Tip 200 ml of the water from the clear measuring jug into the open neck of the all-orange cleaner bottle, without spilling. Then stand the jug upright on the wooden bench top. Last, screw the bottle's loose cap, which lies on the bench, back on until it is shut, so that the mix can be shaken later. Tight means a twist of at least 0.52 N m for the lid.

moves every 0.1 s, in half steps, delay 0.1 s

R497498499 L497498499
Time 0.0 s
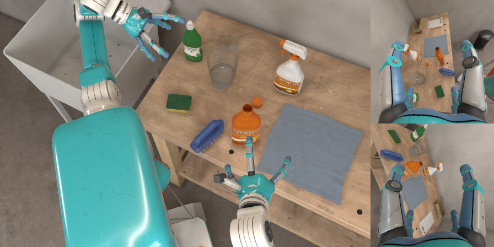C563 R528726338515549586596471500126t500427623i572500623m500572623r428500623e535750243 L472719429577560477500464407126t500573623i573500623m500427623r427500623e405742480

E490493
R500498500 E469477
L500498500 E447461
E439456
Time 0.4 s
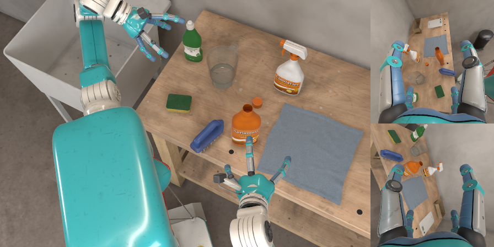C563 R528726338515549586596471500126t500427623i572500623m500572623r428500623e535750243 L472719429577560477500464407126t500573623i573500623m500427623r427500623e405742480

E453466
hold
hold
hold
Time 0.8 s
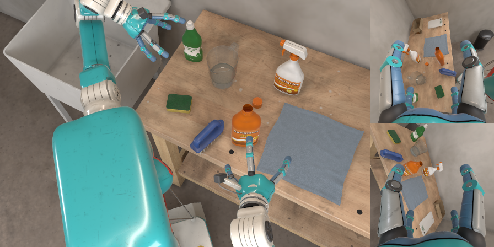C563 R528727338515549586596471500126t500427623i572500623m500572623r428500623e535750243 L472719429577560477500464407126t500573623i573500623m500427623r427500623e405742480

hold
hold
hold
hold
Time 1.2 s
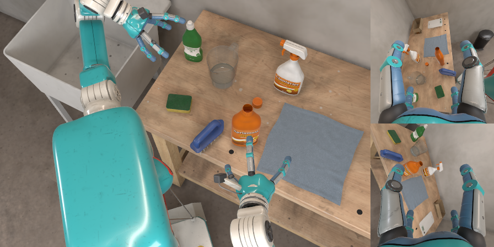C563 R528727338515549586596471500126t500427623i572500623m500572623r428500623e535750243 L472719429577560477500464407126t500573623i573500623m500427623r427500623e405742480

Lt500504498i504500498m500496498r496500498
Lt500515492i515500492m500485492r485500492
Lt500525484i525500484m500475484r475500484
Lt500526480i527500479m500473479r473500479
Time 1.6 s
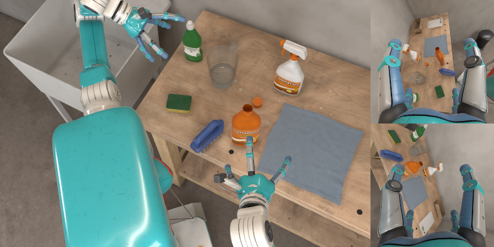C563 R528727338515549586596471500126t500427623i572500623m500572623r428500623e535750243 L472719429577560477500464407126t500582619i581500619m500419619r419500619e405742480

Lt500518483i520500482m500480482r480500482
hold
hold
hold
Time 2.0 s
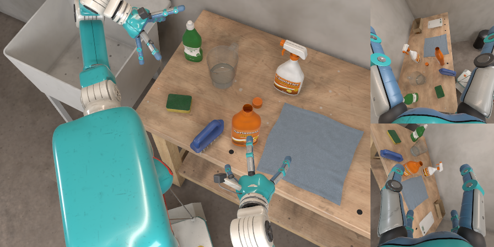C563 R528727338515549586596471500126t500427623i572500623m500572623r428500623e535750243 L472719429577560477500464407126t500604601i604500601m500396601r396500601e405742480

L501504504499496501500t500499501i498500503m500502503r502500503
L506512508497492503500t500490508i488500510m500512510r512500510
L511522514497486506500t500490508i487500511m500513511r513500511
L518534521496480507500t500494504i487500509m500513509r513500509
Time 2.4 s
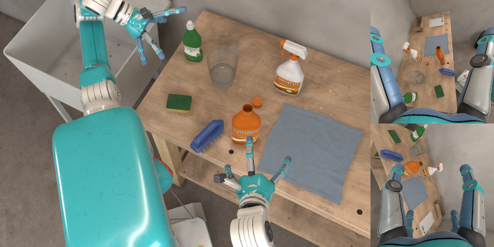C563 R528727338515549586596471500126t500427623i572500623m500572623r428500623e535750243 L473721431577561480505463407126t500596609i597500607m500403607r403500607e405743480

L524544527493474510500t500502496i488500508m500512508r512500508
L527552533492468511500t500502496i495500503m500505503r505500503
L530556535492466511500t500494503i495500504m500505504r505500504
L533556535492466511500
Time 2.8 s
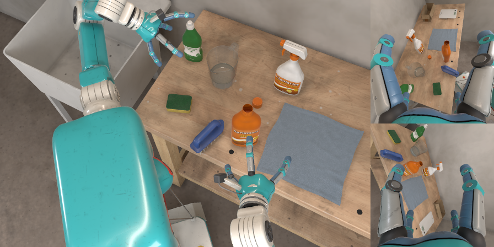C563 R528727338515549586596471500126t500427623i572500623m500572623r428500623e535750243 L479732438575566492528459413126t500592610i586500615m500414615r414500615e404746480

L533556535490466513500t500495504
L530558535490466513500t500496503i498500501
L530558535492466511500t500496503
L531556537493466513500t500499501i496500502m500504502r504500502
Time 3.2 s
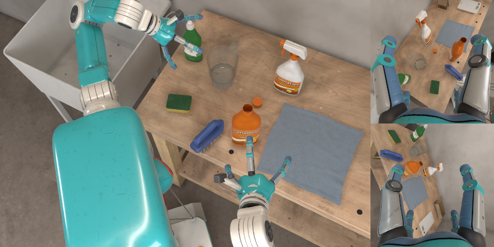C563 R528727338515549586596471500126t500427623i572500623m500572623r428500623e535750243 L486745446568573506553456427126t500586615i583500617m500417617r417500617e402747479

L531556537493466513500t500495503i490500505m500511505r511500505e494464497
L531556537492466511500t500498501i501500500m500500499r500500499
L531556537490466513500t500499501m500497498r497500498
L533556535490466513500i505500497
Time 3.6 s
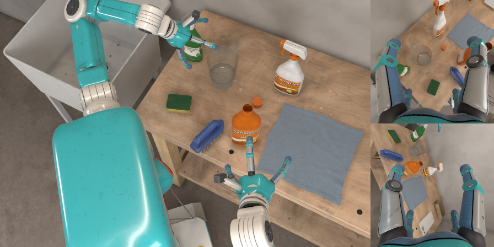C563 R528727338515549586596471500126t500427623i572500623m500572623r428500623e535751243 L493759455557580517574458447126t500582617i579500619m500422619r422500619e402740478

L531558534490466513500m500497499r497500499
L530558535492466511500
L530556538492466511500
L528554540490466513500
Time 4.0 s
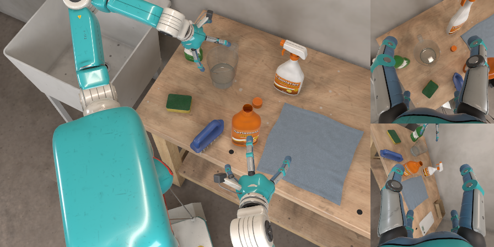C563 R528726338515549586596471500126t500427623i572500623m500572623r428500623e535750243 L500772464544586525588463471126t500583617i582500617m500417617r417500617e407720475

L530556538492468511500
L531558534493470510500
L528560531494476508500e582490480
L524560527494484506500e565516497
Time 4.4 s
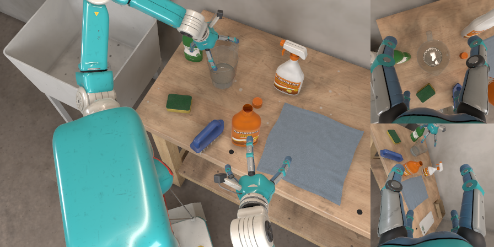C563 R528727338515549586596471500126t500427623i572500623m500572623r428500623e535750243 L507785472530591528595470496126t500583617i583500617m500417617r417500617e425701464

L516554521496490504500e549522501
L510544516499494501500
L506530508
L504518504
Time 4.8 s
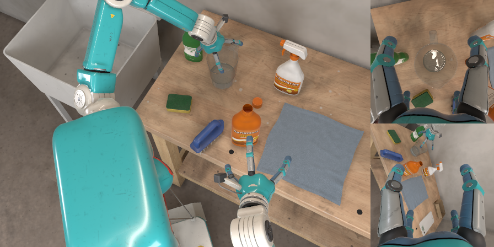C563 R528727338515549586596471500126t500427623i572500623m500572623r428500623e535750243 L510797476525593527596473504126t500583617i583500617m500417617r417500617e437705464

hold
L497500500
hold
hold
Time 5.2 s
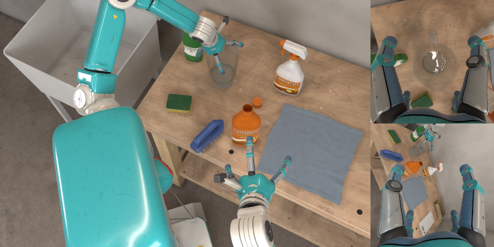C563 R528727338515549586596471500126t500427623i572500623m500572623r428500623e535750243 L511799477525593528596473503126t500583617i583500617m500417617r417500617e439706463

hold
hold
hold
L497494500
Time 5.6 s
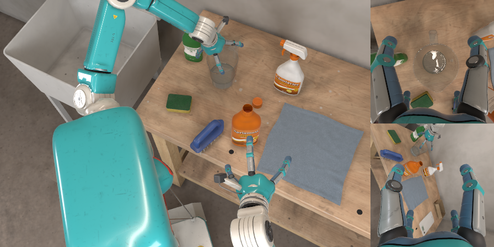C563 R528727338515549586596471500126t500427623i572500623m500572623r428500623e535750243 L511799477525593528596473503126t500583617i583500617m500417617r417500617e439706463

hold
hold
hold
L500484497
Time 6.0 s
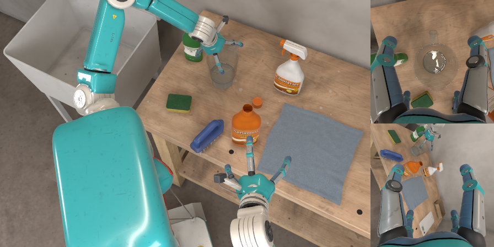C563 R528727338515549586596471500126t500427623i572500623m500572623r428500623e535750243 L510799477525593528596473503126t500583617i583500617m500417617r417500617e439705463

L501466496
L501442493
L501422490
L501412487
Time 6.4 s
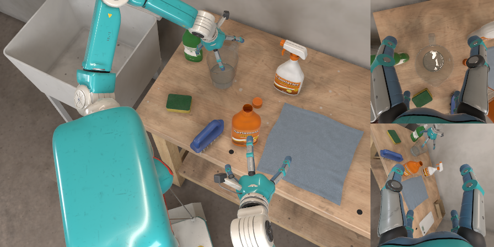C563 R528727338515549586596471500126t500427623i572500623m500572623r428500623e535750243 L511790476526593528596472503126t500583617i583500617m500417617r417500617e436704463

L503416489
L501436493
L500458494
L500478497
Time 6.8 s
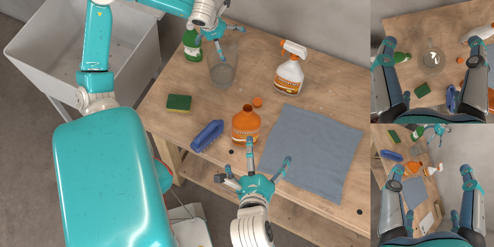C563 R528727338515549586596471500126t500427623i572500623m500572623r428500623e535750243 L511774474526593527596473503126t500583617i583500617m500417617r417500617e430700462

hold
hold
hold
hold
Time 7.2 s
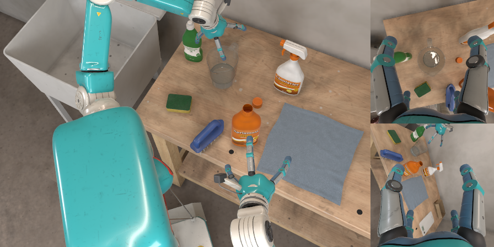C563 R528727338515549586596471500126t500427623i572500623m500572623r428500623e535750243 L512773473525593527596473503126t500583617i583500617m500417617r417500617e429700462

L496494504501498499500
L492490511501496499500
L484484518501494499500
L480480525503494497500
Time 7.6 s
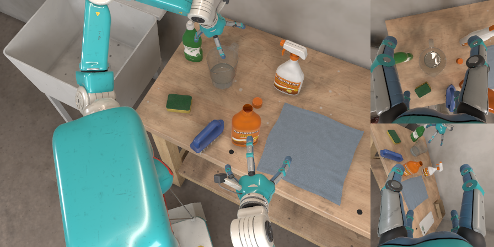C563 R528727338515549586596471500126t500427623i572500623m500572623r428500623e535750243 L511772475525592528596472505126t500583617i583500617m500417617r417500617e428700462

L476478533504492496500
L470476538504490496500
L467476541503490497500e462514513
L465478541501488496500e462516513
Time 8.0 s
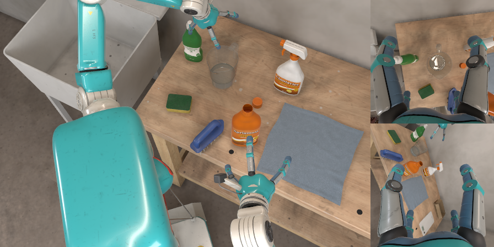C563 R528727338515549586596471500126t500427623i572500623m500572623r428500623e535750243 L505767483526591532595469510126t500583617i583500617m500417617r417500617e421702465

L463482540501488496500e460524517
L463490537500488497500e463532520
L466496531497490497500e467538521
L472502525496492499500e472544523
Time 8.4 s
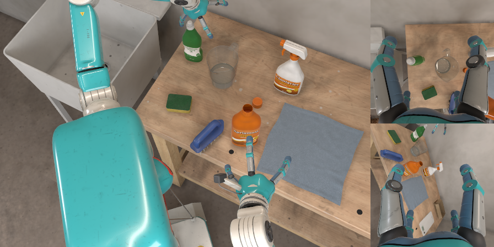C563 R528727338515549586596471500126t500427623i572500623m500572623r428500623e535751243 L497764491526590534592467519126t500583617i583500617m500417617r417500617e412708469

L479510518496494499500e480548523
L486516508496494499500e486552523
L496518499494498500500e499556524
L503522492493502501500e508558523
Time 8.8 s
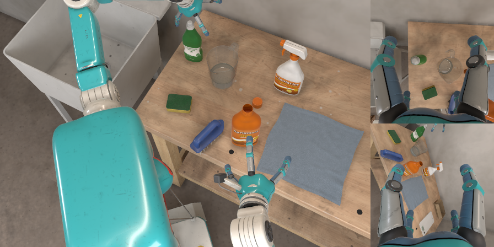C563 R528726338515549586596471500126t500427623i572500623m500572623r428500623e535751243 L493767494525591532591466524126t500583617i583500617m500417617r417500617e407719474

L514522483494504503500e518556521
L524520476497508503500e530552518
L531516469497510503500e538546516
L534512463497510503500e544542513
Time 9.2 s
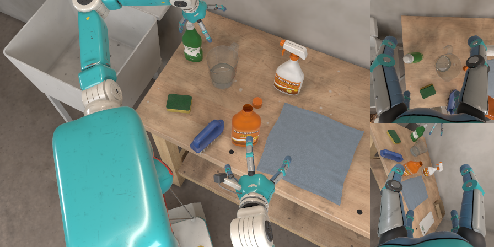C563 R528727338515549586596471500126t500427623i572500623m500572623r428500623e535750243 L497773490525593527593469521126t500583617i583500617m500417617r417500617e411731479

L537506460500512503500e548534508
L537504460503514503500e548530506
L535500459504512501500e545522503
L533496462504512501500e545516500
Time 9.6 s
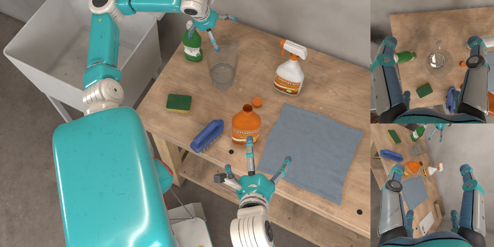C563 R528726338515549586596471500126t500427623i572500623m500572623r428500623e535750243 L506775482525593525595471512126t500583617i583500617m500417617r417500617e421739481

L528492463504512501500e541512499
L524492467504510501500e537506497
L520492475504508501500e528500497
L514492480503506500500
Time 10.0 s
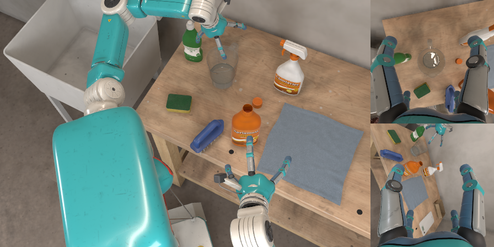C563 R528727338515549586596471500126t500427623i572500623m500572623r428500623e535750243 L512774474526593526596472503126t500583617i583500617m500417617r417500617e430741481

L507494487
L503496494501502501500
hold
hold
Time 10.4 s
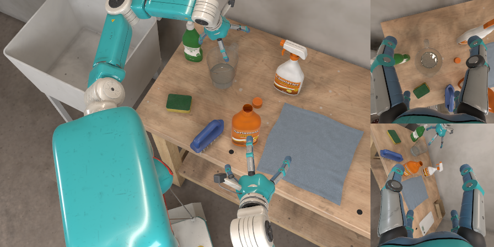C563 R528727338515549586596471500126t500427623i572500623m500572623r428500623e535750243 L514773472526593527596473500126t500583617i583500617m500417617r417500617e434742481

L497498500
hold
L497502500
L499510501
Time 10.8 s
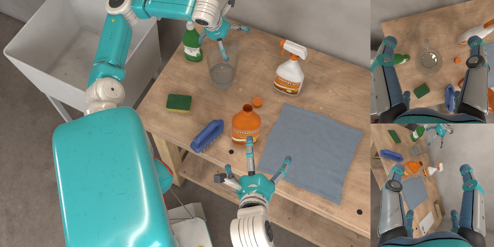C563 R528727338515549586596471500126t500427623i572500623m500572623r428500623e535750243 L514773472526593527596473500126t500583617i583500617m500417617r417500617e434742481

L497524503
L496538504
L496554507499500499500
L494568508
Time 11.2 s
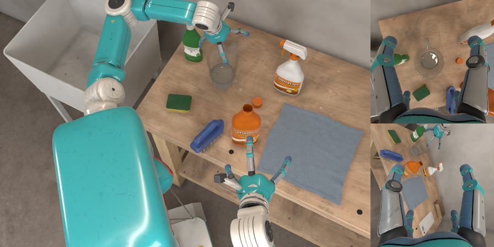C563 R528727338515549586596471500126t500427623i572500623m500572623r428500623e535750243 L514780473526593527596473500126t500583617i583500617m500417617r417500617e433743481

L494572508
L496564507
L496548507
L497532506
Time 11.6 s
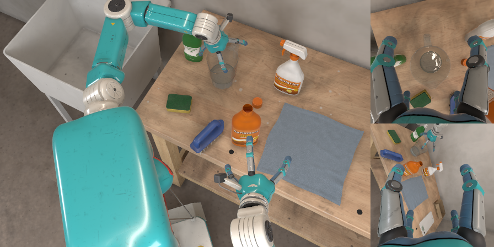C563 R528727338515549586596471500126t500427623i572500623m500572623r428500623e535750243 L513795475526593527596473501126t500583617i583500617m500417617r417500617e430748481

L499518501
L497506500
hold
hold
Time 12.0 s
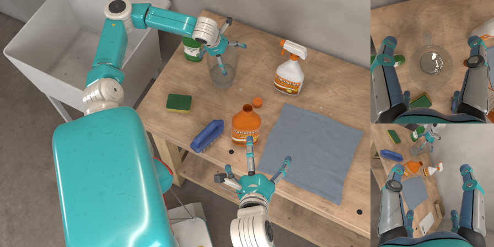C563 R528727338515549586596471500126t500427623i572500623m500572623r428500623e535750243 L513799476526593527596473501126t500583617i583500617m500417617r417500617e429750481

L497510500
L497526500
L496544499
L494554500
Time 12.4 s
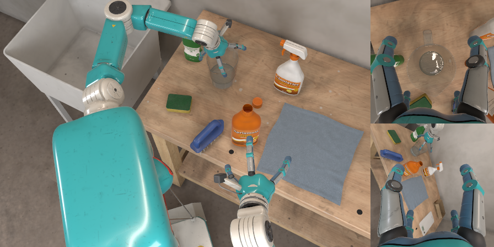C563 R528727338515549586596471500126t500427623i572500623m500572623r428500623e535750243 L513803476526593527596473501126t500583617i583500617m500417617r417500617e429752481

L496554499
L497546497
L499534499
L497522500
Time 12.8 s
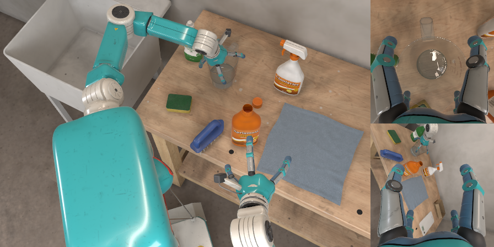C563 R528727338515549586596471500126t500427623i572500623m500572623r428500623e535750243 L512815475526593527596473501126t500583617i583500617m500417617r417500617e429757481

hold
hold
L500498500t500494504i497500502m500505503r505500503
Lt500493504i496500503m500506504r506500504
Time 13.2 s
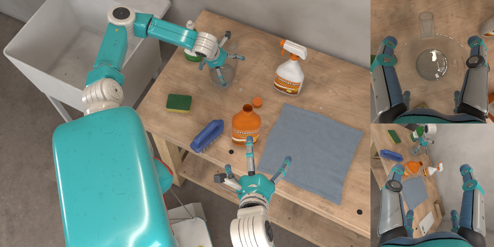C563 R528727338515549586596471500126t500427623i572500623m500572623r428500623e535750243 L512817475526593527596473501126t500583617i583500617m500417617r417500617e429759481

hold
Lt500496502i496500503m500506503r506500503
Li495500503m500507503r507500503
Lt500498501i494500503m500507502r507500502
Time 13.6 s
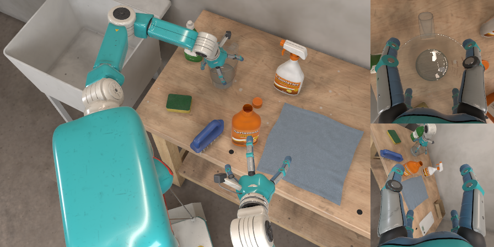C563 R528727338515549586596471500126t500427623i572500623m500572623r428500623e535750243 L512817476526593527596473501126t500576621i579500620m500424621r424500621e429759481

Lt500503498i499500500m500504501r504500501
Lm500506501r506500501
Lm500506500r506500500
Lt500501500
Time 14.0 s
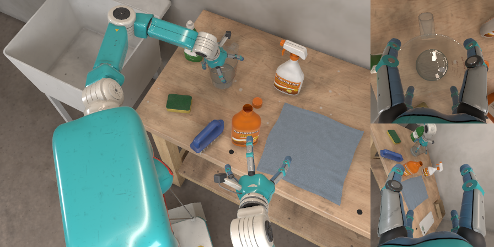C563 R528727338515549586596471500126t500427623i572500623m500572623r428500623e535750243 L512817476526593527596473501126t500578620i578500620m500431623r431500623e429759481

Li501500500m500504500r505500500
Lm500505500r505500500
Lm500505500r505500500
Lm500505500r505500500
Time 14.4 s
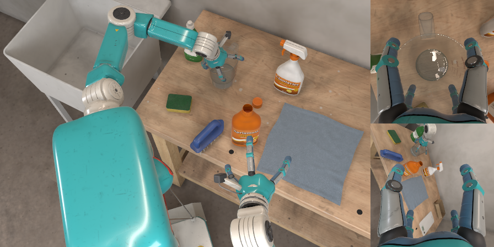C563 R528727338515549586596471500126t500427623i572500623m500572623r428500623e535750243 L512817475526593527596473501126t500579620i579500620m500437623r437500623e429759481

Lt500486506i487500505m500511502r511500502
Lt500469508i462500508m500535499r535500499
Lt500455506i440500503m500556489r556500489
Lt500452503i437500499m500563483r563500483
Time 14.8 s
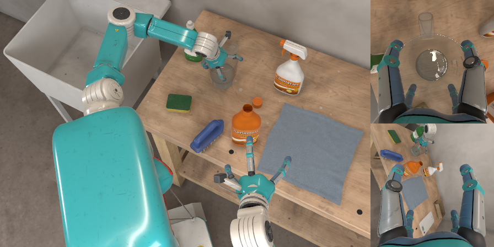C563 R528726338515549586596471500126t500427623i572500623m500572623r428500623e535750243 L512817475526593527596472501120t500572623i572500622m500439623r439500623e429759481

Lm500563482r563500482
Li443499498m499563481
Li444499499m499563481r563499481
Li444498499m498563481r563499481
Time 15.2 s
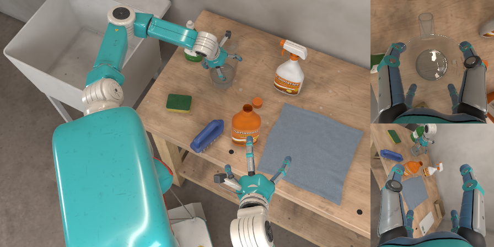C563 R528727338515549586596471500126t500427623i572500623m500572623r428500623e535750243 L512817475526593526596473501118t500571623i568500622m500440623r440500623e429758481

Li445498499m498563481r563499481
L497500500i445498499m498563481r563498481
L499492499i445497499m497563481r563498481
L499482499501502499500t499455502i445497499m497563481r563498481
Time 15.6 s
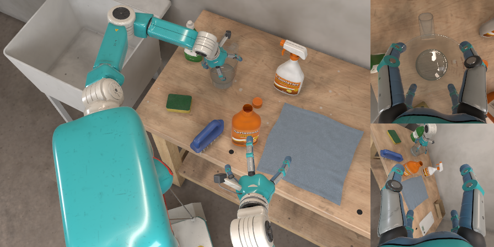C563 R528727338515549586596471500126t500427623i572500623m500572623r428500623e535750243 L512817475526593526596473501118t500571623i568500622m500440624r440500623e429758481

L499466496t499455502i445497499m496564481r563497481
L500448492501504499500t499456502i445496499m496564481r563497481
L500430489501506499500t499456503i445496499m496564481r563497481
L499422487500506500500t499456503i446496500m495564481r564497481
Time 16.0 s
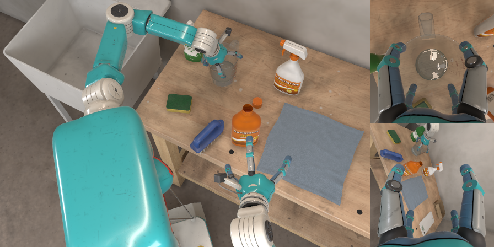C563 R528727338515549586596471500126t500427623i572500623m500572623r428500623e535750243 L512809474527593526596472499118t500571623i568500622m500440624r440500623e428756481

L500422483500510497500t499456503i446496500m495564481r564497481
L500424480501514496500t499456503i446496500m495564481r564497481
L501428476503520494500t499457503i447495500m495564481r563496481
L501436473503524494500t499457503i447495500m495564481r563496481
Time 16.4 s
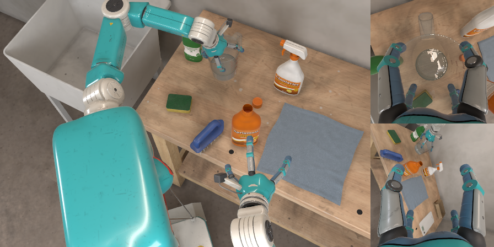C563 R528727338515549586596471500126t500427623i572500623m500572623r428500623e535750243 L513793471531592524595470490118t500571623i568500622m500440624r440500624e428748481

L501446470503528492500t499457503i448495500m494564481r563496481
L500450469503532489500t499457503i448495500m494564481r564496481
L500454469506532489500t499457503i449495500m494564480r564496480
L501454467506532489500t499458504i449495501m494564481r564496481
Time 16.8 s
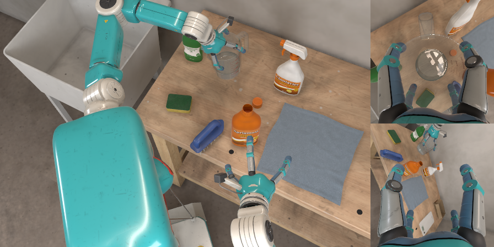C563 R528727338515549586596471500126t500427623i572500623m500572623r428500623e535750243 L514782464542589518588465468118t500571623i569500622m500440624r440500624e425743481

L501456467503534489500t499458503i449494501m493564481r563496481
L501456467503534489500t498458503i450494501m493564481r563496481
L503454469506534489500t498458503i450494501m493564480r564495481
L501456467506534489500t498458503i451494501m493564480r564495480
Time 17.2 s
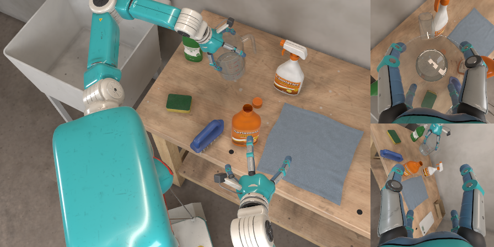C563 R528727338515549586596471500126t500427623i572500623m500572623r428500623e535750243 L515774457553584509574460446118t500571623i569500622m500440624r440500624e421738481

L501456467504534487500t498459503i451494501m493564480r564495480
L503456469503534489500t498459503i452494501m493564480r563495481
L504458467501532487500t498459504i452493502m492564480r563495481
L503460466500532486500t498459504i452493502m492564480r564495481
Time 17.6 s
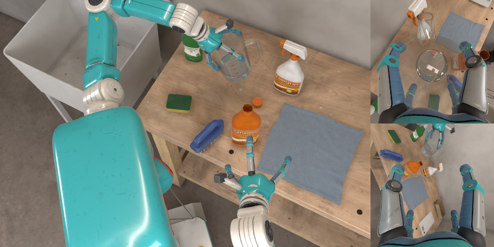C563 R528727338515549586596471500126t500427623i572500623m500572623r428500623e535750243 L517765450561579497553456428118t500571622i569500622m500440624r440500624e419735481

L501464465500532486500t498460504i453493502m492564480r564495480
L501464465497530486500t498460504i453493502m492564480r564495480
L503468463494530486500t498460504i454493502m492565480r564494481
L504472462493530484500t498460504i454493502m491565480r564494481
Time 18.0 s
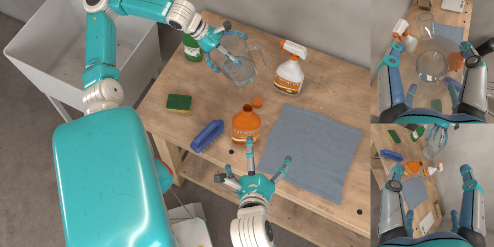C563 R528727338515549586596471500126t500427623i572500623m500572623r428500623e535750243 L518757442566573481530451418118t500571622i569500622m500440624r440500624e418735480

L504472462492530483500t498460504i455492502m491564480r564494480
L503472460492530483500t498461504i455492503m491564481r564494481e506518503
L503474460492530483500t498461504i455492503m491564481r564494481e511524503
L503474460492530483500t498461504i456492503m491564480r564494480e520534503
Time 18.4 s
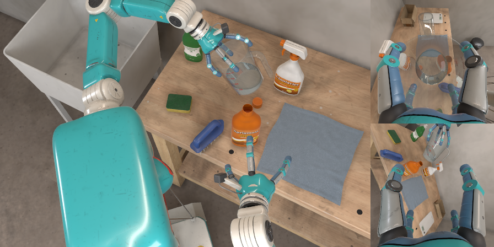C563 R528726338515549586596471500126t500427623i572500623m500572623r428500623e535750243 L519752433567563461504444417118t500571622i569500622m500440624r440500624e419738481

L506474460492530483500t498461504i456492503m490564480r564494480e528542503
L506472460492530483500t497461504i457492503m490564480r564494481e533542501
L506476460492530483500t497462504i457491503m490564480r564493481e535540499
L506482460490528484500t497462504i457491503m490564480r564493480e538542496
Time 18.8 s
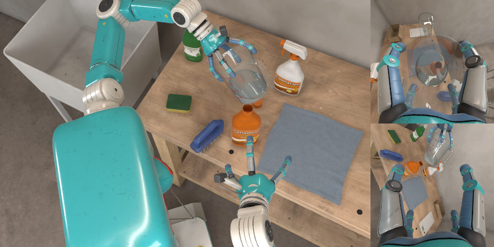C563 R528726338515549586596471500126t500427623i572500623m500572623r428500623e535750243 L521747424563552442478441422118t500571622i569500622m500440624r440500624e425746482

L510492459492522486500t497462504i458491503m490564480r564493480e541542493
L516502459492518486500t497462504i458491503m490564480r564493480
L520514458490514487500t497462504i459491503m489564480r564493480
L523524458489508489500t497463504i459491503m489564480r564493480
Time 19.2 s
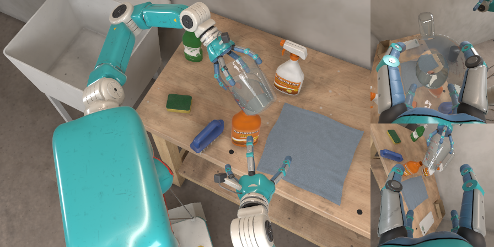C563 R528727338515549586596471500126t500427623i572500623m500572623r428500623e535750243 L524747415557542430460440431118t500571622i569500622m500440624r440500624e434755480

L525532460490504490500t497463505i459490504m489564480r564493480
L524538462492502492500t497463505i460490504m489565480r565493480
L521532467492500492500t497463505i460490504m489565480r565493480
L517524475493500493500t497463504i460490503m489565479r564492480
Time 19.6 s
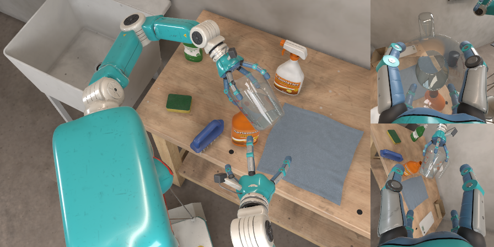C563 R528727338515549586596471500126t500427623i572500623m500572623r428500623e535750243 L531755406558534426454438436118t500572622i569500622m500440624r440500624e441765478

R496496499 L510516484496500496500t497463505i460490504m489564480r564492481
L504510490497500497500t497463504i460490503m489564480r564492480
L500502494t497464505i460489504m489564480r564492480
Lt497464505i460489504m489564480r564492480
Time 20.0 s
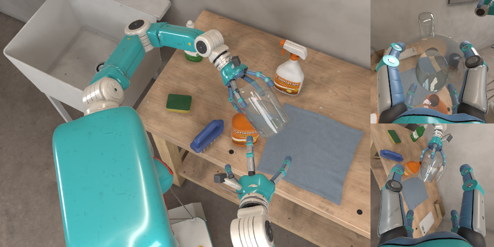C563 R528726338515549586596471500126t500427623i572500623m500572623r428500623e535750243 L534759403559530425452438438118t500572622i569500622m500440624r440500624e443770476

L499494499t497464505i461489504m489564480r564492481
Lt497464505i461489504m489564480r564492481
Lt497464505i461489504m489564480r564492480
Lt497464505i461489504m489564480r564492480
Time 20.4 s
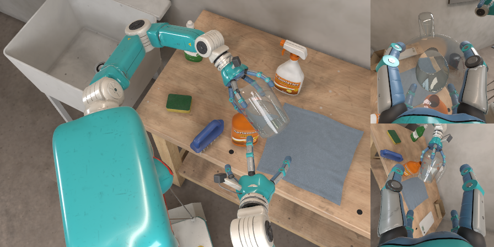C563 R528726338515549586596471500126t500427623i572500623m500572623r428500623e535750243 L534759403559530425452438438118t500572622i569500622m500440624r440500624e444770475

Lt497464505i461489504m489564480r564491480
Lt497464505i461488504m489564480r564491480
Lt497464505i461488504m489564480r564491480
Lt497465505i461488504m489564480r564491480
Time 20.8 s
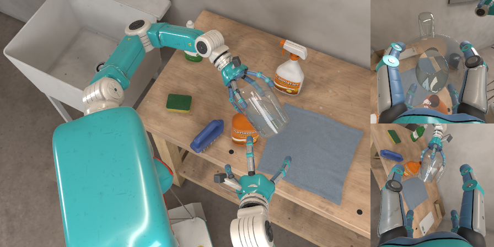C563 R528726338515549586596471500126t500427623i572500623m500572623r428500623e535750243 L534759403559530425452438438118t500572622i569500622m500440624r440500624e444770475

Lt497465505i461488504m489564480r564491480
L499498499497500497500t497465505i461488504m489565480r564491480
L500504494t497465505i462488504m489565480r564491480
L504512490496500496500t497465505i462487504m489564480r564491480
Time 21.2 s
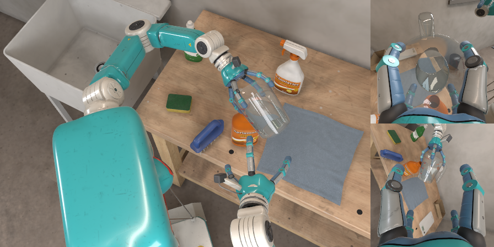C563 R528726338515549586596471500126t500427623i572500623m500572623r428500623e535750243 L534760403559529425452438438118t500572622i569500622m500440624r440500624e443770475

L511518486493500493500t497465505i462487504m489564480r565490480
L517524483492500492500t497465505i462487504m489564480r565490480
L518530482492500492500t497465505i462487504m489564480r565490480
L517530483492500492500t497466505i462487504m489564480r564490480
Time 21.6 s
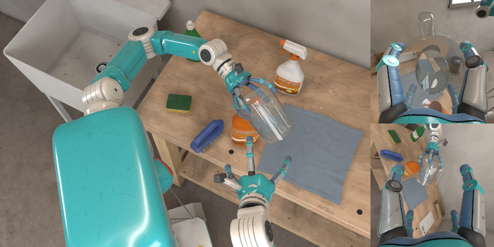C563 R528726338515549586596471500126t500427623i572500623m500572623r428500623e535750243 L537765400560523423449438441118t500572622i569500622m500440624r441500624e445776473

L508528489490500493500t497466505i462487504m489564480r564490480
L501520496490500493500t497466505i462487504m489564480r564490480
L497506500493500493500t497466505i462487504m489564480r564490480
L497496500493500493500t497466505i462487504m489564480r564490480
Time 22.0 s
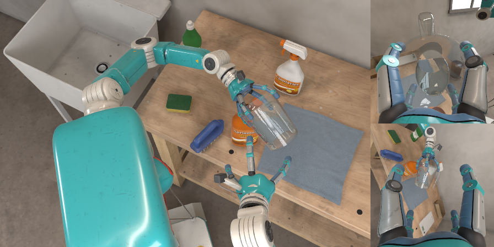C563 R528726338515549586596471500126t500427623i572500623m500572623r428500623e535750243 L540771398561516422446437445118t500572622i569500622m500440624r440500624e445785469

L499494499493500493500t497466505i462487504m489564480r564490480
L500494497493500493500t497466505i462487504m489564480r564490480
L500494497494500494500t497466505i462487504m489564480r564490480
L499494496494500497500t497466505i462487504m489564480r564490480
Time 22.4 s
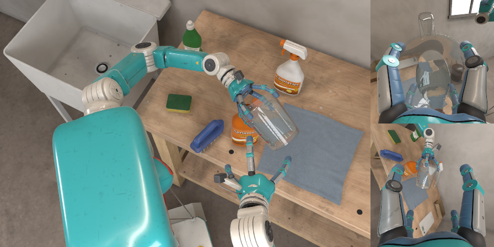C563 R528726338515549586596471500126t500427623i572500623m500572623r428500623e535750243 L540771398562510422443437447118t500572622i569500622m500440624r440500624e444789467

L499494496t497466505i462487504m489564480r564490480
L500494497497500497500t497466505i462487504m489564480r564490480
Lt497466505i462487504m489564480r564490480
Lt497466505i462487504m489564480r564490480
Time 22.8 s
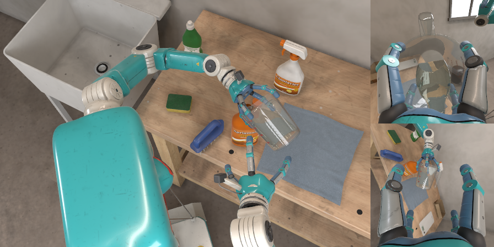C563 R528726338515549586596471500126t500427623i572500623m500572623r428500623e535750243 L540770397562508422442437449118t500572622i569500622m500440624r441500624e444790465

Lt497466505i462487504m489564480r564490480
L496496499497500497500t497466505i462487504m489564480r564490480
Lt497466505i462487504m489564480r564490480
L497494500t497466505i462487504m489564480r564490480
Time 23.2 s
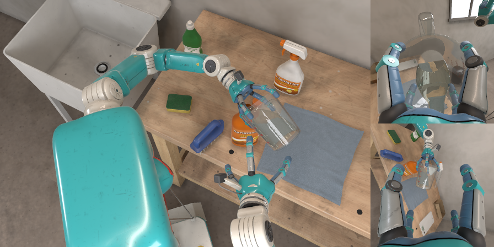C563 R528726338515549586596471500126t500427623i572500623m500572623r428500623e535750243 L540770397562507422442437449118t500572622i569500622m500440624r440500624e444791465

Lt497466505i462487504m489564480r564490480
L497494500497500497500t497466505i462487504m489564480r564490480
Lt497466505i462487504m489564480r564490480
Lt497466505i462487504m489564480r564490480
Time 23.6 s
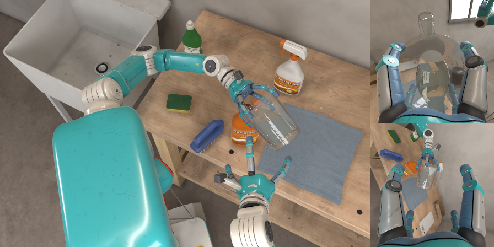C563 R528726338515549586596471500126t500427623i572500623m500572623r428500623e535750243 L540770398562505421441437450118t500572622i569500622m500440624r441500624e444791465

Lt497466505i462487504m489564480r564490480
L497496500497500497500t497466505i462487504m489564480r564490480
Lt497466505i462487504m489564480r564490480
L497494500t497466505i462487504m489564480r564490480
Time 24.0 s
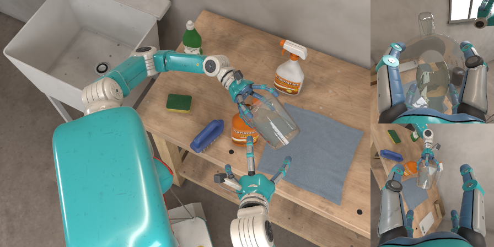C563 R528726338515549586596471500126t500427623i572500623m500572623r428500623e535750243 L540770398562504421441437450118t500572622i569500622m500440624r441500624e444792464

L497494500499500499500t497466505i462487504m489564480r564490480
L497494500497500497500t497466505i462487504m489564480r564490480
L496496499t497466505i462487504m489564480r564490480
Lt497466505i462487504m489564480r564490480
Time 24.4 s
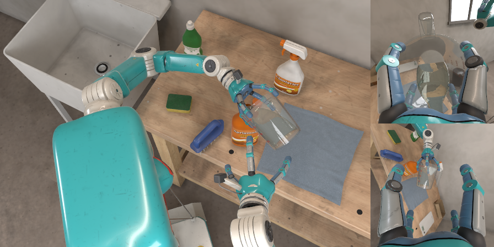C563 R528726338515549586596471500126t500427623i572500623m500572623r428500623e535750243 L540770398562503421440437451118t500572622i569500622m500440624r441500624e443793464

L497496500499500499500t497466505i462487504m489564480r564490480
L497496500497500497500t497466505i462487504m489564480r564490480
Lt497466505i462487504m489564480r564490480
Lt497466505i462487504m489564480r564490480
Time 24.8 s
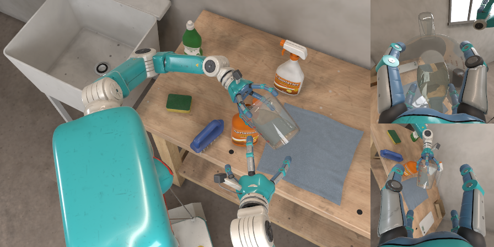C563 R528726338515549586596471500126t500427623i572500623m500572623r428500623e535750243 L540770398562502421440437451118t500572622i569500622m500440624r441500624e443793464

L497494500t497466505i462487504m489564480r564490480
L497494500497500497500t497466505i462487504m489564480r564490480
Lt497466505i462487504m489564480r564490480
Lt497466505i462487504m489564480r564490480
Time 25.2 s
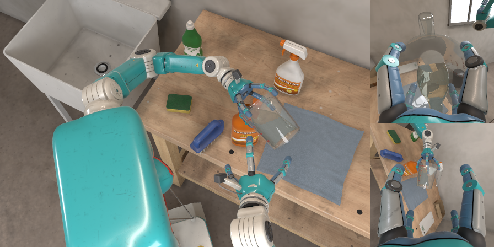C563 R528726338515549586596471500126t500427623i572500623m500572623r428500623e535750243 L540770398562501421439437452118t500572622i569500622m500440624r441500624e443794463

L497494500497500497500t497466505i462487504m489564480r564490480
Lt497466505i462487504m489564480r564490480
Lt497466505i462487504m489564480r564490480
L497496500499500499500t497466505i462487504m489564480r564490480
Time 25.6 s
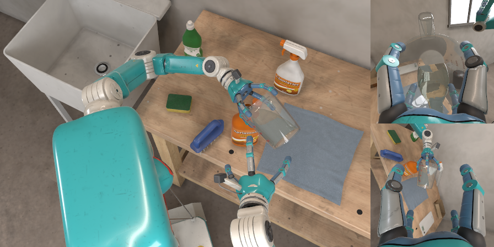C563 R528726338515549586596471500126t500427623i572500623m500572623r428500623e535750243 L540769398562500421439437452118t500572622i569500622m500440624r441500624e443795462

Lt497466505i462487504m489564480r564490480
L497496500497500497500t497466505i462487504m489564480r564490480
Lt497466505i462487504m489564480r564490480
Lt497466505i462487504m489564480r564490480
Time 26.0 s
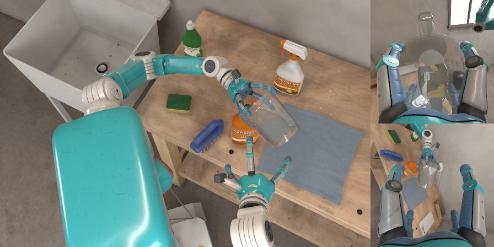C563 R528726338515549586596471500126t500427623i572500623m500572623r428500623e535750243 L540769398562498421438437453118t500572622i570500622m500440624r441500624e442796462

L497494500499500499500t497466505i462487504m489564480r564490480
L496494499497500497500t497466505i462487504m489564480r564490480
Lt497466505i462487504m489564480r564490480
Lt497466505i462487504m489564480r564490480
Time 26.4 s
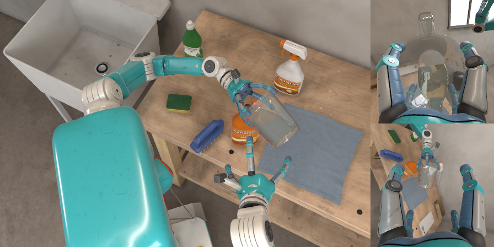C563 R528726338515549586596471500126t500427623i572500623m500572623r428500623e535750243 L539769398562497421438437453118t500572622i570500622m500440624r441500624e442796462

L497494500497500497500t497466505i462487504m489564480r564490480
Lt497466505i462487504m489564480r564490480
Lt497466505i462487504m489564480r564490480
L499496501499500499500t497466505i462487504m489564480r564490480
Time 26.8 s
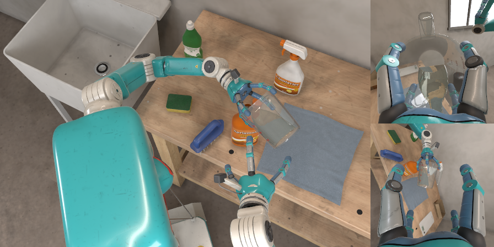C563 R528726338515549586596471500126t500427623i572500623m500572623r428500623e535750243 L539769398562496422437437454118t500572622i570500622m500440624r441500624e442797461

L497494500497500497500t497466505i462487504m489564480r564490480
Lt497466505i462487504m489564480r564490480
L497496500t497466505i462487504m489564480r564490480
L497496500497500497500t497466505i462487504m489564480r564490480
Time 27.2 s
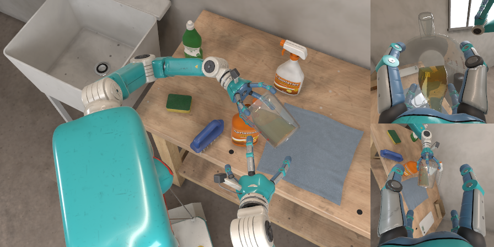C563 R528726338515549586596471500126t500427623i572500623m500572623r428500623e535750243 L539769399562495422437437454118t500572622i570500622m500440624r441500624e442798460

Lt497466505i462487504m489564480r564490480
L497496500t497466505i462487504m489564480r565490480
L497496500497500500500t497466505i462487504m489564480r564490480
L497496500496500499500t497466505i462487504m489564480r564490480
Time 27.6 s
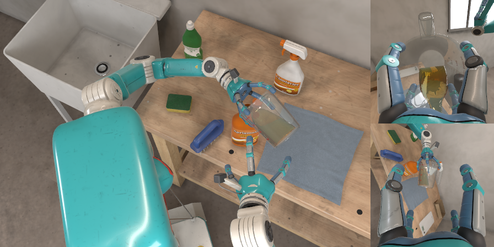C563 R528726338515549586596471500126t500427623i572500623m500572623r428500623e535750243 L539769399562493422436437455118t500572622i570500622m500440624r441500624e441799460

L497494500497500497500t497466505i462487504m489564480r564490480
Lt497466505i462486504m489564480r564490480
L497496500497500497500t497466505i462486504m489564480r564490480
L497496500t497466505i462486504m489564480r564490480
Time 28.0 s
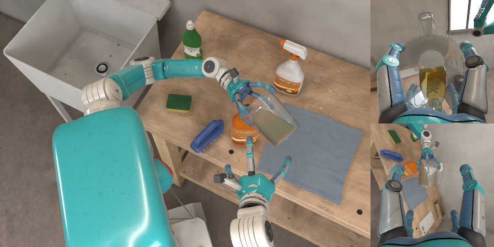C563 R528726338515549586596471500126t500427623i572500623m500572623r428500623e535750243 L539768399562492422436437456118t500572622i570500622m500440624r441500624e441799459

Lt497466505i462486504m489564480r564490480
L497494500499500499500t497466505i462486504m489564480r564490480
L497494500497500497500t497466505i462486504m489564480r564490480
Lt497466505i462486504m489564480r564490480
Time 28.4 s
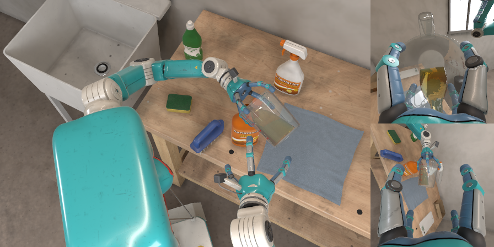C563 R528726338515549586596471500126t500427623i572500623m500572623r428500623e535750243 L539768399562490422435437457118t500572622i570500622m500440624r441500624e441800458

L497496500497500497500t497466505i462486504m489564480r564490480
Lt497466505i462486504m489564480r564490480
Lt497466505i462486504m489564480r564490480
L497496500497500497500t497466505i462486504m489564480r564490480
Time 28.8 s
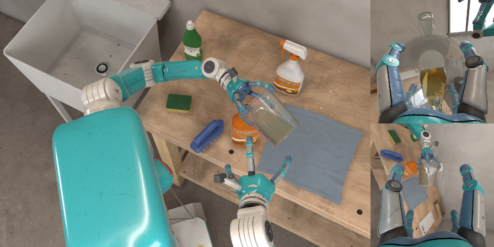C563 R528726338515549586596471500126t500427623i572500623m500572623r428500623e535750243 L539768399561488422434438457118t500572622i570500622m500440624r441500624e441802457

Lt497466505i462486504m489564480r564490480
Lt497466505i462486504m489564480r564490480
L497494500499500499500t497466505i462486504m489564480r564490480
Lt497466505i462486504m489564480r564490480
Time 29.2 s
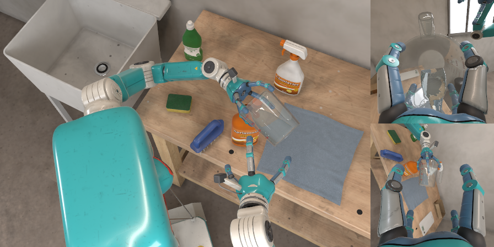C563 R528726338515549586596471500126t500427623i572500623m500572623r428500623e535750243 L538768400561487422434438458118t500572622i570500622m500440624r441500624e440802457

Lt497466505i462486504m489564480r564490480
Lt497466505i462486504m489564480r564490480
L499496499t497466505i462486504m489564480r564490480
Lt497466505i462486504m489564480r564490480
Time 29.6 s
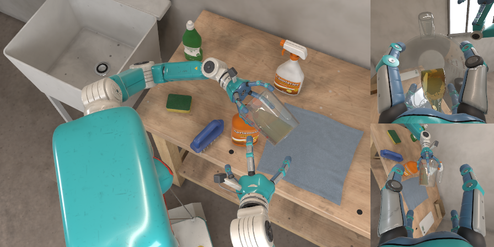C563 R528726338515549586596471500126t500427623i572500623m500572623r428500623e535750243 L538768400561487422434438458118t500572622i570500622m500440624r441500624e440802457

Lt497466505i462486504m489564480r564490480
Lt497466505i462486504m489564480r564490480
Lt497466505i462486504m489564480r564490480
Lt497466505i462486504m489564480r564490480
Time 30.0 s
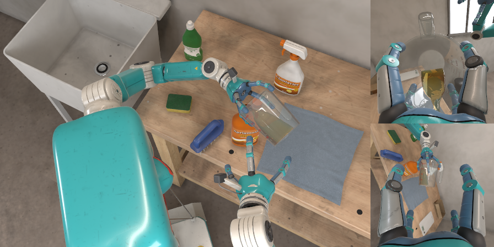C563 R528726338515549586596471500126t500427623i572500623m500572623r428500623e535750243 L539768400561487422434438458118t500572622i570500622m500440624r441500624e441802457

Lt497466505i462486504m489564480r564490480
L496496501t497466505i462486504m489564480r564490480
L494496503t497466505i462486504m489564480r564490480
L494496503t497466505i462486504m489564480r564490480
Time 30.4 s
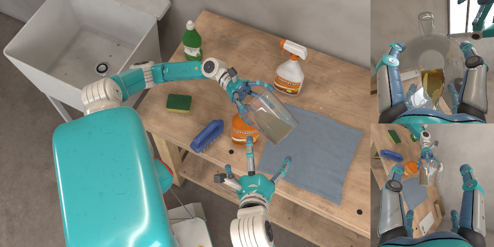C563 R528726338515549586596471500126t500427623i572500623m500572623r428500623e535750243 L538768400561487422434438458118t500572622i570500622m500440624r441500624e440802457

L496496501t497466505i462486504m489564480r564490480
Lt497466505i462486504m489564480r564490480
Lt497466505i462486504m489564480r564490480
Lt497466505i462486504m489564480r564490480
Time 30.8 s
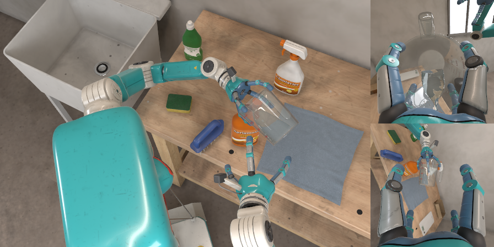C563 R528726338515549586596471500126t500427623i572500623m500572623r428500623e535750243 L538768400561487422434438458118t500572622i570500622m500440624r441500624e440802457

L497496500t497466505i462486504m489564480r564490480
Lt497466505i462486504m489564480r565490480
Lt497466505i462486504m489564480r564490480
L497498500t497466505i462486504m489564480r564490480
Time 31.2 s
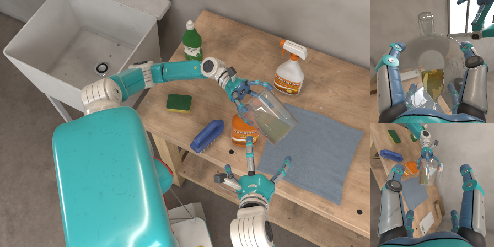C563 R528726338515549586596471500126t500427623i572500623m500572623r428500623e535750243 L538768400561487422434438458118t500572622i570500622m500440624r441500624e440802457

Lt497466505i462486504m489564480r564490480
Lt497466505i462486504m489564480r564490480
Lt497466505i462486504m489564480r564490480
Lt497466505i462486504m489564480r564490480
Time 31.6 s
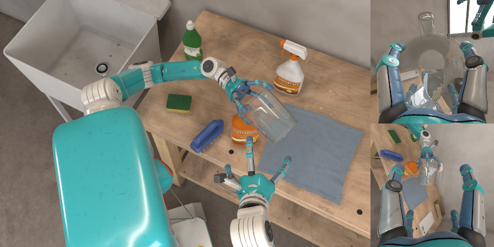C563 R528726338515549586596471500126t500427623i572500623m500572623r428500623e535750243 L538768400561487422434438458118t500572622i570500622m500440624r441500624e439803457

Lt497466505i462486504m489564480r564490480
L497496500t497466505i462486504m489564480r564490480
Lt497466505i462486504m489564480r564490480
Lt497466505i462486504m489564480r564490480
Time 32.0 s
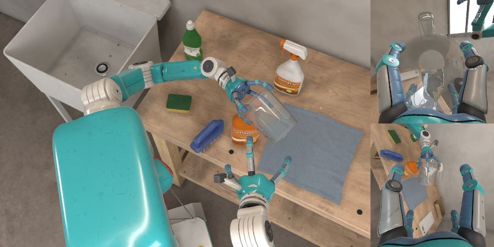C563 R528726338515549586596471500126t500427623i572500623m500572623r428500623e535750243 L538768401561487422434438458118t500572622i570500622m500440624r441500624e439803457

Lt497466505i462486504m489564480r564490480
L497496500501500501500t497466505i462486504m489564480r564490480
L497498500503500503500t497466505i462486504m489564480r564490480
L500498497507500504500t497466505i462486504m489564480r564490480
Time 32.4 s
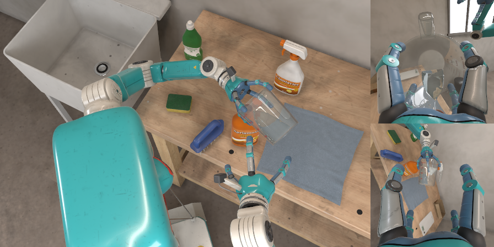C563 R528726338515549586596471500126t500427623i572500623m500572623r428500623e535750243 L537768401561488422434438458118t500572622i570500622m500440624r441500624e439802457

L503500494510500507500t497466505i462486504m489564480r564490480
L503500494513500510500t497466505i462486504m489564480r564490480
L503502494514500511500t497466505i462486504m489564480r564490480
L503494494514500511500t497466505i462486504m489564480r564490480
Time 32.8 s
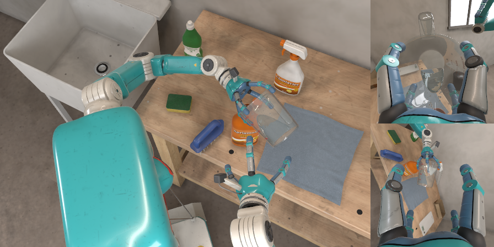C563 R528726338515549586596471500126t500427623i572500623m500572623r428500623e535750243 L539769400562499422439437452118t500572622i570500622m500440624r441500624e441797462

L503484494514500511500t497466505i462486504m489564480r564490480
L501476496514500511500t497466505i462486504m489564480r564490480
L499474499516500513500t497466505i462486504m489564480r564490480
L490466507516500513500t497466505i462486504m489564480r564490480
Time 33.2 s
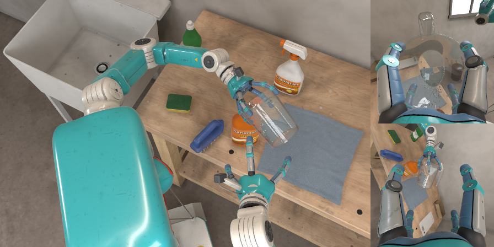C563 R528726338515549586596471500126t500427623i572500623m500572623r428500623e535750243 L539767399561514422445437445118t500572622i570500622m500440624r441500624e444786468

L483456517516500513500t497466505i462486504m489564480r564490480
L475446528516500513500t497466505i462486504m489564480r564490480
L465436538516500513500t497466505i462486504m489564480r564490480
L459436547516498513500t497466505i462486504m489564480r564490480
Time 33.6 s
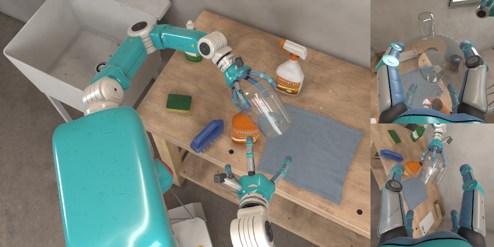C563 R528726338515549586596471500126t500427623i572500623m500572623r428500623e535750243 L535757403559530425452438438118t500572622i570500622m500440624r441500624e445771474

L458442554513496513500t497466505i462486504m489565480r564490480
L463454554511490514500t497466505i462486504m489565479r564490480
L469468551511484514500t497466505i462486504m489564480r564490480
L476486547510480513500t497466505i462486504m489563481r564490480
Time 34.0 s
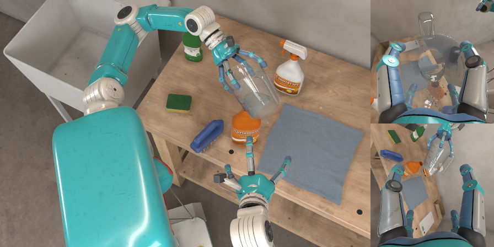C563 R528726338515549586596471500126t500427623i572500623m500572623r428500623e535750243 L526747415559544432462440429118t500572622i570500622m500440624r441500624e438757480

L482504544508474514500t497466505i462486504m489564480r564490480
L486514542508472517500t497466505i462486504m489564480r564490480
L487518541508470517500t497466505i462486504m489564480r564490480
L490520541507468516500t497466505i462486504m489564480r564490480
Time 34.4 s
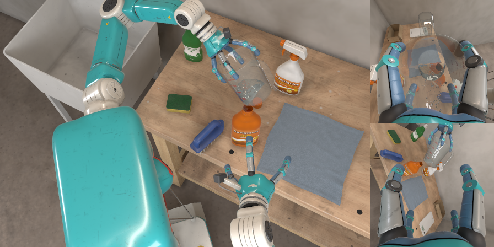C563 R528726338515549586596471500126t500427623i572500623m500572623r428500623e535750243 L523749425564556448485442420118t500572622i570500622m500440624r441500624e428746481

L492520540507468516500t497466505i462486503m489564480r564490479
L490518541510470516500t497466505i462486503m489564480r564490479
L489518540510470516500t497466505i462486504m489564480r564490479
L489520540507470516500t497466505i462486504m489564480r565490479
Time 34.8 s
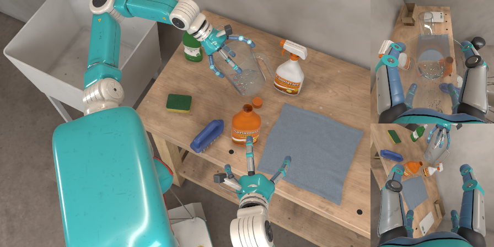C563 R528726338515549586596471500126t500427623i572500623m500572623r428500623e535750243 L521754434567567467512447416118t500572622i569500621m500440624r441500624e422738481

L490520541507468516500t497466505i462486504m489564480r565490479
L492520540507468516500t497466505i462486504m489564480r564490480
L492524537506468514500t497465505i462486504m489564479r563490480
L492528534501468513500t497465505i462486504m489564480r564490480
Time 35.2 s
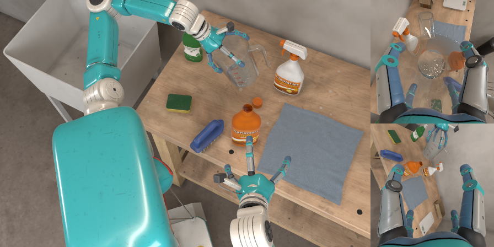C563 R528726338515549586596471500126t500427623i572500623m500572623r428500623e535750243 L519760444563576487538454420118t500572622i569500621m500441624r441500624e421735481

L490530533500468511500t497465505i462486504m489564480r564490479
L492532531497466511500t497465505i462486504m489564480r564490479
L493534530496466510500t497465505i462486504m489564480r564490480
L493536530497466508500t497465505i462486504m489564480r564490480
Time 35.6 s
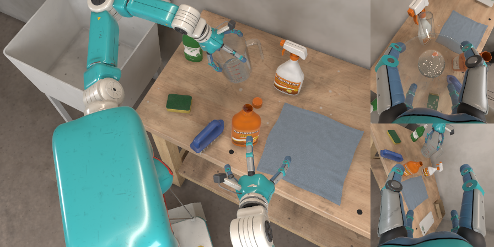C563 R528726338515549586596471500126t500427623i572500623m500572623r428500623e535750243 L517768451557582502561458433118t500572622i569500621m500441624r441500624e421735481

L493536530496464510500t497465505i462486504m489564480r564490480
L493534530494464508500t497465505i462486504m489564480r564490480
L494534531497466508500t497465505i462486504m489564480r564490480
L493536530497466508500t497465505i462486504m489564480r564490479
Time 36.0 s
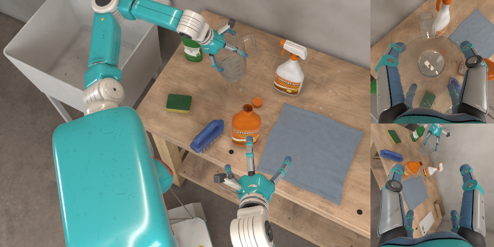C563 R528726338515549586596471500126t500427623i572500623m500572623r428500623e535750243 L516777459549586513580461454118t500572622i569500621m500441624r441500624e423738481

L493534530496466510500t497465505i462486504m489564480r564490479
L492534531496466510500t497465505i462486504m489564480r564490480e514514500
L493534533497466508500t497465505i462486504m489564480r564490480e516510499
L493538530496468507500t497465505i462486504m489564480r564490480
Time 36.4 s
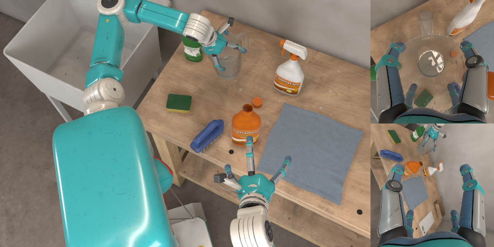C563 R528726338515549586596471500126t500427623i572500623m500572623r428500623e535750243 L514786466538590522592467478118t500572622i569500621m500441624r441500624e426742481

L494542528496472507500t497465505i462486504m489564480r564490479
L494550525497478506500t497465505i462486504m489564480r564490479
L496556521499484504500t497465505i462486504m489564480r564490480
L494560517500490503500t497465505i462486504m489564480r564490480
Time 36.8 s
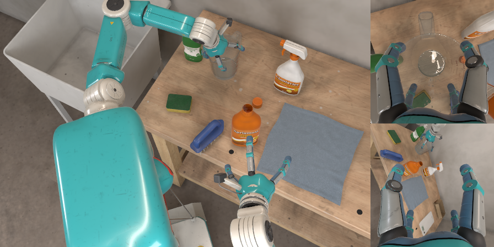C563 R528726338515549586596471500126t500427623i572500623m500572623r428500623e535750243 L513797472529592526596471497118t500572622i569500621m500441624r441500624e429746481

L496562513t497465505i462486504m489564480r564490480
L496558510500498500500t497465505i462486504m489564480r564490479
L496550507t497465505i462486504m489564480r564490479
L497536503t497465505i462486504m489564480r564490480
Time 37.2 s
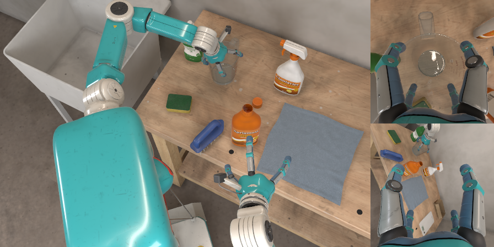C563 R528726338515549586596471500126t500427623i572500623m500572623r428500623e535750243 L512811475527593527596472501118t500572622i569500621m500441624r441500624e429753481

L497524500t497465505i462486504m489564480r564490480
L497514500t497465505i462486504m489564480r564490480
L497506500t497465505i462486504m489564480r564490480
Lt497465505i462486504m489564480r564490480
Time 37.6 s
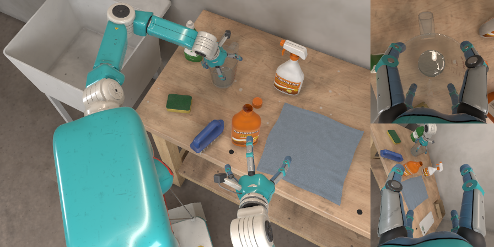C563 R528726338515549586596471500126t500427623i572500623m500572623r428500623e535750243 L512817476527593527596472501118t500572622i569500621m500441624r441500624e429756481

L499498499t497465505i462486504m489564480r564490480
Lt497465505i462486504m489564480r564490479
Lt497465505i462486504m489564480r564490479
L499500499t498469506i463491505m492562482r563493482
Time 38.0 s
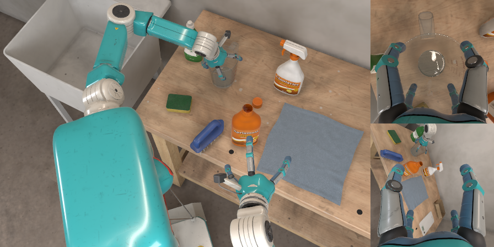C563 R528726338515549586596471500126t500427623i572500623m500572623r428500623e535750243 L512817476527593527596472501118t500572622i569500621m500441624r441500624e429756481

Lt498486504i485495504m495529499r530497499
Lt500501500i500500501m500499500r499500500
Lt500501500i501500500m500498500r498500500
Lt500502500i501500501m500497500r498500500
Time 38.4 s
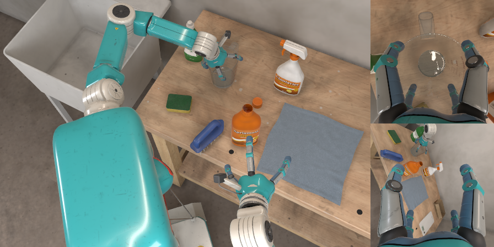C563 R528726338515549586596471500126t500427623i572500623m500572623r428500623e535750243 L512817476527593527596472501123t500575621i572500621m500439623r439500624e429756481

Lt500502500i501500501m500497501r498500501
Lt500506497i505500499m500486498r486500498
Lt500511492i510500495m500482494r482500494
Lt500509493i509500495
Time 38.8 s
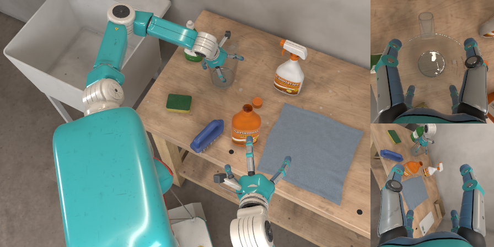C563 R528726338515549586596471500126t500427623i572500623m500572623r428500623e535750243 L512817475527593527596472501126t500580619i577500620m500429623r430500623e429756481

Lt500502498i505500497
Lt500496503i501500500r496500498
Li498500501
hold
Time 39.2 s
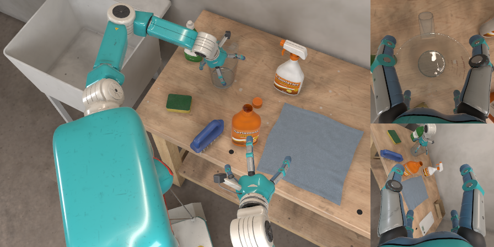C563 R528726338515549586596471500126t500427623i572500623m500572623r428500623e535750243 L512817475527593527596472501126t500584616i584500617m500419618r419500618e429756481

hold
hold
Rt500499500i501500500m500501500r499500500
Rt500492496i508500496m500508496r492500496
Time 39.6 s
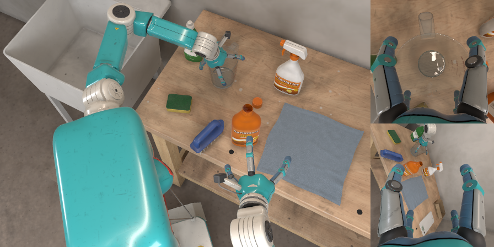C563 R528726338515549586596471500126t500427623i572500623m500572623r428500623e535750243 L512817475527593527596472501126t500582618i582500618m500418618r418500618e429756481

Rt500481489i519500489m500519489r481500489
Rt500473480i527500480m500527480r473500480
Rt500476480i526500479m500526479r474500479
Rt500485486
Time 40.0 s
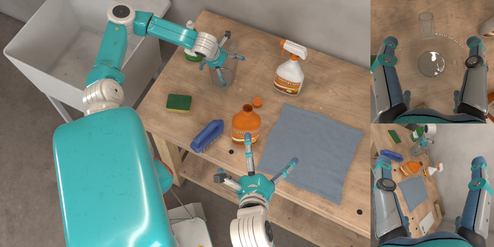C563 R528726338515549586596471500126t500405609i593500611m500593611r407500611e535750243 L512817475527593527596472501126t500582618i582500618m500418618r418500618e429756481

hold
hold
hold
R499506504501500501500t500502502i498500502m500498502r502500502 L499488499t500501499i501500499m500499499r499500499
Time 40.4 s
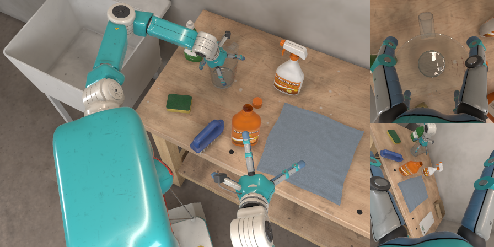C563 R528726338515549586596471500126t500396600i604500600m500604600r396500600e535750243 L512817476527593527596472501126t500582618i582500618m500418618r418500618e429756481

R499516510503502506500t500503503i495500505m500495505r505500505 L497476500
R499530516506504511500t500502502i499500501m500499501r501500501 L497458500
R497544523507504516500t500502502i497500503m500497503r503500503 L497444497i501500500
R499560530508506520500t500508507i486500511m500486511r514500511 L500434492499498501500
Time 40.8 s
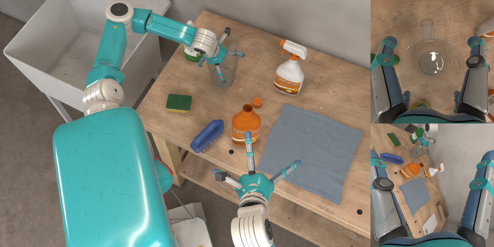C563 R528732341514548587597477498126t500399604i599500606m500599606r401500606e535754244 L512811475527592527596472501126t500583617i582500617m500418617r417500617e428754481

R500574537511508525500t500517514i471500519m500471519r529500519 L504430484497496503500t500496503i498500502m500502502r503500502
R500584542514508528500t500497497i507500493m500507493r493500493 L516440470494490503500t500488506i489500506m500510506r511500506
R500592548514510531500t500498499i509500493m500509493r491500493 L527456456490482501500t500488506i487500506r511500506
R500596548516510533500t500496496i515500488m500515488r485500488 L542474441487476501500t500490504i488500505m500512505r510500505
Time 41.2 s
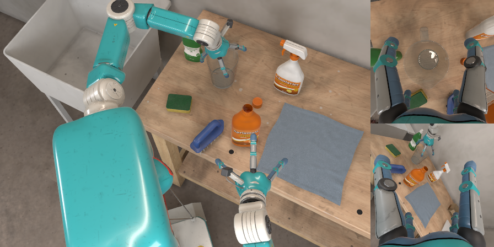C563 R527749350509543590600497491126t500405610i585500617m500585617r415500617e533770246 L514798470524594525596473507126t500576621i578500620m500422620r422500620e432750481

R499596549516510533500t500498497i509500491m500509491r491500491 L552490431486470503500t500494501i490500502m500511502r509500502
R500596548514510531500t500494494i510500490m500510490r490500490 L558502425484468504500t500496500i486500501m500512501r514500501
R500594548514508531500 L561510425482468504500t500497500i488500500m500512500r512500500
R497594548516508533500 L558522434482466504500t500495500i489500500m500512500r511500500
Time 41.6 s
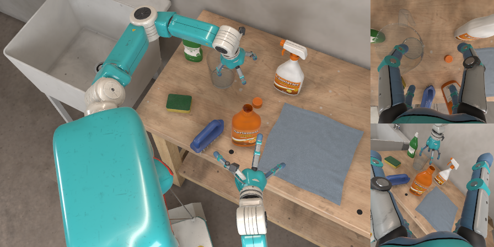C563 R527770361506535594596524485126t500400604i596500609m500596609r404500609e524791251 L526797455517597518592478531118t500567623i562500624m500436623r437500624e450756477

R497596548516510533500 L552536445484466504500t500491500i489500500m500511500r511500500
R497596548513510533500 L541552462486468506500t500491500i489500500m500512500r512500500
R497594548514510531500 L531566477487468507500t500491500i489500500m500512500r511500500
R497588545514510528500 L518578493487468507500t500492500i489500500m500512500r511500500
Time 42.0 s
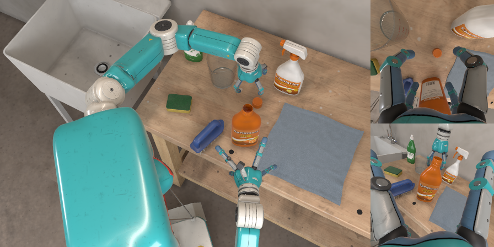C563 R527791372505526596585549482126t500398603i598500606m500598606r402500606e509808257 L537807445508599510582488556095t500558624i550500623m500450623r450500623e465763468

R497578540511508525500 L510580504489470506500t500491500i489500500m500511500r511500500
R497564534508506523500 L504572507492474506500t500491500i495500500m500505500r505500500
R497550525507506518500 L501560507492478506500t500491500i495500500m500504500r505500500
R499534516506504511500 L500542506494484503500t500491500r503500500
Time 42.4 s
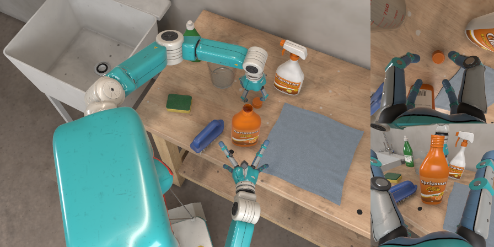C563 R527808381506519598573566482126t500398602i598500606m500598606r402500606e499817263 L540824445502600503568497573073t500547624i540500623m500460623r460500623e468772463

R499522510504502507500 L499526504497490500500t500500499m500503500
L499510501499496501500t500491498i484500496m500516496r516500496
R499500501 Lt500496500i499500500m500501500r501500500
Lt500491499i491500498m500509498r509500498
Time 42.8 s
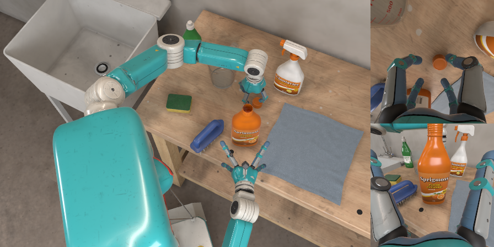C563 R527812382507517598570569483126t500398602i599500606m500598606r402500606e496818264 L540829446500600500563500578057t500539622i531500622m500469622r468500622e469775461

Lt500499500i507500501m500493501r493500501
hold
Lt500502501
R497496500
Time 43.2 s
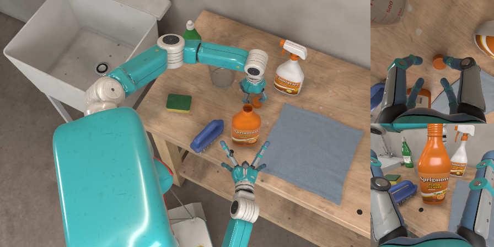C563 R527812383507517598570569483126t500398602i599500606m500599606r402500606e496818265 L540829446500600500563500578058t500536622i535500623m500465623r465500623e469775461

R497494500
hold
hold
hold
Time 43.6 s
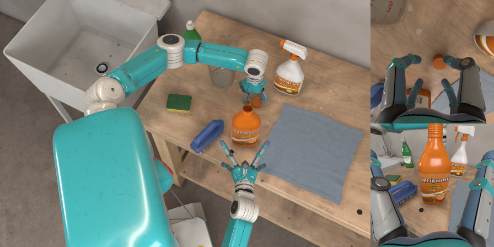C563 R527812383507517598570569483126t500398602i599500606m500599606r402500606e496818265 L540829446500600500563500578061t500537623i537500623m500463623r463500623e469775461

R500498511 L504504499t500498500i498500500m500502500r502500500
R501502524 L511512497t500494499i492500499m500507499r508500499
R506506542 L517520497t500498500i498500500m500501500r501500500
R508510557t500503502i503500497e516486549 L518526496t500494499i492500499m500508499r508500499
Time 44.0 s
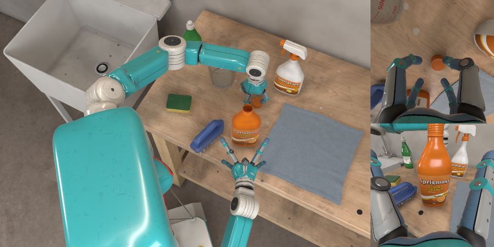C563 R527813386507517598570569483126t500398602i599500606m500599606r401500606e496818267 L541831445500600500563500578054t500534623i533500622m500466622r466500622e470775460

R508508565i502500498m500502498r498500498 L516530496t500501500i502500501m500499501r499500501
R507508564 L510532499
R504508555i500500499 L504528499
R504506547t500501501i500500499m500503497r497500497 L501522499
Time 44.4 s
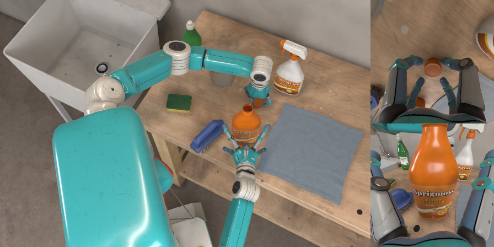C563 R529815400507517598570569483126t500401605i600500604m500599606r401500606e499815279 L545839445500600500563500578053t500534623i533500623m500467623r467500623e473777456

R503504537t500504503i496500503m500498501r501500501 L497514500
R501502530t500499500i501500500m500503497r497500497 L497508500
R500502520t500498499i504500497m500500499r501500500
R499498513t500497498m500501499
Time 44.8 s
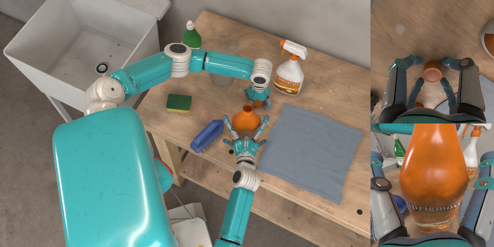C563 R530817408507517598570569483126t500402606i598500607m500600604r400500604e501812287 L545842445500600500563500578055t500534623i534500623m500466623r466500623e473779455

R500498506
R499498501r498500498
hold
Rt500503501i499500501m500495504r505500503 Lt500497500i495500500m500504500r505500500
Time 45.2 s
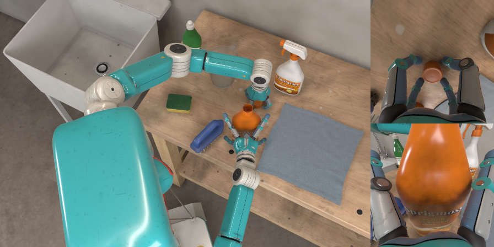C563 R530817409507517598570569483126t500400605i600500605m500600605r403500607e501811289 L545842445500600500563500578055t500534623i534500623m500466623r466500623e473779454

Rt500504502i498500501 Lt500496500m500505500
Rt500504502i498500501m500495504 Lt500496500i495500500m500505500r505500500
Rt500505503i497500502m500494503r505500503 Lt500496500i494500500m500505500r505500500
Rt500504504i494500504m500495504r505500504 Lt500496500i495500500m500505500r505500500
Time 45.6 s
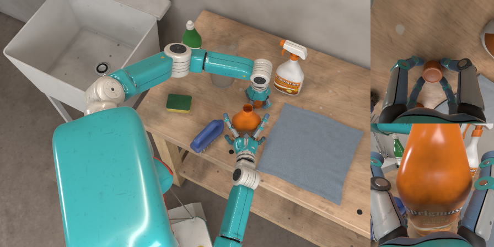C563 R530817409507517598570569483126t500405607i596500608m500595609r409500611e501811289 L545842445500600500563500578046t500530623i529500623m500471623r471500623e473779454

Rt500504504i494500504m500495504r505500504 Lt500496501i494500500m500505500r505500500
Rt500504504i495500504m500495504r505500504 Lt500496501i494500500m500505500r506500500
Rt500506505i495500504m500497502r506500504 Lt500495500i497500500m500505500r503500500
Rt500507505i496500503r506500504 Lt500494500i500500499m500501500r501500500
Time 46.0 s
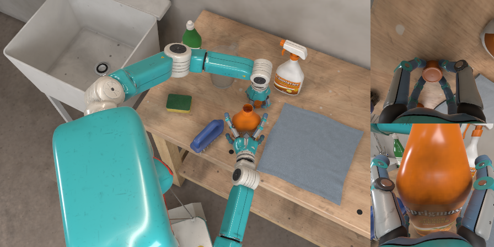C563 R530817409507517598570569483126t500410612i591500612m500588614r415500616e501811289 L545842445500600500563500578037t500526624i525500624m500475624r475500624e473779454

Rt500507505i497500501m500494504r506500504 Lt500497499i494500498m500505499r506500498
Rt500507504i498500501m500493504r505500503 Lt500493497i487500495m500511495r513500495
Rt500506503i494500504m500493504r506500503 Lt500489495i481500492m500518492r519500492
Rt500505503i496500503m500494504r506500503 Lt500488495i481500492m500518492r519500492
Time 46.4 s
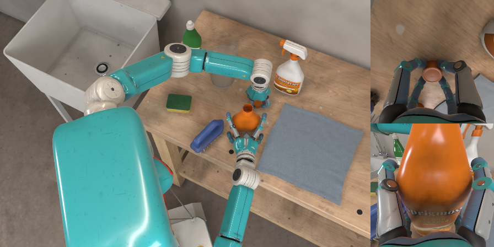C563 R530817409507517598570569483126t500418618i587500614m500583617r421500620e501811289 L545842445500600500563500578035t500524624i524500623m500476623r476500624e473779455

Ri495500504r505500503 Lt500488495
Ri500500499m500496503
Rt500499499i497500501m500497501
Rt500504501i490500504m500490504r509500503
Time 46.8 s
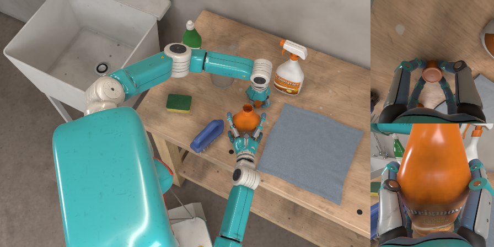C563 R530817409507517598570569483126t500421620i584500616m500580620r425500622e501811289 L545842445500600500563500578034t500523623i523500623m500477623r476500623e473779454

Rt500509503i484500507m500484506r516500505
Rt500510504i483500507m500481506r519500505
Rm500481506r519500505
Rt500504502m500481506r520500505
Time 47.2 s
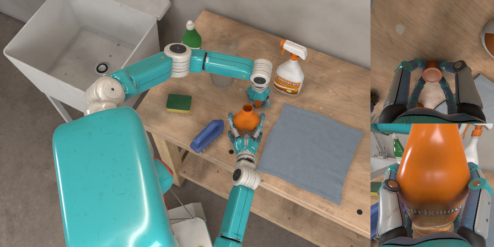C563 R530817409507518598570569483126t500427621i577500619m500577621r427500623e501811289 L545842445500600500563500578034t500523623i523500623m500477623r476500623e473779454

Rr519500505
Rr518501505
Ri488501505m499481506r519501505
L499488499
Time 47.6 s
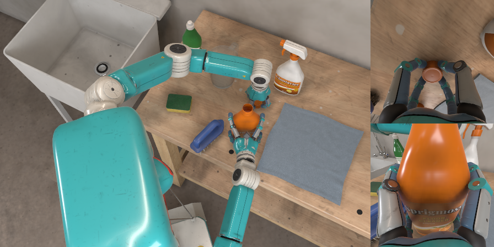C563 R530817409507518598570569483126t500427622i577500619m500577621r427500622e501811289 L545842445500600500563500578034t500523623i523500623m500477623r476500623e473779454

L497478497
Ri488501505m499481506r519501505 L496462496501498499500
Ri488501505m499481506r519501505 L494448492500494500500
Ri488502505m498481506r519502505 L492432486500486500500
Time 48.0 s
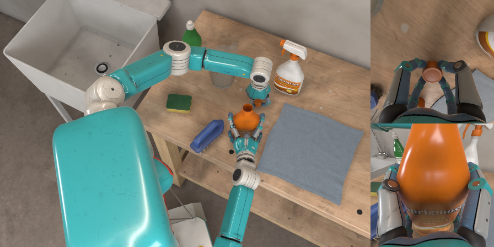C563 R530817409507518598570569483126t500427622i577500619m500577621r427500622e501811289 L544836444500600501562499578034t500523623i523500623m500477623r476500623e473777456

Rt499504501i489502505m498481506r519502505 L489420480499480499500
Rt499504501i489502505m498481506r520502505 L486412477499476499500
Rt499504501i488502505m498481506r520502505 L483410475499470501500
Rt499503501i488502505m498481506r520502505 L483408472499466501500
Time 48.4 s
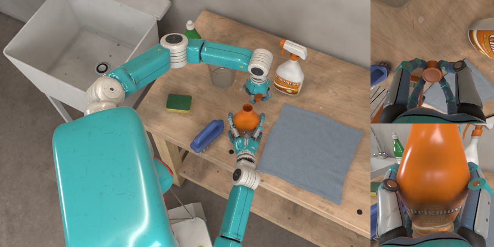C563 R530817409507518598570569483126t500427621i577500619m500577621r427500622e501811289 L542819440501600500549499587034t500523623i523500623m500477623r476500623e472772459

Rt499503501i488502505m498481506r520503505 L484408470500464500500e507456510
Rt499503501i488503505m498480506r520503505 L489408472500464500500e510430513
Rt499502501i488503505m498480506r520503505 L493406473499464501500e513412510
Rt499502501i488503505m497481506r521503505 L497404475499464501500e516412501
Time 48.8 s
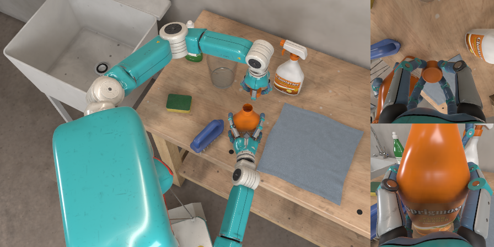C563 R530817409507518598570569483126t500428621i577500619m500577621r427500622e501811289 L540799433500600501524499597034t500523623i523500623m500477623r476500623e474761462

Rt499502502i488503505m497481506r521503506 L499406473500466500500e513422496
Rt499503502i489503505m497481506r521503506e500500500 L499416467500468500500i482499493r518499492e514426489
Rt499503501i489503504m497481505r521503505 L499428462499472501500i482499493r518499492e513432484
Rt499503501i490503504m497481506r521503505 L496444453497476500500i482499493r519499492e517454480
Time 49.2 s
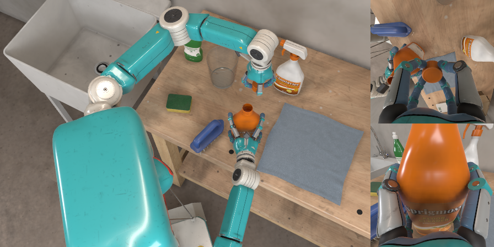C563 R530817409507518598570569483126t500426621i577500619m500577621r427500623e501811289 L540780426500600501499499600034t500523623i523500623m500477623r476500623e477743461

Rt499503501i490503504m497482506r521503505 L492462443499480499500i482499493r518499492e514466480
Rt499503501i490503504m497482506r521504505 L486480435500486500500i482499492r518499492e516470479
Rt499503501i490503504m497480506r522504505 L483494432500490500500i482499492r518499492
Rt499502501i490503504m497481506r522504505 L484500439500492500500i482499492r518499492
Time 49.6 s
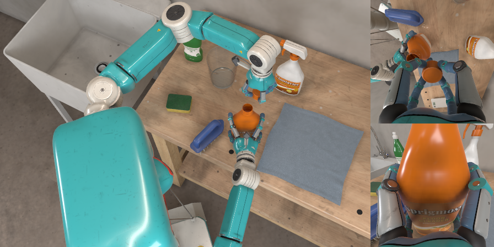C563 R530817409507518598570569483126t500427621i577500619m500577621r427500622e501811289 L538773414500600500485500599034t500523623i524500623m500477623r476500623e481734457

Rt499502501i491503504m497480506r522504505 L486502452i482499492r518499492
Rt499502501i491503504m497481506r522504505 L490500467499498499500i482498493r518499492
Rt499502501i491504504m497480506r522504506 L493500479499498499500i482498493r518498492
Rt499502501i491504504m497481506r522504506 L497498489i482498493r518498492
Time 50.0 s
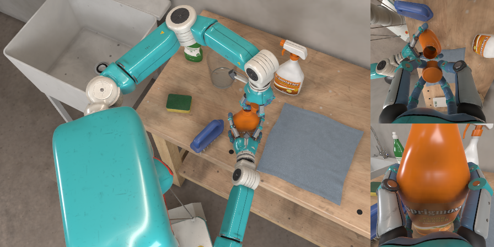C563 R530817409507518598570569483126t500426621i577500619m500577621r427500622e501811289 L536774404500600500482500598034t500523623i524500623m500477623r476500623e484734453

Rt499502501i491504504m497481506r522504506 Li482498492r518498492
Rt499502501i492504504m496480506r523504506 L497496500i482498492r518498492
Rt499502501i492504504m496480506r523504506 Li482498492r518498492
Rt499502501i492504504m496481506r523504505 L496498501i482498492r518498492
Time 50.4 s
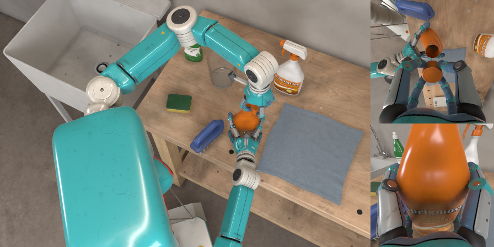C563 R530817409507518598570569483126t500426621i578500619m500577621r427500623e501811289 L536774403500600500482500598034t500523623i523500623m500477623r476500623e484734452

Rt499502501i491504504m496481506r523504505 L492500506i482498492r518498492
Rt499502501i491504504m496481506r523504506 L484504510i482498492r518498492
Rt499502501i491504504m496481506r523504506 L476510516i482498492r518498492
Rt499502501i491504504m496481506r523504506 L472514520i482498492r518498492
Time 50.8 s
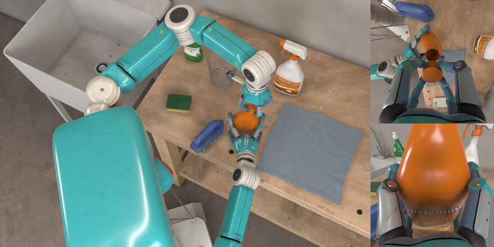C563 R530817409507518598570569483126t500426621i578500619m500577621r427500623e501811289 L534775405500600500481500598034t500523623i523500623m500477623r476500623e483734454

Rt499502501i491504504m496481506r523504506 L477514517i482498492r518498492
Rt499502501i492504504m496480506r523504506 L486512508i482498492r518498492
Rt498502500i492504503m496480506r523504505 L494508503i482498492r518498492
Rt498502500i492504503m496480506r523504505 L499506501i482498492r518498492
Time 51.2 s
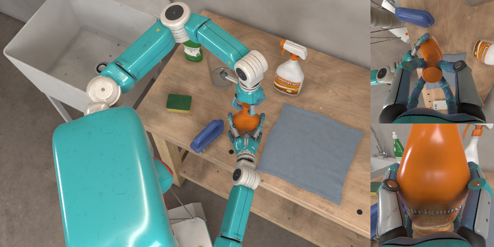C563 R530817409507518598570569483126t500425621i578500619m500577621r427500623e501811289 L530779408500600500481500598034t500523623i523500623m500477623r476500623e479736458

Rt498502500i492504503m496480506r523504505 L500504500i482498492r518498492
Rt498501501i492504504m496480506r523504506 L503502500i482498492r518498492
Rt498501501i493504504m496480506r523504506 L501502496i482498492r518498492
Rt498501501i493504504m496480506r523504506 L499502493i482498493r518498492
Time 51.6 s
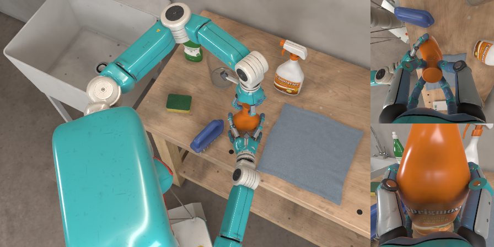C563 R530817409507518598570570483126t500426621i578500619m500577621r427500623e501811289 L531780408500600500481500598034t500523623i523500623m500477623r476500623e479736458

Rt498501500i492504503m496480506r523504505 L494502494500500500500i483498493r518498492
R499498501500500500500t498501500i491505503m496480506r523504505 L493504499i483498493r518498492
Rt498501500i492505503m496480506r523504505 L493504501i483498493r518498492
Rt498501501i493505503m496480506r523504505 L493504504t500488495i483498493r518498492
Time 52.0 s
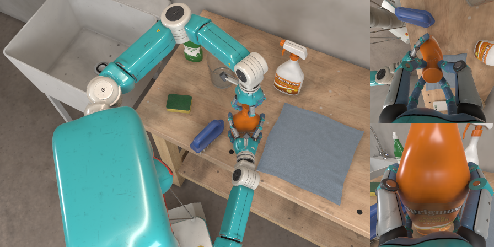C563 R530817409507517598570570483126t500426621i577500619m500576621r427500623e501811289 L530780408500600501481500598034t500523623i523500623m500477623r476500623e479737458

Rt498502501i495505503m495480506r523504506 L497506506i483498493r518498492
Rt498502501i495505503m495480506r523504506 L503500506i483498493r518498492
Rt498502501i495505503m495480506r523504506 L504500501i483498493r518498492
Rt498501501i494505503m495480506r523504506 L504500496i483498493r518498492
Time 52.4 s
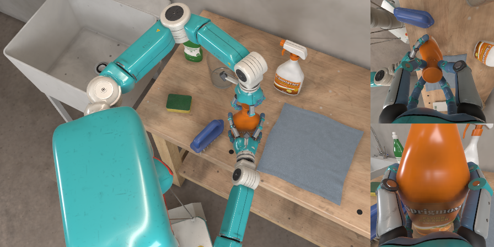C563 R530817409507518598570570483126t500426621i578500619m500576621r427500623e501811289 L530781409500600500481500598034t500523623i523500623m500477623r476500623e479737459

Rt498501501i493505503m495480506r523504506 L500500494i483497493r518498492
Rt498502501i493505503m495480506r523504506 L497500497i483497493r518497492
Rt498502501i494505503m495480506r523503506 L496498499i483497493r518497492
Rt498502501i494505503m495480506r523503506 Li483497493r518497492
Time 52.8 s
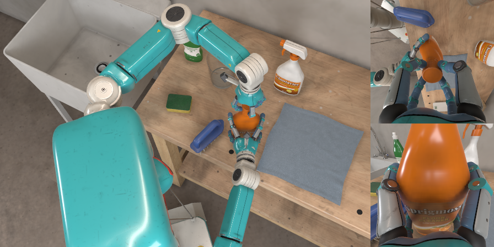C563 R530817409507517598569570483126t500425621i577500619m500576621r427500623e501811289 L530782408500600500481500598034t500523623i523500623m500477623r476500623e479737458

Rt498502501i494505503m495480506r523503506 Li483497493r518497492
Rt498502501i494505503m495480506r523503505 L497498500i483497493r518497492
Rt498507503i487505505m494471507r534504506 Lt500485493i477497489m500522489r523497489
Rt499521505i467505507m494450504r555504501 L499500499t500474485i464498477m500535477r536498476
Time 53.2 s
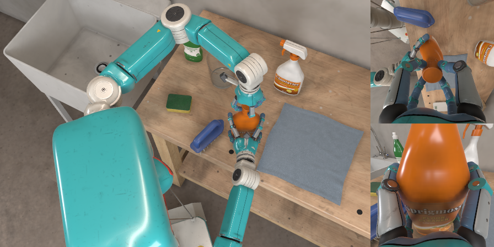C563 R530817409507517598570570483126t500425621i578500619m500576621r427500623e501811289 L530782408500600500481500598034t500523623i523500623m500477623r476500623e479737459

Rt499533505i448505504m495432497r572503492 L499502499t500467476i456498463m500544463r545498462
Rt499532504i449505503m495431496r573503491 L499506499t500467476i455498463r544498462
Rt499529504i451506503m494430496r572504491 L497510500i456498463r544498463
Rt499528504i453506503m494434498r569504493 L497508500t500468477i456498463m500544463r544498463
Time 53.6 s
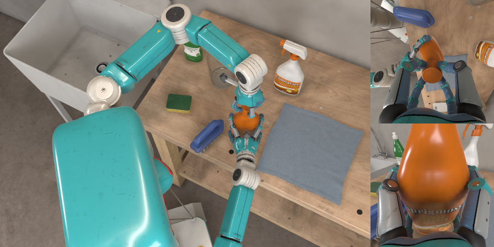C563 R530817409507518598569570483126t500432622i571500620m500575621r428500623e501811289 L530783408500600500481500598032t500522622i523500623m500477623r477500623e479738459

Rt499528504i453506503m494434498r569504493 L500504500500502500500i456498463r544498463
Rt500534504i445500501m500437499r564500496 L499500499500516500500i456498463r544498463
L499498499500532500500i456498463r544498463
L499498499500552500500i456498463r544498463
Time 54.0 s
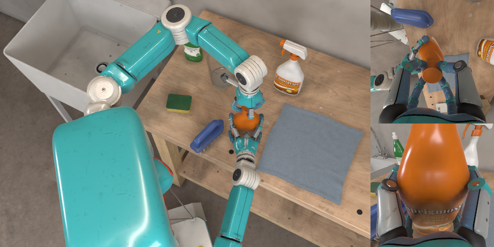C563 R530817409507517598570570483126t500431622i571500620m500575621r428500623e501811289 L530784408500600500490500599032t500522622i523500623m500477623r477500623e479739459

L499498499500568500500i456498463r544498463
L499498499500582500500i456498463r544498463
L499498499500592500500i456498463r544498463
L499498499500596500500i456498463r544498463
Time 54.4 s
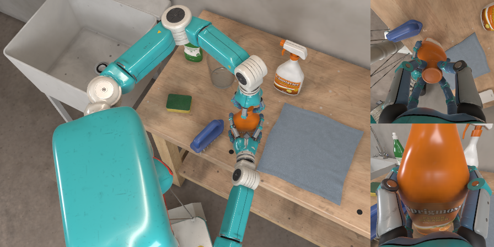C563 R530817409507517598570570483126t500431622i571500620m500575621r428500623e501811289 L530784408500600500543500590032t500522622i523500623m500477623r477500623e479739459

L499498499501598499500i456498463r544498463
L499498499501598499500i456498463r544498463
L499498499500598500500i456498463r544498463
L499498499500598500500i456498463r544498463
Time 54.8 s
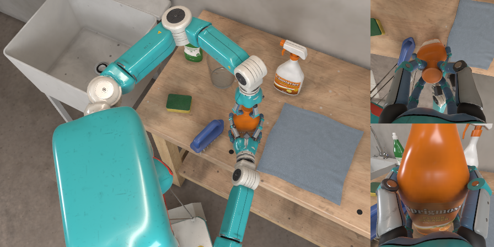C563 R530817409507517598570570483126t500431622i571500620m500575621r428500623e501811289 L530784408500600500592500538032t500522622i523500623m500477623r477500623e479740459

L497498500500598500500i456498463r544498463
L497498500500598500500i456498463r544498463
L499498499500598500500i456498463r544498463
L499498499501598499500i456498463m500544462r544498463
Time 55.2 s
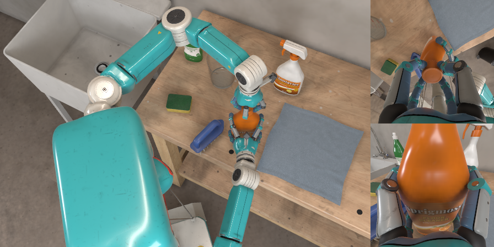C563 R530817409507517598570570483126t500431622i571500620m500575621r428500623e501811289 L530784408500600500594500466032t500522622i523500623m500477623r477500623e479741459

L499498499501598499500t500468478i456498463r544498463
L497498500500596500500i456498463r544498463
L497498500501596501500i456498463r544498463
L499498499501598501500i456498463r544498463
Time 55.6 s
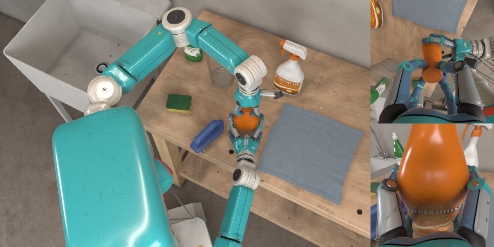C563 R530817409507517598570570483126t500431622i571500620m500575621r428500623e501811289 L530784408500600500547500412032t500522622i523500623m500477622r477500623e479742459

L499498499500598500500i456498463r544498463
L497498500500598500500i456498463r544498463
L497498500500598500500i456498463r544498463
L499498499501598501500i456497463r544497463
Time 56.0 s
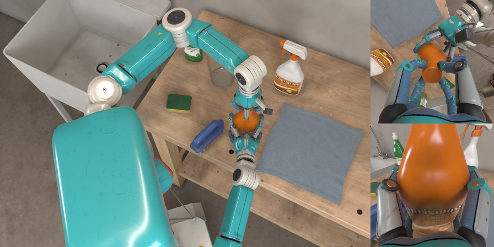C563 R530817409507517598570570483126t500431622i571500620m500575621r428500623e501811289 L530785408500600500474500403032t500522622i523500623m500477623r477500623e479742459

L499498499501596501500i456497463r544497463
L499498499500592500500i456497463r544497463
L499498499500582500500i456497463r544497463
L499498499500562500500i456497463r544497463
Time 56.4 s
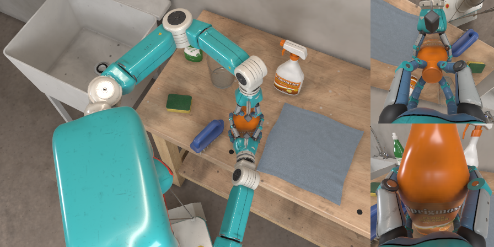C563 R530817409507517598570570483126t500431622i571500620m500575621r428500623e501811289 L530785408500600500418500443032t500522622i523500623m500477623r477500623e480743459

L499498499500544500500i456497462m500544461r544497463
L499498499500534500500t500469478i456497462r544497463
L497498500501532501500i456497462m500544462r544497463
L499498499501532501500t500470479i456497462r544497463
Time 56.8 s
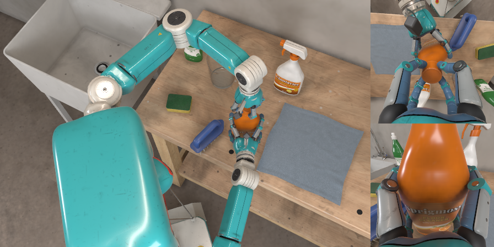C563 R530817409508517598569570482126t500431622i571500620m500575621r428500623e500812289 L530785408500600500404500471032t500521622i523500623m500477623r477500623e480743459

L499498499500532500500i456497462r544497463
L499498499500534500500i456497462r544497463
L497498500500534500500i456497462r544497463
L499498499500534500500i456497463r544497463
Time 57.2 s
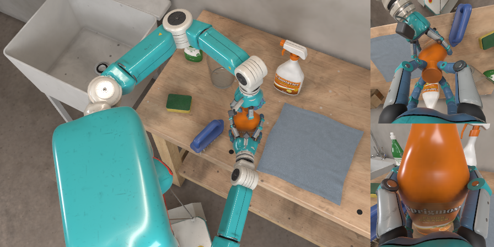C563 R530817409509517598569570481126t500431622i571500620m500575621r428500623e500812289 L530785408500600500400500491032t500522622i523500623m500477622r477500623e480743459

L499498499500532500500i456497463m500544461r544497463
L496498499500522500500i456497463r544497463
Li456497463m500544462r544497463
Lt500470480i456497463r544497463
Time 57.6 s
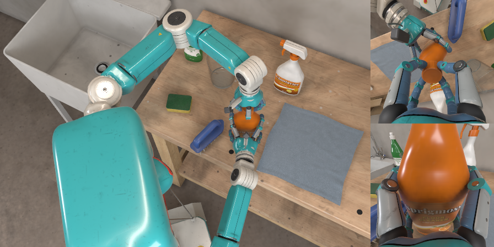C563 R530817409510517598569570481126t500431622i571500620m500575621r429500623e499812289 L530785408500600500400500505032t500522622i522500623m500477623r477500623e480743459

Li456497463r544497463
Rt500526504i459500504m499451504r549500502 Lt500476486i463498475m500537474r537498475
Rt500509502i486500504m500484505r517500504 L499496499501502501500t500491496i485499494m500515494r515499494
Rt500499500i500500501m500501500r499500500 L499496499501498501500t500501500i501500500m500499500r499500500
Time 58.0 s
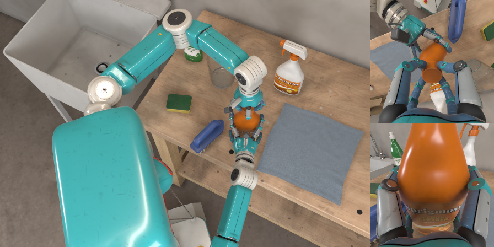C563 R530817409510518598569570480126t500431622i571500620m500575621r428500623e499812290 L530785408500600500400500505032t500522622i523500623m500477623r477500623e480743459

Rt500498500i501500501m500502500r498500499 Lt500502500i502500500m500498500r499500500
Rt500497501i501500501m500502499r497500499 Lt500503500i503500500m500498500r498500500
Rt500498500i501500501m500502498r497500498 Lt500504500i504500500m500497500r498500500
Rt500490495i509500496m500508494r488500492 Lt500513501i513500500m500488500r488500500
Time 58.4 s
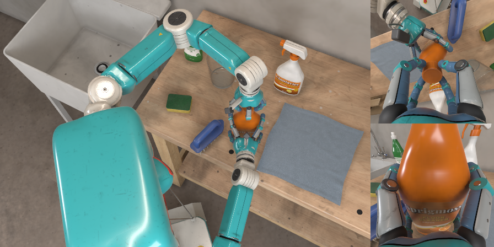C563 R530817409508517598569570482126t500425621i578500619m500579620r425500622e500812289 L530785408500600500400499504039t500525622i525500623m500473623r473500624e480743458

Rt500482487i517500490m500518487r481500487 Lt500513501i514500500m500485500r483500499
Rt500472478i526500480m500523483r474500481 L497496500t500503501i504500500m500497500r495500500
Rt500481485i520500484m500516488r482500486 L497490500t500506500i507500500m500494500r494500500
R499496499t500492493i509500492m500507494r491500492 L497480500t500511500i511500500m500490500r491500500
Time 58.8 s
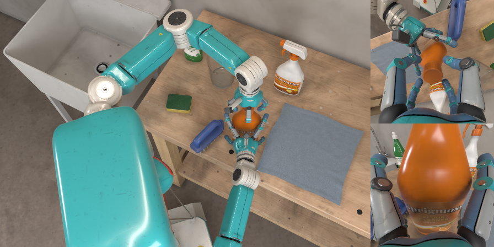C563 R530817409507518598570570483126t500402606i598500606m500598606r403500608e501811289 L530784408499600500400499505059t500535623i536500623m500463623r462500623e480743458

R499494493t500498498i502500498r498500498 L496468501499498499500
R497494486 L492458506499496496500t500502500i502500500m500498500r499500500
R494494475t500498498i499500501 L482450513500496492500t500505500i506500500m500494500r494500500
R494490463 L472448520500494486500t500507500i507500500m500493500r493500500
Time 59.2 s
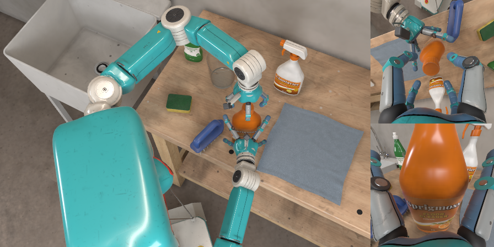C563 R530816407507518598570570483126t500401605i601500603m500600604r400500605e501812288 L529777409502600500400502503076t500544623i544500624m500455624r455500624e479740459

R493486451 L458454528499490479500
R492484441 L448460535497488475500
R492480432 L441466540497486472500
R492476424e493510431 L439470541497486469500
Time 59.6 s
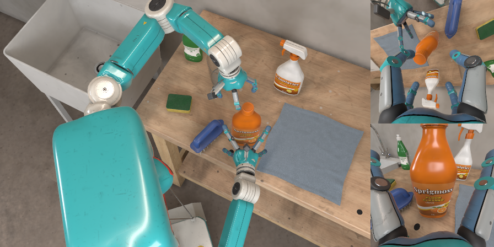C563 R529814396507518598570570483126t500400604i601500604m500600604r400500605e499815278 L520768415519598500402519495090t500552623i551500624m500448624r448500624e468735468

R492474418e494506426 L446474537496488473500
R490472419e492504426 L456478530497490480500
R492474429e493500436 L469484520499492484500
R496478442 L480490511499496490500
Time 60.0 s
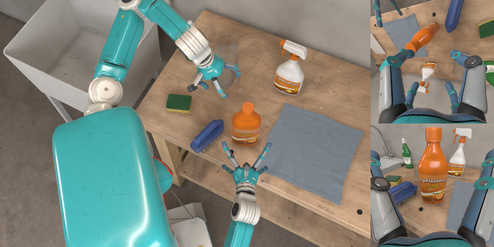C563 R527809378507518598570569482126t500400604i601500604m500600604r400500605e497817263 L510763423537593501408537486091t500552623i552500624m500448624r448500624e448732477

R496484459 L490496507500498497500
R497488475
R497494489
hold
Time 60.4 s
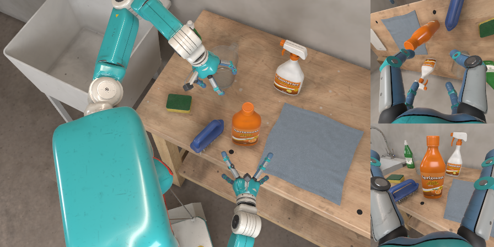C563 R527806370507518598570570483126t500400604i601500604m500600604r400500605e496816254 L508763424540592502410540485091t500552623i552500624m500448624r448500624e442731478

hold
hold
hold
hold
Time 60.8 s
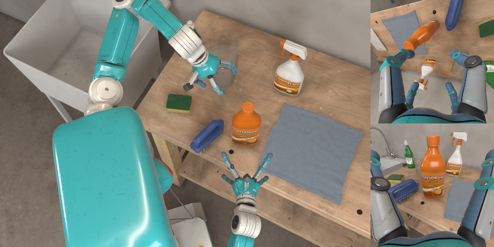C563 R527806370507518598570570483126t500400604i601500604m500600604r400500605e496817254 L508763424540592502410540485091t500552623i552500624m500448624r448500624e443731478

R500498500
hold
hold
hold
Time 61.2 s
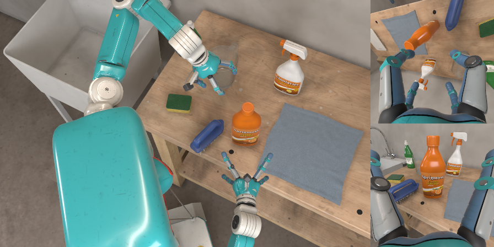C563 R527806370507517598570570483126t500400604i601500604m500600604r400500605e496816254 L508763424540592502409540485091t500552623i552500624m500448624r448500624e443731478

hold
hold
hold
hold
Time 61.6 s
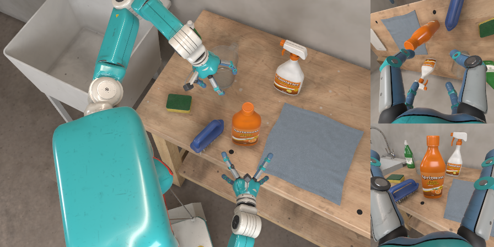C563 R527806370507517598570570483126t500400604i601500604m500600604r400500605e496816254 L508763424540592502410540485091t500552623i552500624m500448624r448500624e443731478

hold
hold
hold
hold
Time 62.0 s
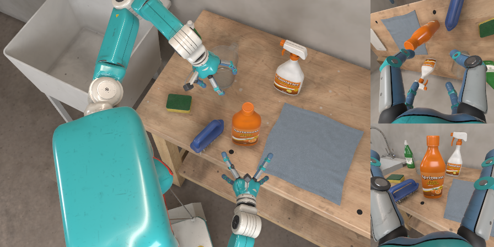C563 R527806370507518598570570483126t500400604i601500604m500600604r400500605e496816254 L508763424540592502409540485091t500552623i552500624m500448624r448500624e443731478

hold
hold
hold
hold
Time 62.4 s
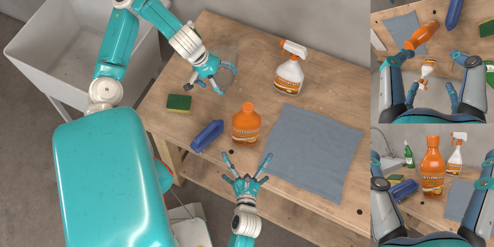C563 R527806370507518598570570483126t500400604i601500604m500600604r400500605e496816254 L508763424540592502409540485091t500552623i552500624m500448624r448500624e443731478

done
